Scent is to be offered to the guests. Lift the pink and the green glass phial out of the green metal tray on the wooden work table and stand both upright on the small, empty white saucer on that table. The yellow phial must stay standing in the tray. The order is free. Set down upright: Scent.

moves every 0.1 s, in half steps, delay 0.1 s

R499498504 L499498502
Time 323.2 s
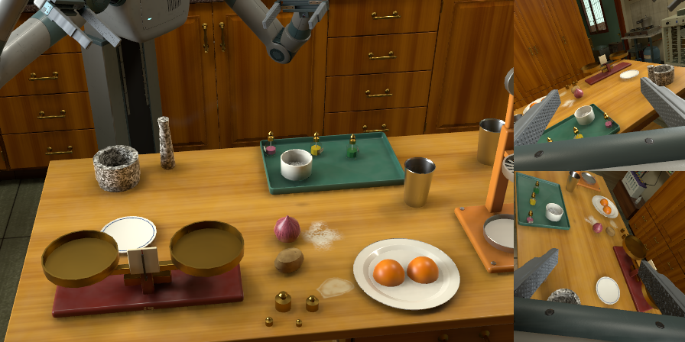C534 R404678642572553455471463412128e311712660 L516700719464511407408514538128e518762824

hold
R503498503
R505498503
R511500502502498500500 L501498504
R515502501503498497500e507504496
R519504502503496497500e509506496
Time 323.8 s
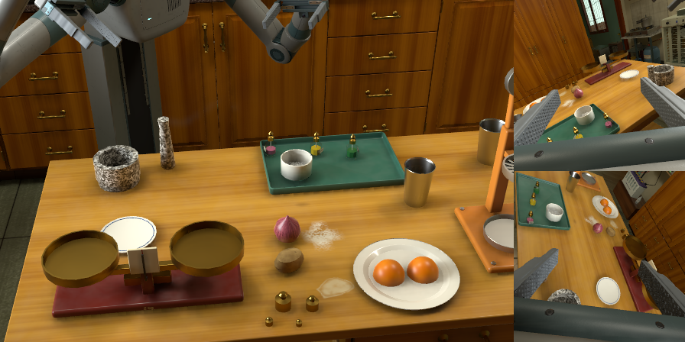C534 R405678641572553455471464411128e311712660 L516700719464511407408514538128e518762824

R525504500505496497500e516508490
R529506501505496497500e516506490
R535508502507494496500e518506490
R540510503507494496500e516504490
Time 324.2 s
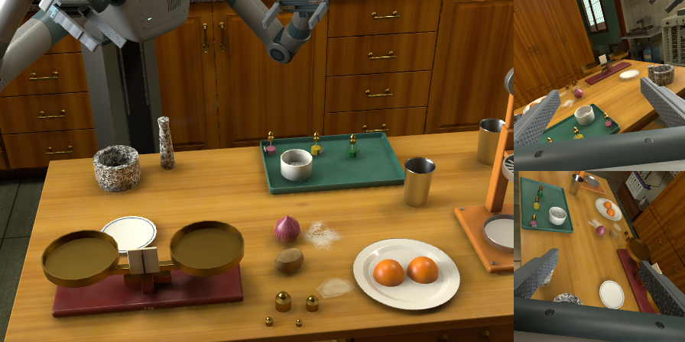C534 R409679641574553458473467410128e313713658 L517700719464511407408514538128e518762824

R546510502507492496500e520506487
R550512503509492496500e525506484
R554514504509492494500e529508485
R559516505509492494500e527508485
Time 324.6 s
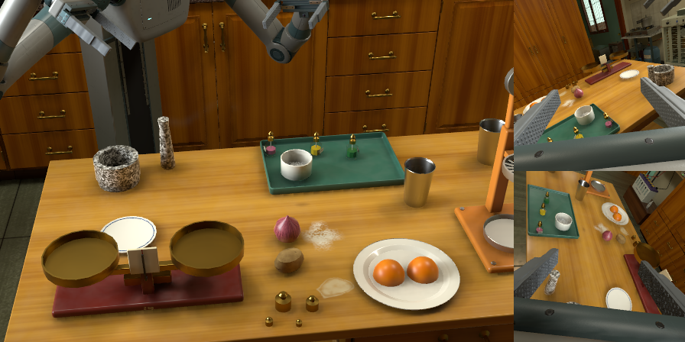C534 R416681641576554464476472407128e317714656 L517700719464511407408514538128e518762824

R563516506511492493500e529506485
R565518507511490495500e531504482
R570520508511490495500e535504481
R573522512511490495500e537504481
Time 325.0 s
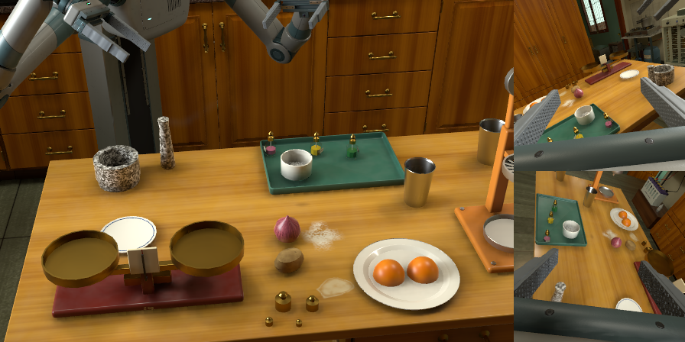C534 R426684641579554471479478405128e321714653 L517699719464511407408514538128e518762824

R575524513512490497500e538504479
R577526515512490497500e540502478
R580528518512488497500e542502478
R581530520512488497500e542500480
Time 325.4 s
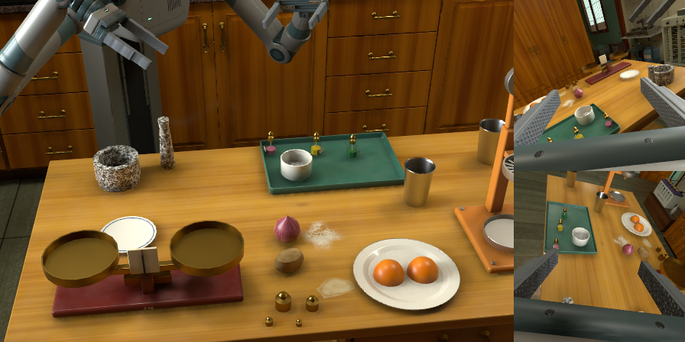C534 R438689643581554479484485402128e327714650 L517700719464511407408514538128e518762824

R584532523512488497500e542500480
R582534526512490499500e542496478
R583538528510490500500e544496479
R581540528510490500500e542494480
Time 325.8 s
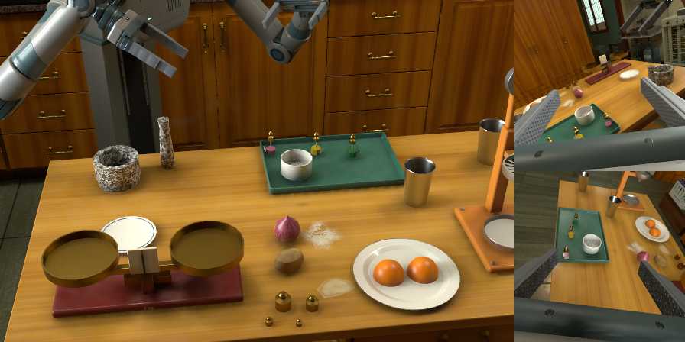C534 R452694646582555487490491401128e334713647 L517700719464511407408514538128e518762824

R579542531509490502500e544492479
R577544531509490502500e544488479
R574546534509490502500e545486481
R571548532507490503500e541484482
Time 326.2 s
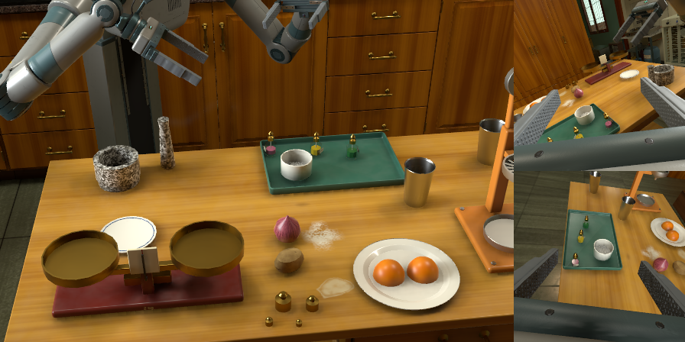C534 R464702650582557495496497400128e341711643 L517700719464511407408514538128e518762824

R568550533507490504500e541482482
R563552532505492505500e541480482
R557554532506492507500e539478483
R553556531504494507500e537478483
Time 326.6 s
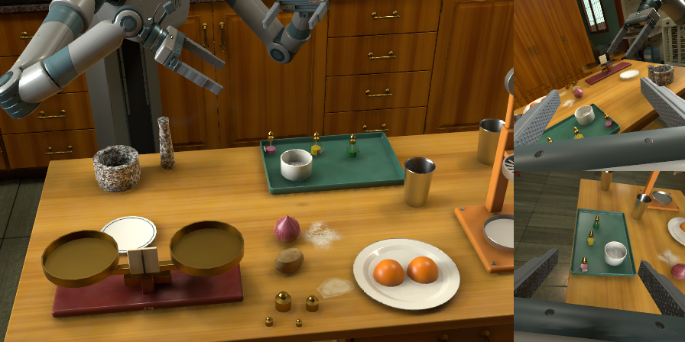C534 R475710655581559501501500400128e347708641 L517700719464511407408514538128e518762824

R548558528502494508500e533476484
R543558525501494506500e532476486
R537558524502494508500e530474487
R532558521500494508500e528474487
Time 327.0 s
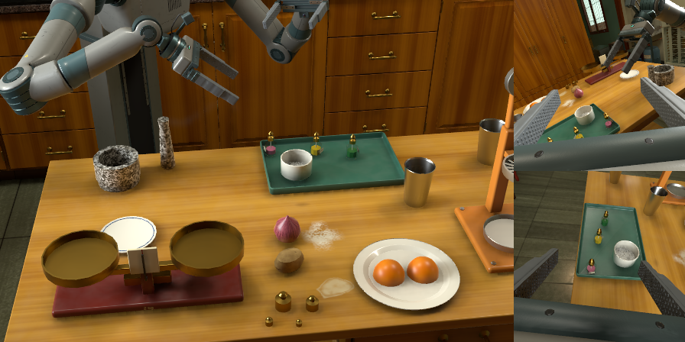C534 R483719659578562504504502400128e352704638 L517700719464511407408514538128e518762824

R525558519500496508500e528474489
R522556515500496508500e526474490
R518554514500496508500e522478491
R513552511498498509500e522474491
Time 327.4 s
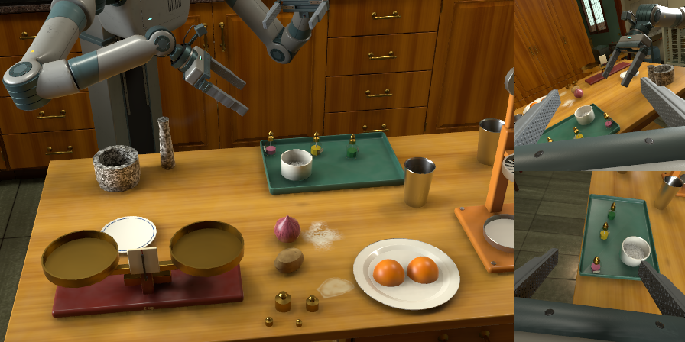C534 R487729662575566507507503400128e356700637 L517700719464511407408514538128e518762824

R510550508497498507500e521476493
R507548504497498507500e519476493
R503544503497498507500e517476494
R500542502497498507500e515478494
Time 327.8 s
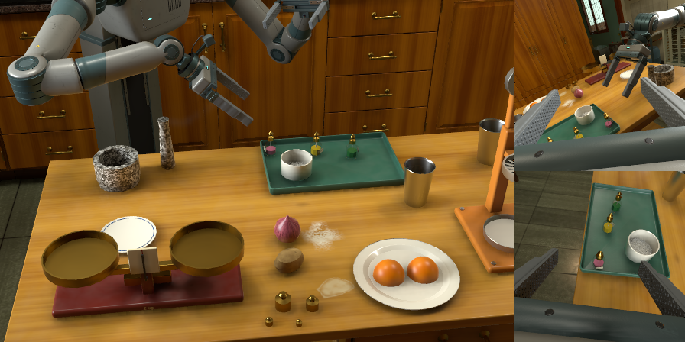C534 R489737663573569507508502400128e359696636 L517699719464511407408514538128e518762824

R498538500497500507500e513480495
R498534499497500507500e511482495
R498530499e514482497
R498526499499498504500e512484497
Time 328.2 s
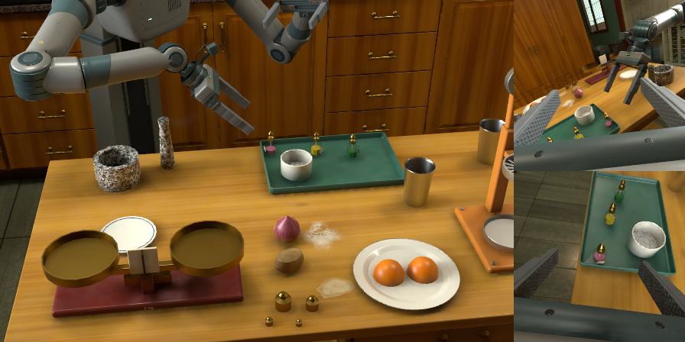C534 R489744662570571506508501400128e360693635 L517700719464511407408514538128e518762824

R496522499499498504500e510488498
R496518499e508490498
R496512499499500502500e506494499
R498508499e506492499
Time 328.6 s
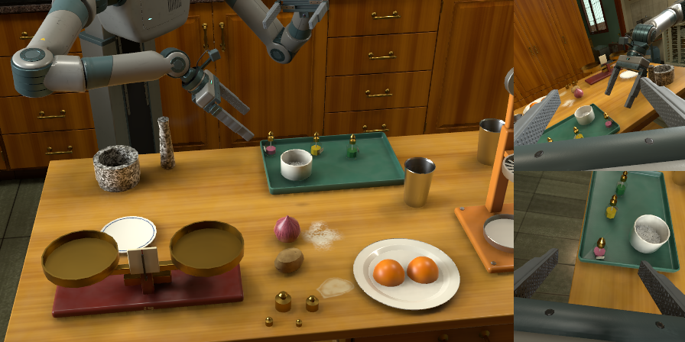C534 R489748662568573507509501400128e361691635 L517700719464511407408514538128e518762824

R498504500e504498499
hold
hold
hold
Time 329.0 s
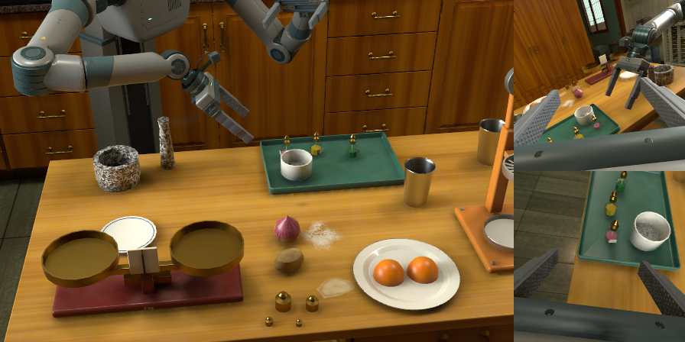C534 R488749661568573506509500400128e361690635 L517700719464511407408514538128e518762824

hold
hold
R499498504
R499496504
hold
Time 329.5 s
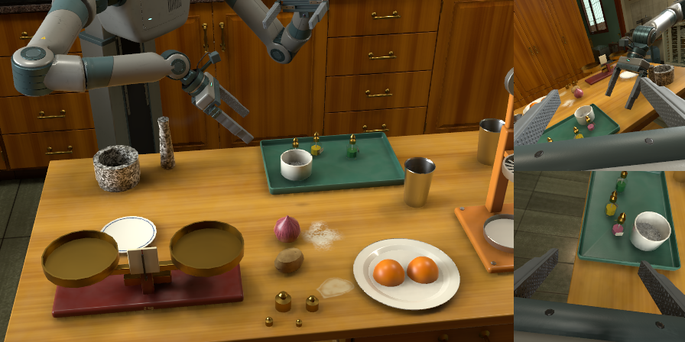C534 R488749662568573506509500400128e361690635 L517700719464511407408514538128e518762824

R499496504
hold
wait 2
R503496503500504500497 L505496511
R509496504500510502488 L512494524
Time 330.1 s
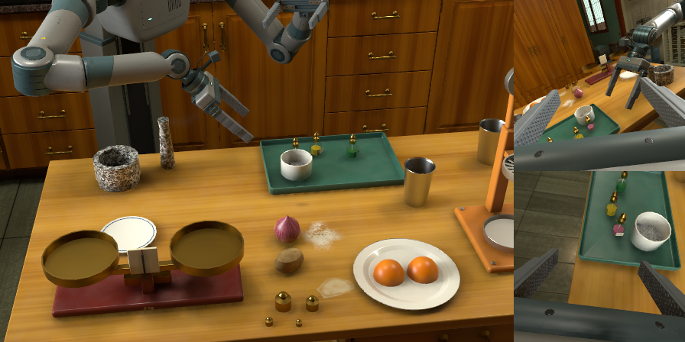C534 R488748662568573506508500400125e361690635 L517699719464511407408514538128e518762824

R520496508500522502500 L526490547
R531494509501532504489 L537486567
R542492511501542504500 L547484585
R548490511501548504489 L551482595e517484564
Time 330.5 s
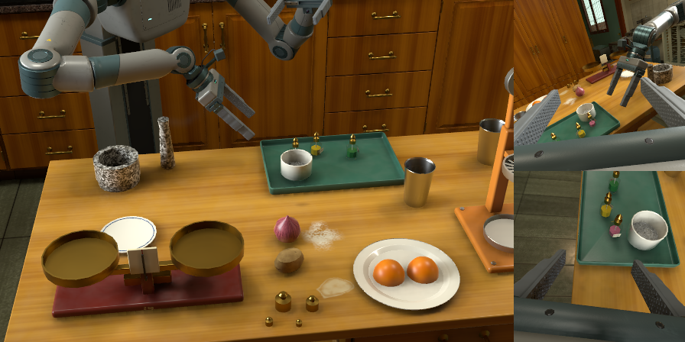C534 R492748663567574497494501400105e368692634 L522698728464511407408514537128e520760831

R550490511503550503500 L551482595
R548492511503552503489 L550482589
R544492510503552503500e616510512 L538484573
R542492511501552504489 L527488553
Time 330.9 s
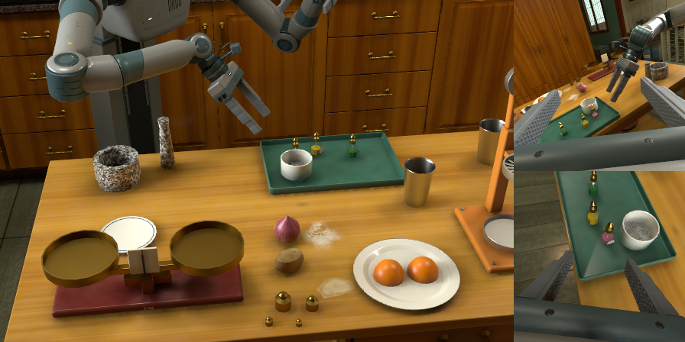C534 R500747664562576480467503406083e385695635 L530695742464511407408514537128e523758841

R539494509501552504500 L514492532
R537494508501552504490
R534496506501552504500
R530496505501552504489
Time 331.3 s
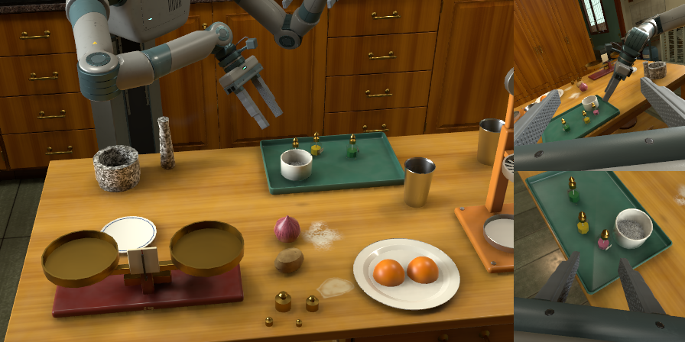C534 R507746665552578465442502419062e403697639 L532695746464510407408513538128e523757844

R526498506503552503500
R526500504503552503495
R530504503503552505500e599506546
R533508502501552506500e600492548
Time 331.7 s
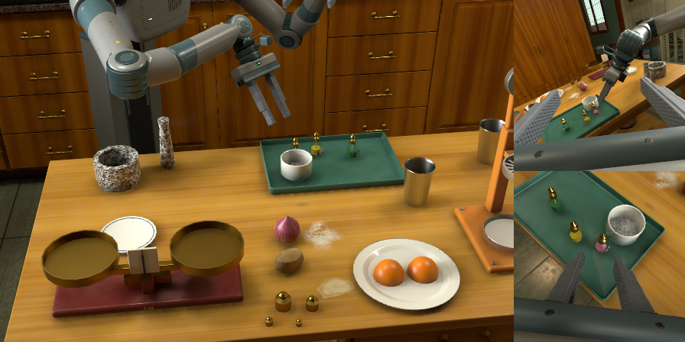C534 R511747666538580453421502439046e419698645 L532695746464511407408514538128e523757844

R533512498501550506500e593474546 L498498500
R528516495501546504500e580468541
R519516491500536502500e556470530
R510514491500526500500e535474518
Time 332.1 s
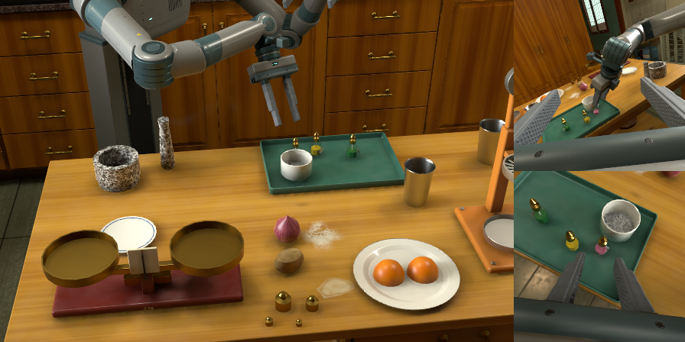C534 R516749666523581446408500461046e432694652 L532695746464510407408513538128e523757844

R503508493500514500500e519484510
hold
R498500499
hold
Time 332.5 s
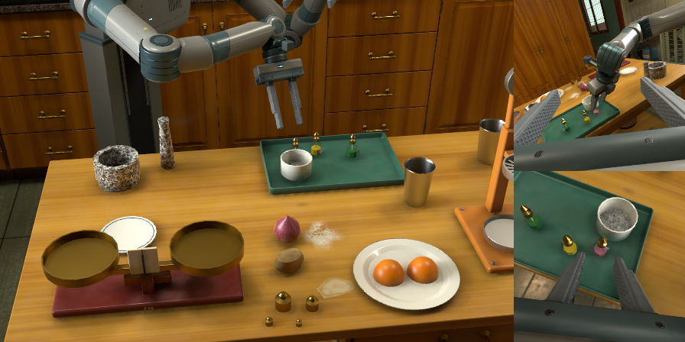C534 R517751665519581445406500467046e434692653 L532695746464510407408514538128e523757844

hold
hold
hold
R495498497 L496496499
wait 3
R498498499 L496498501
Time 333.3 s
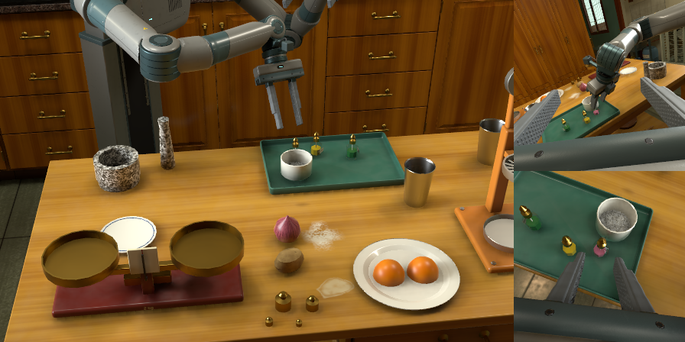C534 R517751664520581445406500467046e434692653 L532694746464510407408514538128e524757844

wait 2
R499506494500500500508
R499516488
R502534475
R505548462
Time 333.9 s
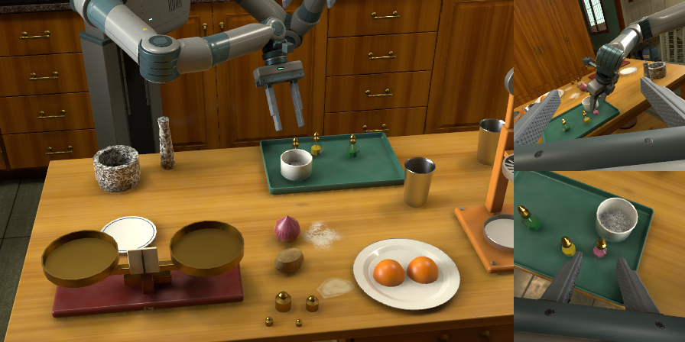C534 R517753663519581445406500467054e434693653 L531694746464510407408514538128e524757844

R510560455
R511562452
R511554460
R507544468
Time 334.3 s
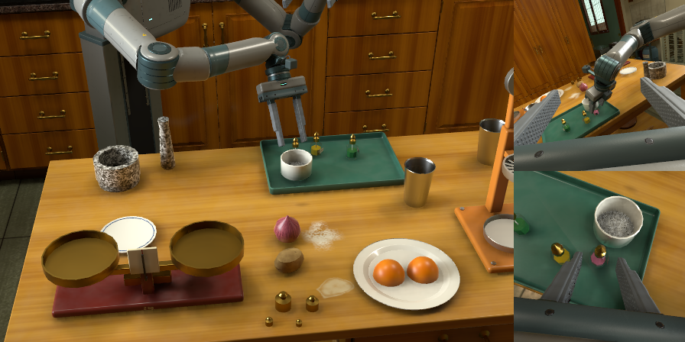C534 R519763655519581445406499467054e432698653 L532694746464510407408514538128e524757844

R505532476
R504524483
R502516489
hold
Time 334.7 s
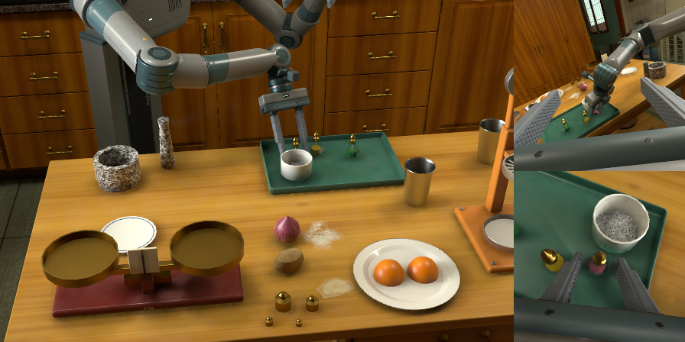C534 R520767652519581445406500467054e431700653 L531694746464510407408514538128e524757844

hold
R498498500500500500495
hold
R498498500500500500495
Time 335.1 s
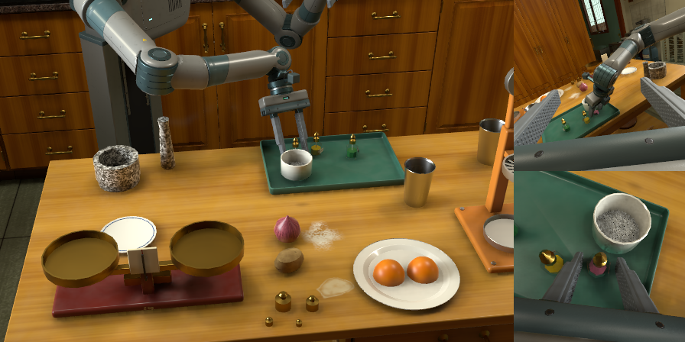C534 R520768652519581445406500467049e431701653 L531694746464510407408514538128e524757844

R498496500500500500495
R498496500500500498495
R498496500500500498495
R498498500500500500495
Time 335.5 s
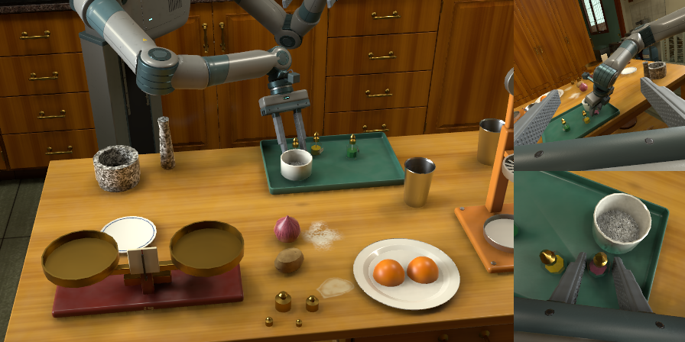C534 R520768652520581445406500467039e431701653 L531694746464510407408514538128e524757844

R498498499500500500495
R498498500500500500495
R498498500500500500495
hold
R496498501500500500495
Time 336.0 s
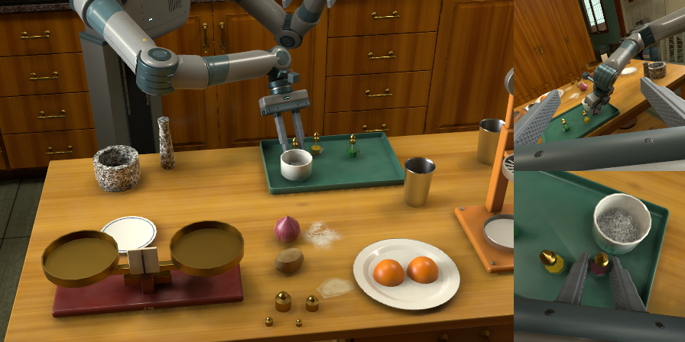C534 R520768652519581445406500467033e431701653 L531694746464510407408514538128e524757844

hold
R498498499500500500504
hold
hold
R498498500
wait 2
R497486505
R496470507
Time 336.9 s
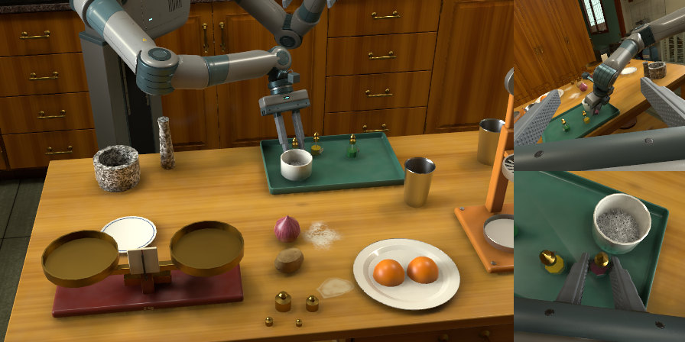C534 R520768652519581445406499467032e431701653 L531694746464510407408514538128e524757844

R492438516
R485412522
R473388517e490438484
R457374500500502500500
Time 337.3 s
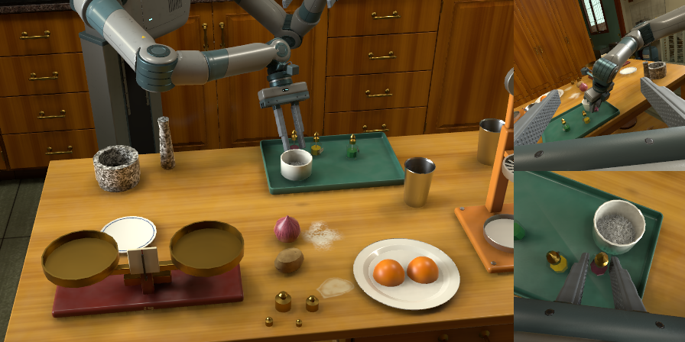C534 R519758654520581445406500466032e431695651 L532694746464510407408514538128e523757844

R434380474
R414394450
R397422430500504500500
R386444418
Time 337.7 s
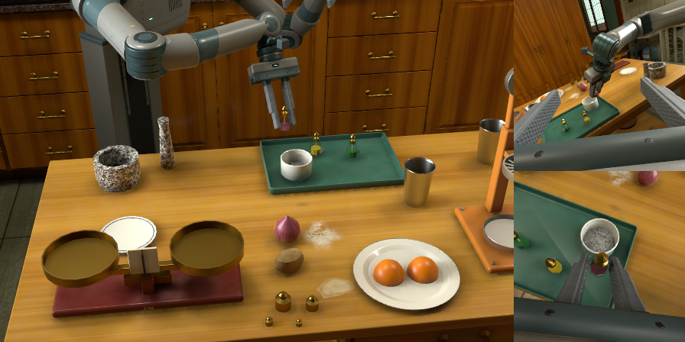C534 R510740650520581444406500467032e420685644 L532694746464510407408514538128e523757844

R377468414500504502500e375480451
R374480413500504502500e366486456
R372490413e362492463
R371496415500504500500e357498470
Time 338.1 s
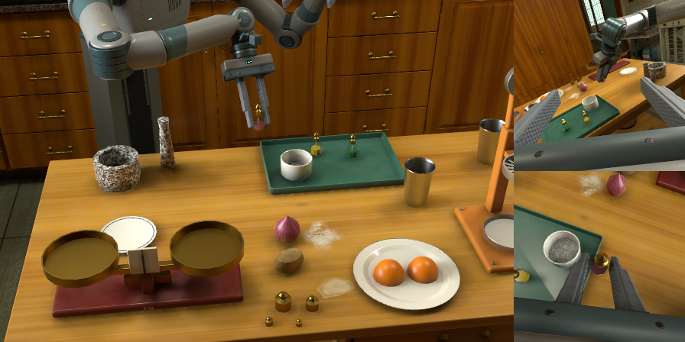C534 R491735637518581444405500469032e399682637 L531694746464510407408514538128e523757844

R371498415e357500478
R371498415500504500500e355496485
R373498415
R373496415500504500500
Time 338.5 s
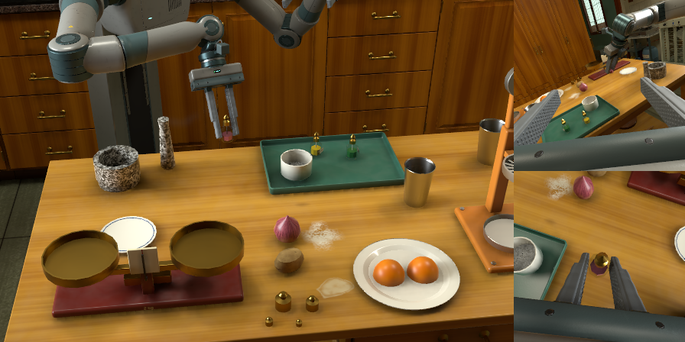C534 R471735623518581444405500470032e376682633 L531695746464510407408514538128e523757844

R373498415
R373500415500504500500
R375506415e372500522
R376512412e377494527
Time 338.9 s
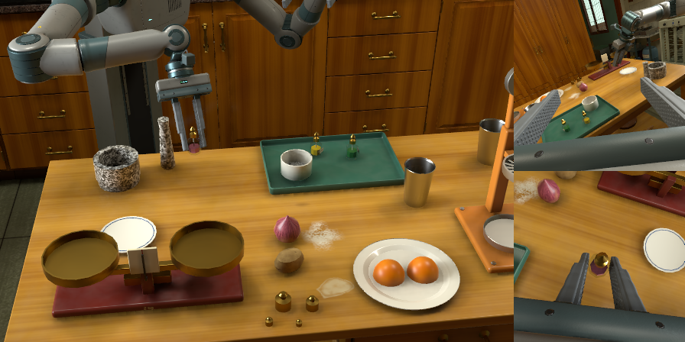C534 R451735609517581444404500472032e353682635 L531694745464511407408514538128e524757844

R380522411498504500500
R384536410
R392550410
R399562411500502500500
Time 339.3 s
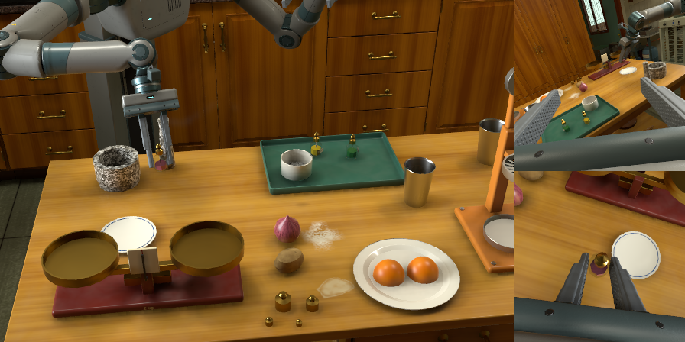C534 R433739594516581444404500474032e336682640 L531694745464511407408514538128e523757844

R410568415500502500500
R422570424
R441558442498502500500
R460542460498502500500
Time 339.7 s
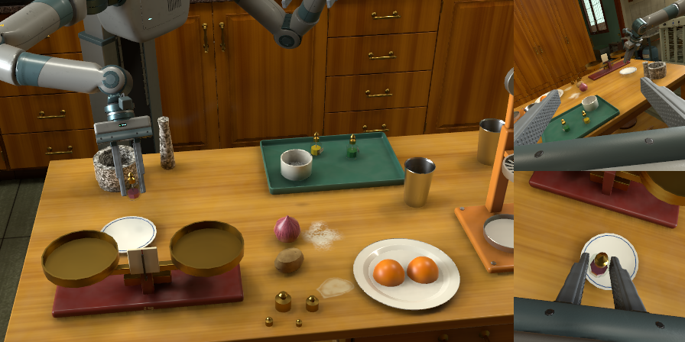C534 R419750581515581444403500474032e328684644 L531694745464511407408514538128e523757844

R476522479
hold
hold
hold
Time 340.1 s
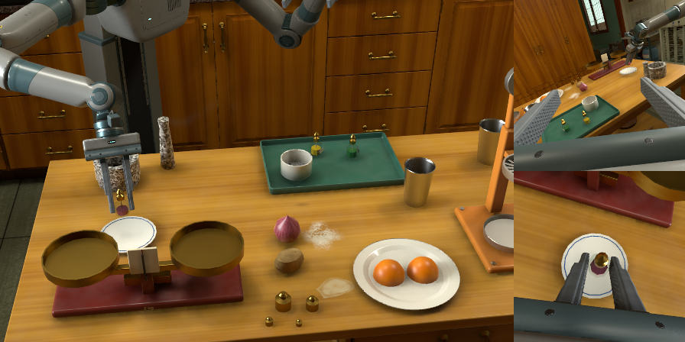C534 R415755577514581443403500475032e327685644 L531694745464511407408514538128e523757844

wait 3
R503496505
hold
hold
R501496504
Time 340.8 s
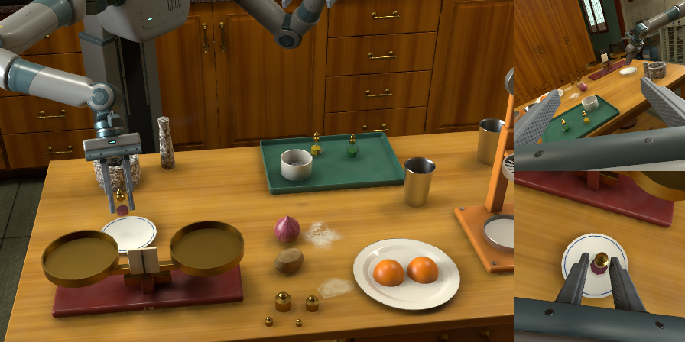C534 R416755577514581443403500475032e327685644 L531694745464511407408514538128e523757844

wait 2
R503502493
R506512480
R511528460
R516542447
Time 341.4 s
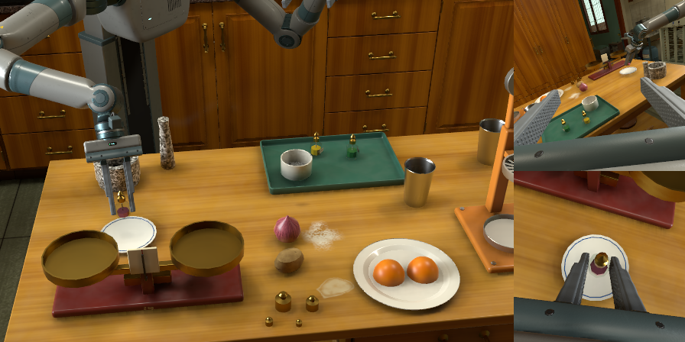C534 R417757574514581443403500475032e329686643 L531694745464511407408514538128e523757844

R515550449
R511550460
R505540478
R502528491e515502494
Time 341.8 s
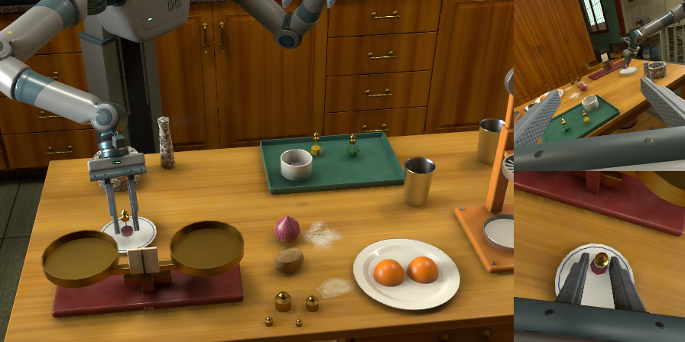C534 R419765567514581443403500475032e335688641 L531694745464511407408514538128e523757844

R500516500e511498495
Re509496496
hold
hold
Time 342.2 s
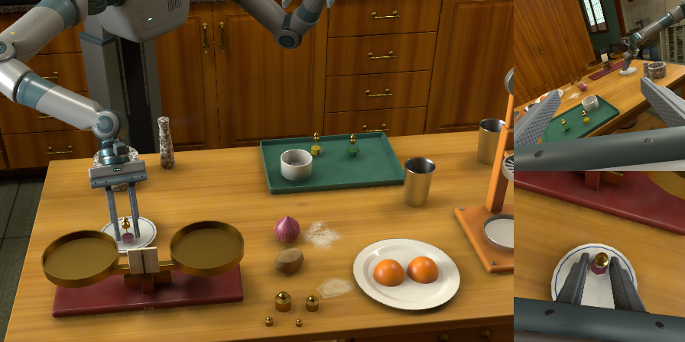C534 R419767566514581443403500475032e335688641 L531694745464511407408514538128e523757844

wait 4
R498498500
hold
hold
hold
R499498502500500500523
hold
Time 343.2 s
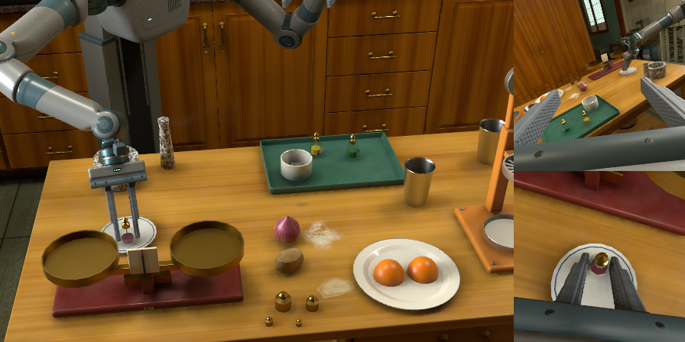C534 R419767566514581443403500475053e335688641 L531694745464511407408514538128e524757844

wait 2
R501494504
R500484508
R497470515
R494440528
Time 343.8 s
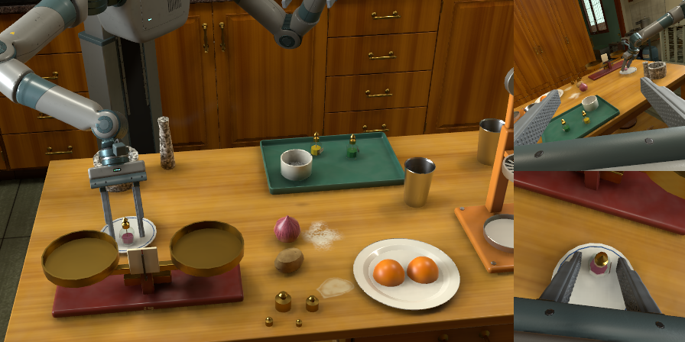C534 R419767567514581443403500475055e335688641 L531694745464511407408514538128e524757844

R493412539
R500386545
R511370547498498499500
R526360541498496499500
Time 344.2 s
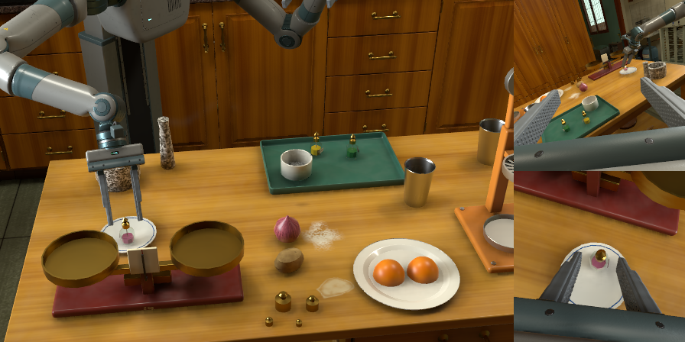C534 R418753572515581443403500475055e330684643 L531694745464511407408514538128e524757844

R538356538496494499503
R551360541496494499500
R563370549496494499500
R580390561496494499500e557472478
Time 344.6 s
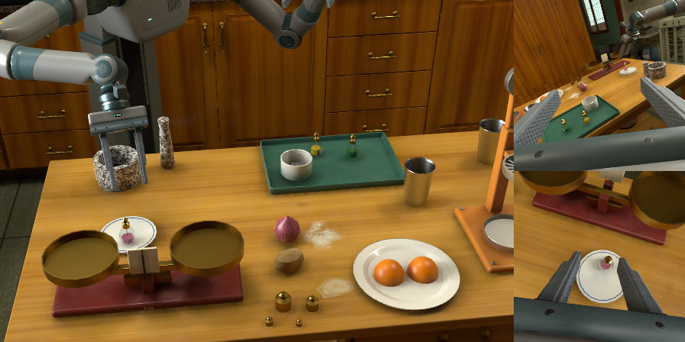C534 R424732578517579442404500472058e332680642 L531694745464511407408514538128e524757844

R593410570496494499500
R608436581496494499500
R613458588495494497500
R618478591495494497500
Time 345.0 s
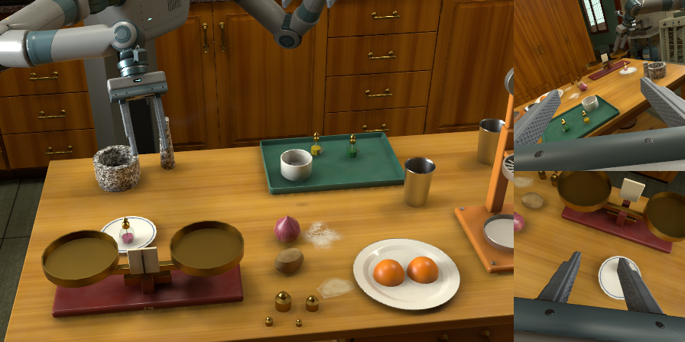C534 R439718589520578441405500469058e344677638 L531694745464511407408514538128e523757844

R619488593495494497503
R621494595496494499500e620494478
R621496595496494499500e625490483
R621496595496494499500e629488488
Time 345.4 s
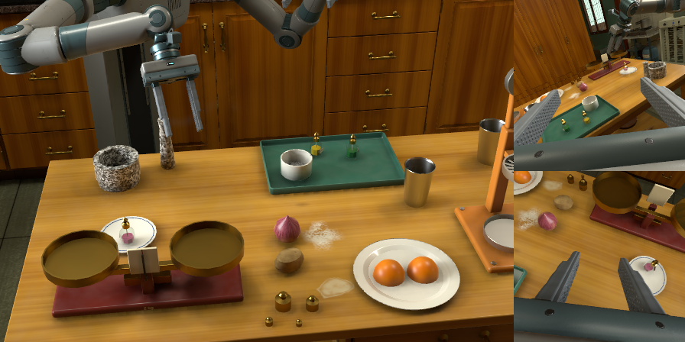C534 R458716604523576439406501466061e361676634 L531694745464511407408514538128e523757844

R619496595496494499500
R619496595498494499500
R619498595497494497500
R619498595497494497500
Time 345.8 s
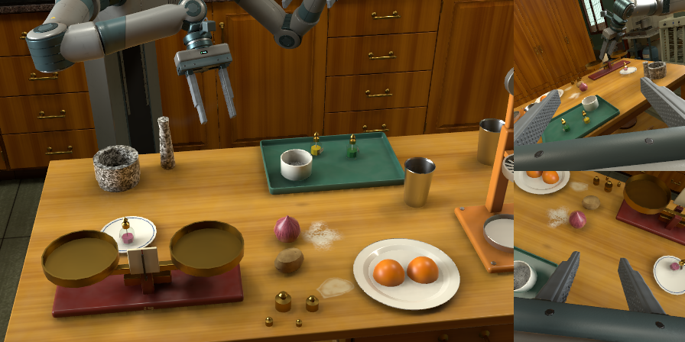C534 R477716619525575438407500463061e382675634 L531694745464511407408514538128e523757844

R619498595495494497503e639494523
R621496595496492499500
R619496595496492499500
R619496593495494497500
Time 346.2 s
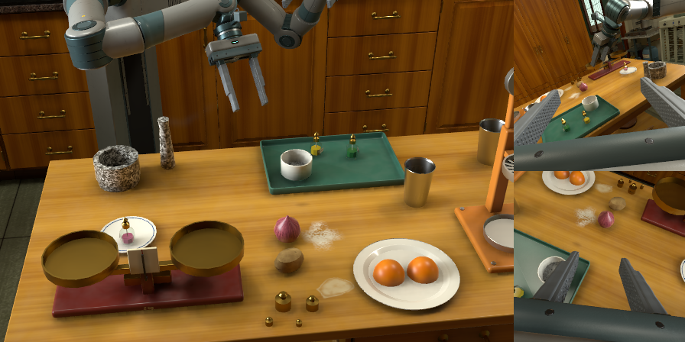C534 R496716633528573438408500460064e404674638 L531694745464511407408514538128e523757844

R619498593495494497500
R619504593495494497500
R620514591495492497500e626504565
R617532585495492497500
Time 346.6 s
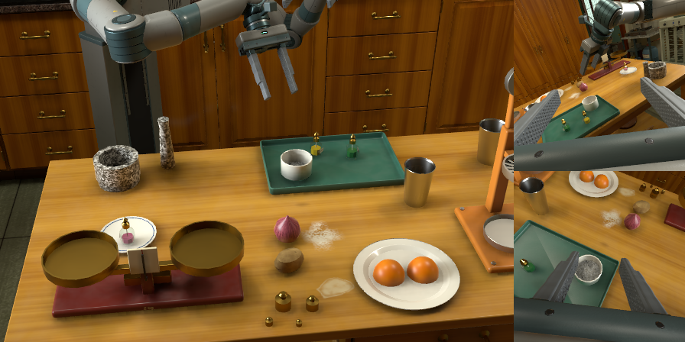C534 R515716648530572437410500457064e425674647 L531694746464511407408514538128e523757844

R613550578495492497500
R606572567495492497500
R598590557495492497500
R587606545495492497500
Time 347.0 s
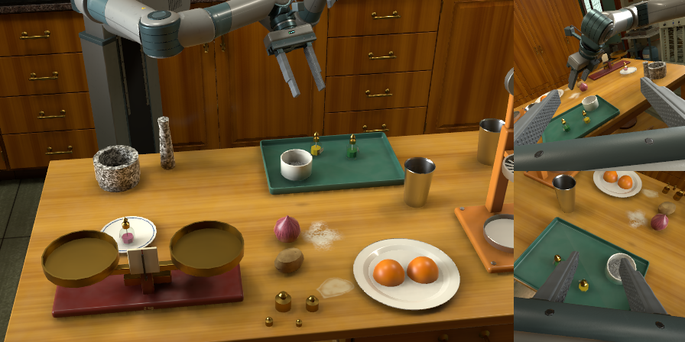C534 R533724660533570436411500454064e441679658 L532694746464510407408514538128e523757844

R579616537
R571616530497494497500
R562610526497494497500
R548588519497494497500
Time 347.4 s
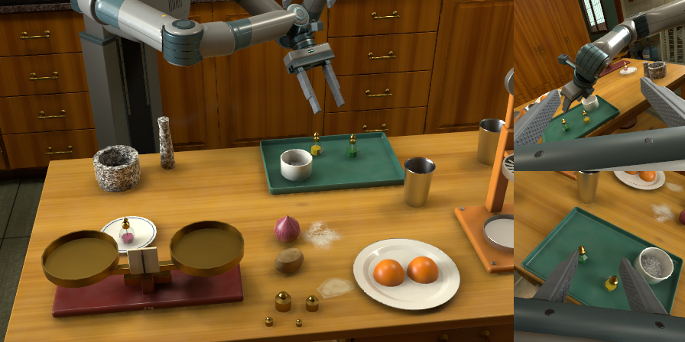C534 R546742666535568436413500451064e451690667 L532694746464511407408514538128e523757844

R532562513
R515534505
R505516503500498498500
hold
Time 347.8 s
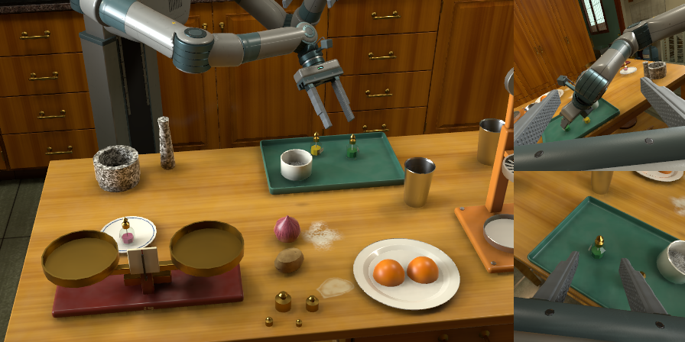C534 R552752669537567436414500449064e453696671 L532694746464510407408514538128e523757844

hold
R498498499
hold
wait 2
R495498497
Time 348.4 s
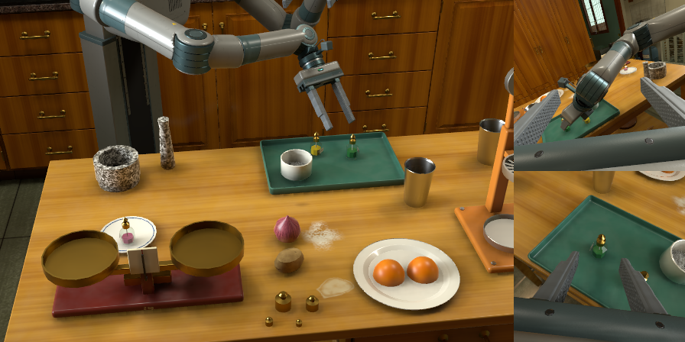C534 R552753669538567436414500449064e453696670 L532694746464510407408514538128e523757844

hold
hold
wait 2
R501504494
R505512486
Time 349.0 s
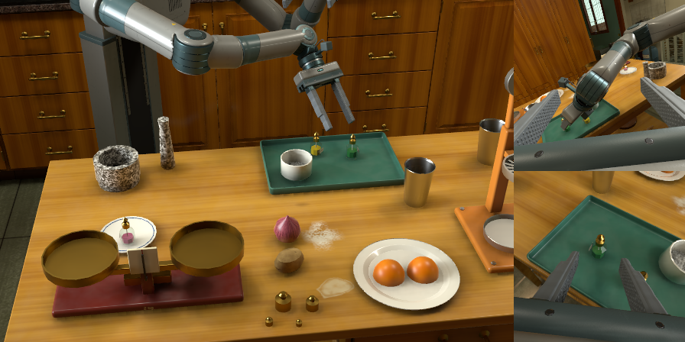C534 R552753668538567436414500449064e453696670 L532694746464510407408514538128e523757844

R514528472
R521542460
R525552451
R527554448
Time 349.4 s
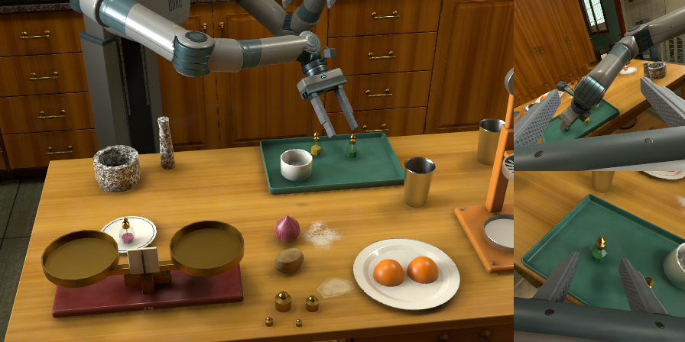C534 R555759663538567436414500449064e453699672 L532694746464510407408514538128e523757844

R524544453
R518534463
R512524472
R508518480
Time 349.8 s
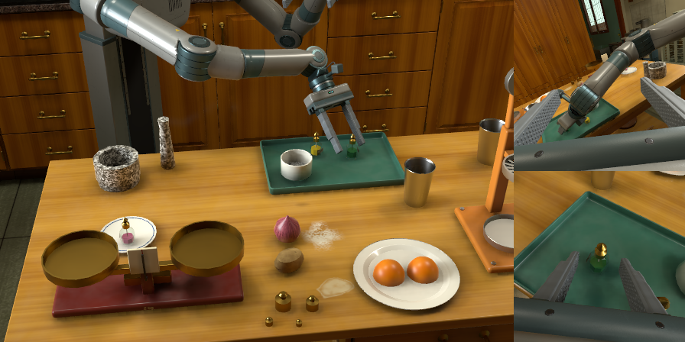C534 R559766656538567436414500449064e454703674 L532694746464510407408514538128e523757844

R505510486
hold
hold
R498500500500500500495
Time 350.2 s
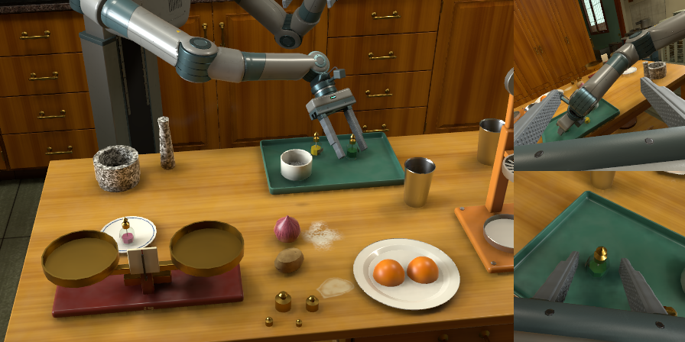C534 R560767655538567436414500449064e454703674 L532694746464510407408514538128e523757844

hold
R496498501500500500495
hold
R496496499500500500495
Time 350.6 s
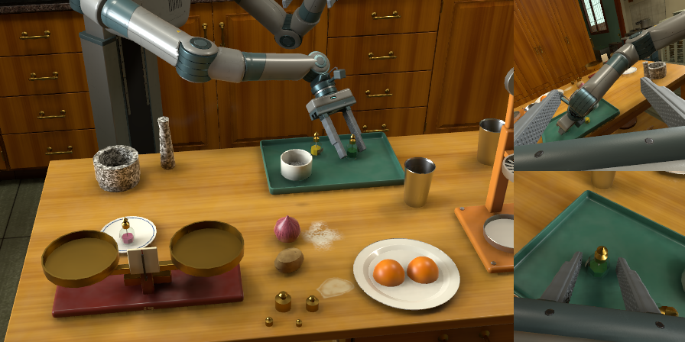C534 R560767655538567436414500449054e455703674 L532694746464510407408514538128e523757844

hold
R498498500500500500495
R498498500
R498498500500500500495
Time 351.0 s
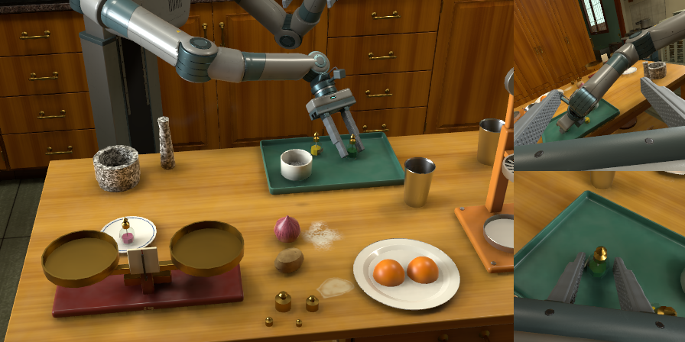C534 R560767655538567436414500449044e455703674 L532694746464510407408514538128e523757844

hold
R498498499500500500495
hold
R498498500500500498495
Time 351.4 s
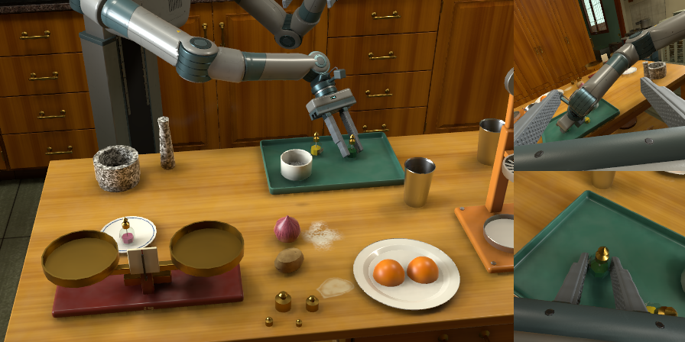C534 R560767655538567436414500449034e455703675 L532694746464510407408514538128e523757844

R496498501
R496498501500500498495
R496498499500500500500
R496498501500500500495
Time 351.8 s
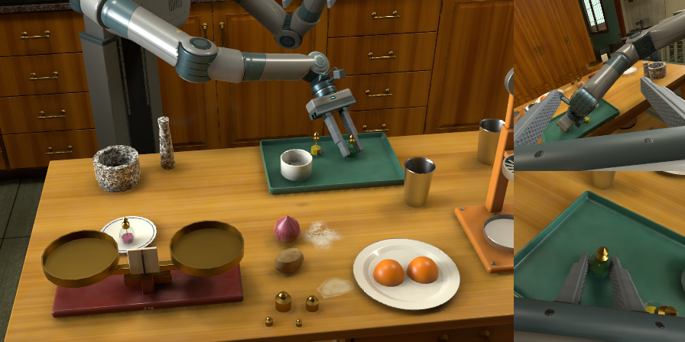C534 R560767655538567436414500449032e454704674 L532694746464510407408514538128e523757844

hold
R498498500
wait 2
R498486500e502490501
R496470499e503480497
R491438496500502500500
R482412492
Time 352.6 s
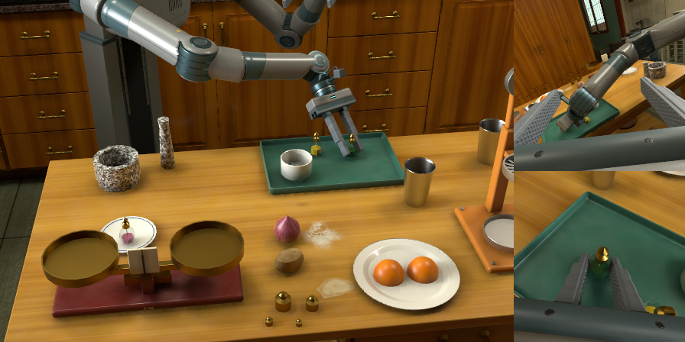C534 R560765655538567436414500449032e454701673 L532694746464510407408513538128e523757844

R459394483500506500500
R432394473500506500500
R402408460500508500500
R382428452500508500500
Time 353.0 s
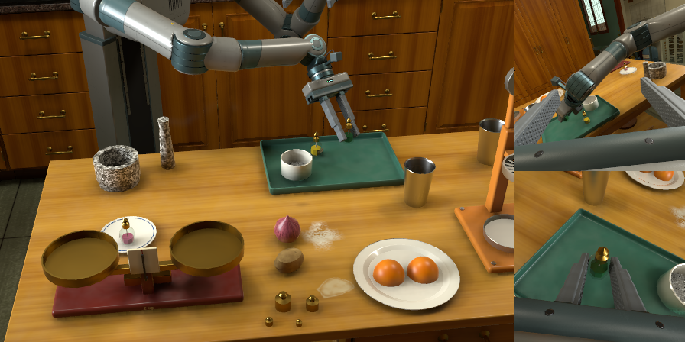C534 R554750652537566435413500451032e448692665 L532694746464510407408514538128e523757844

R368452447500508502500e406470417
R361470444500508502500e399478421
R359484445500508502500e394486426
R358492445500508500500e389490432
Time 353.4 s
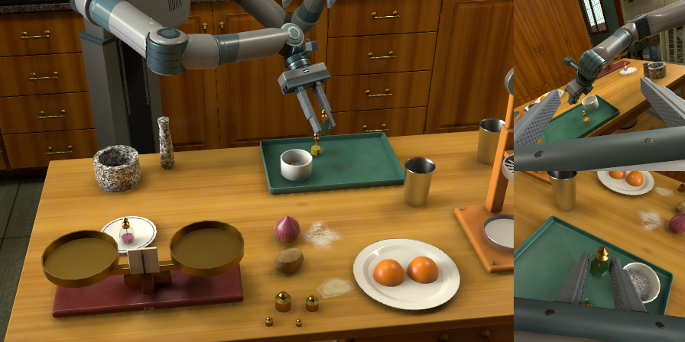C534 R534742644534566434411500454032e432688651 L531694746464510407408514538128e523757844

R356498446500508500500
R356500446500508500500
R355500444500508502500
R357500443500508502500
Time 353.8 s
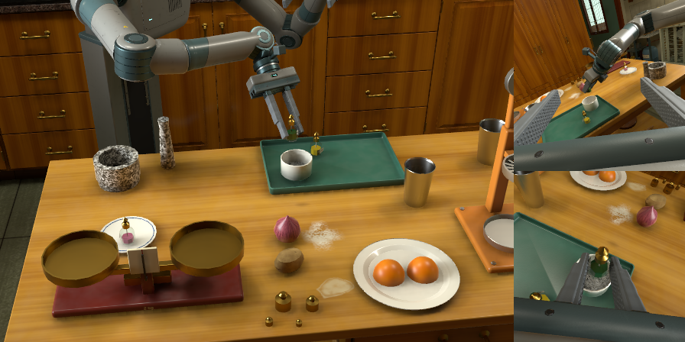C534 R512741635532566432409500458032e413687641 L531694746464510407408514538128e524757844

R358500445500508502500
R358500445500508500500e371494469
R358498447500508500500
R358498447500508500500
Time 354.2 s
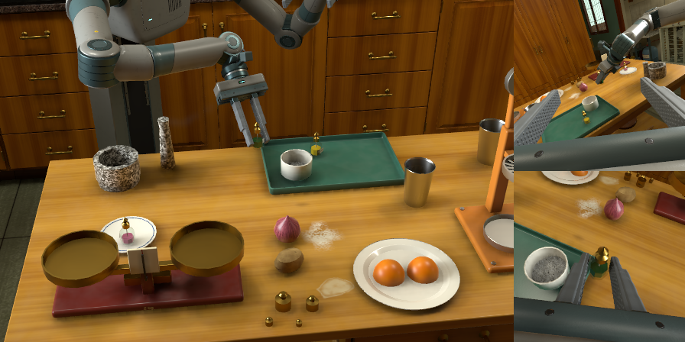C534 R490742626529566431408500461032e392686635 L531694746464510407408514538128e523757844

R358498447500508502500
R358500447500508502500
R360498447500508500500e359488503
R358498447500508500500
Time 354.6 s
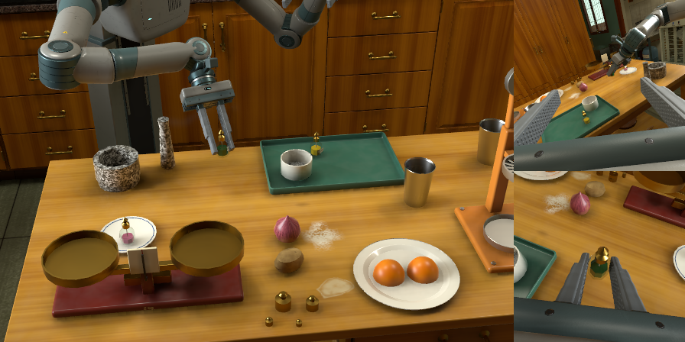C534 R468742618526567430406500465032e369686634 L531694746464510407408514538128e523757844

R360500447500506500500
R360506447500508500500
R363514442500508500500
R366520439500508500500
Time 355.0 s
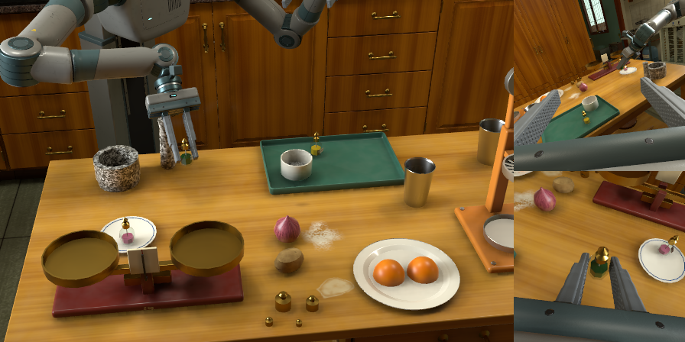C534 R446742609524567429405500468032e346685637 L531694745464510407408514538128e523757844

R370530436500508500500
R376538435
R386544435500506500500
R399544440500506500500
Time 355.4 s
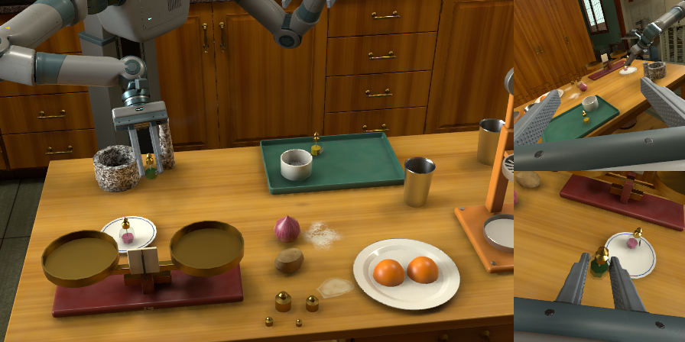C534 R426747598521567428404500472032e327685644 L531694745464511407408514538128e523757844

R421538453
R445526468
R469514483
hold
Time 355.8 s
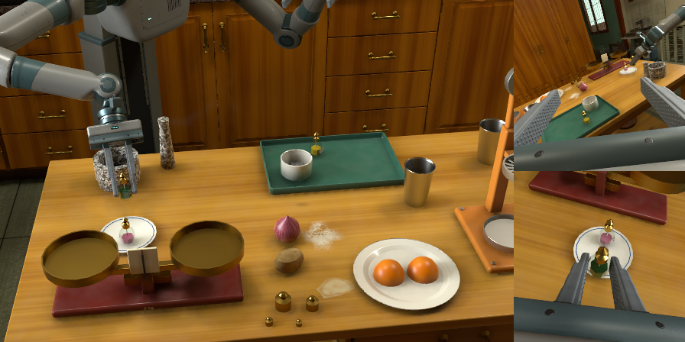C534 R414754590519567428403501474032e319684648 L531694745464511407408514538128e523757844

hold
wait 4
R501496504
R501496506
hold
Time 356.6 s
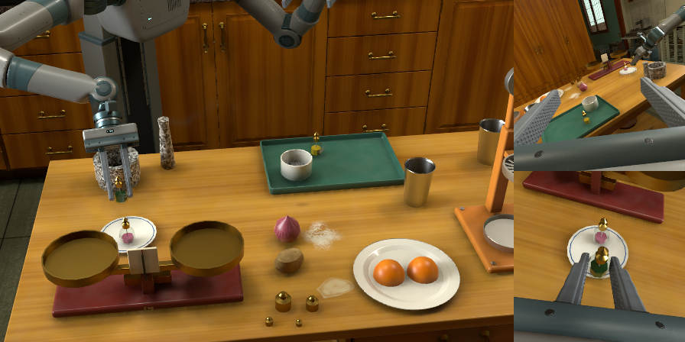C534 R413754589519567428403500475032e319684648 L531694745464511407408514538128e523757844

hold
hold
R503504493
R506514482
R513530460
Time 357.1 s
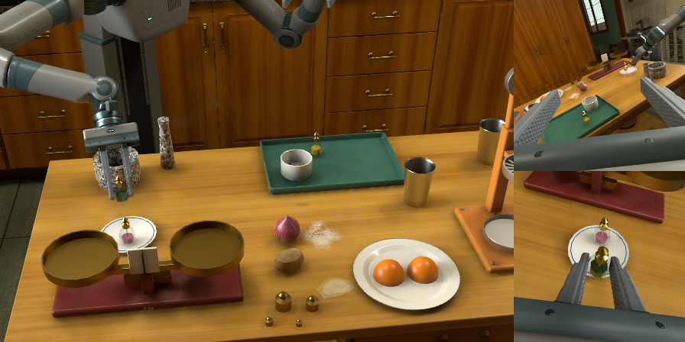C534 R413755589519567428403500475032e320685648 L531694745464511407408514538128e523757844

R518544446
R517550449e542512478
R511550460
R506540480498500500500
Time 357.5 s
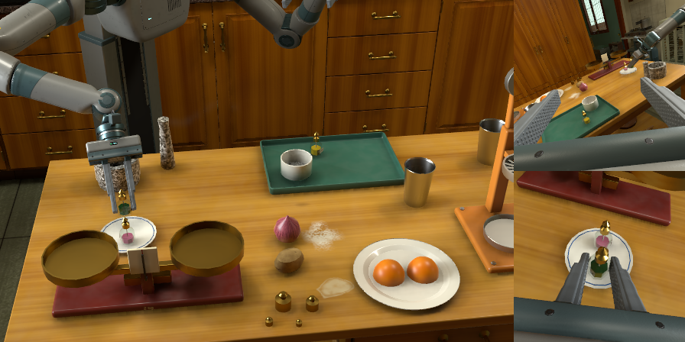C534 R416762581519567428403500475032e325687645 L531694745464511407408514538128e523757844

R502528491
R500518500
hold
hold
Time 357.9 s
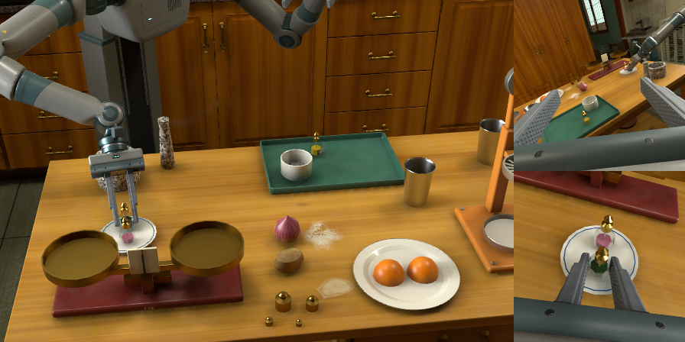C534 R416767579519567428403500475032e327688644 L531694745464511407408514538128e523757844

hold
R499498502500500500523
hold
hold
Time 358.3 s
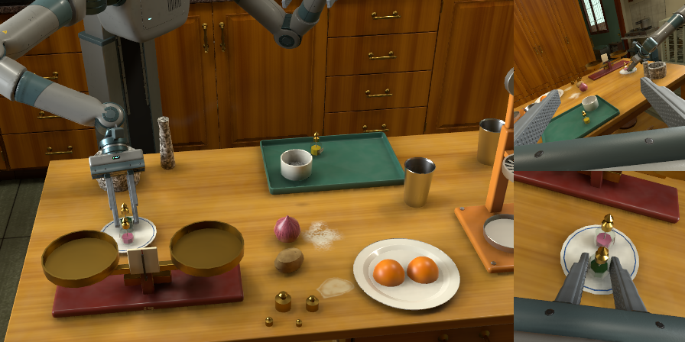C534 R416767579519567428403500475055e327688644 L531694745464511407408514538128e523757844

hold
R499492504
R498484511
R495466524
R491444539
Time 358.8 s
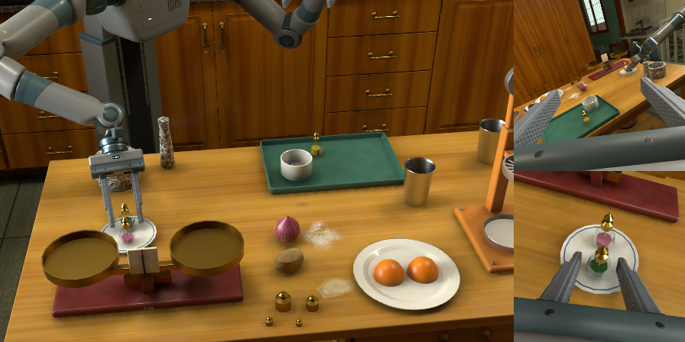C534 R416766580519567428403500475055e326687645 L531694745464511407408514538128e523757844

R486420553500500500510
R482400564
R483392566500500500525
R484394563
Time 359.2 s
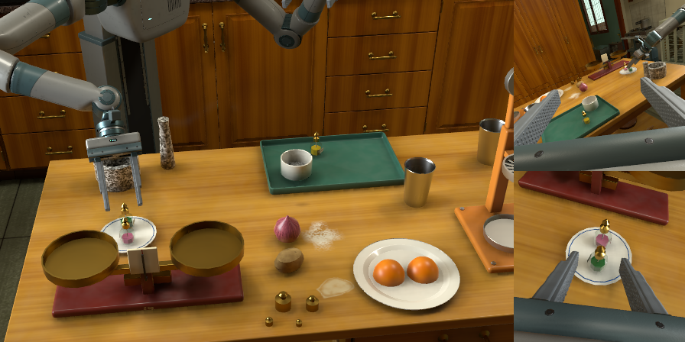C534 R414754588519566428403500475079e319684648 L531694745464511407408514538128e523757844

R488410552500500500504
R490432537
R493456524
hold
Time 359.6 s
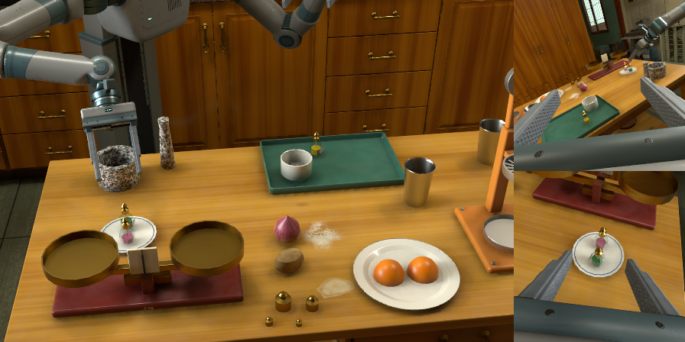C534 R412740596519566428403500475084e315682651 L531694745464511407408514538128e523757844

hold
hold
hold
hold
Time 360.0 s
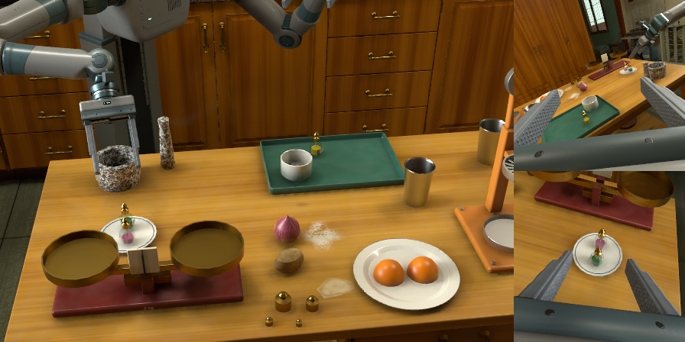C534 R412739596519567428403500475084e315682651 L531694745464511407408514538128e523757844

hold
hold
hold
hold
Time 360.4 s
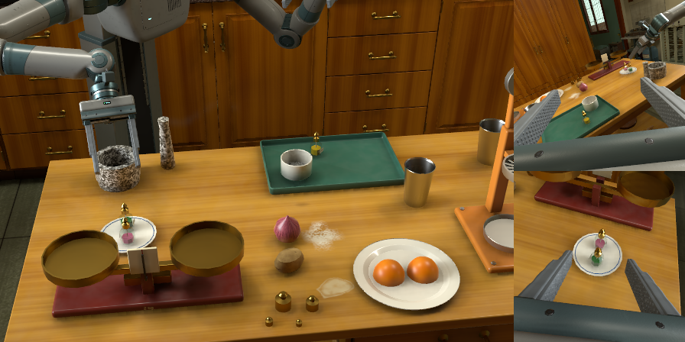C534 R412739596519567428403500475084e315682651 L531694745464511407408514538128e523757844

hold
hold
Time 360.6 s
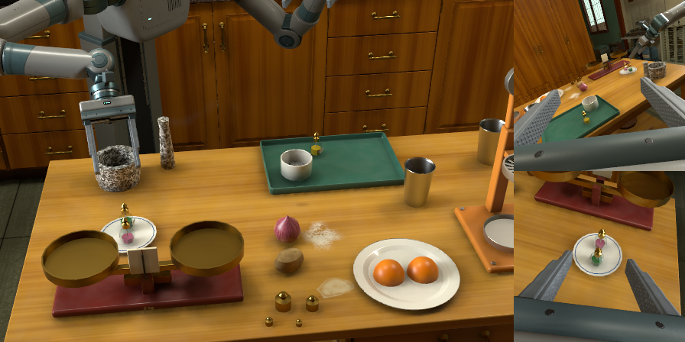C534 R412739596519567428403500475084e315682651 L531694745464511407408514538128e523757844

hold
hold
hold
hold
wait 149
done
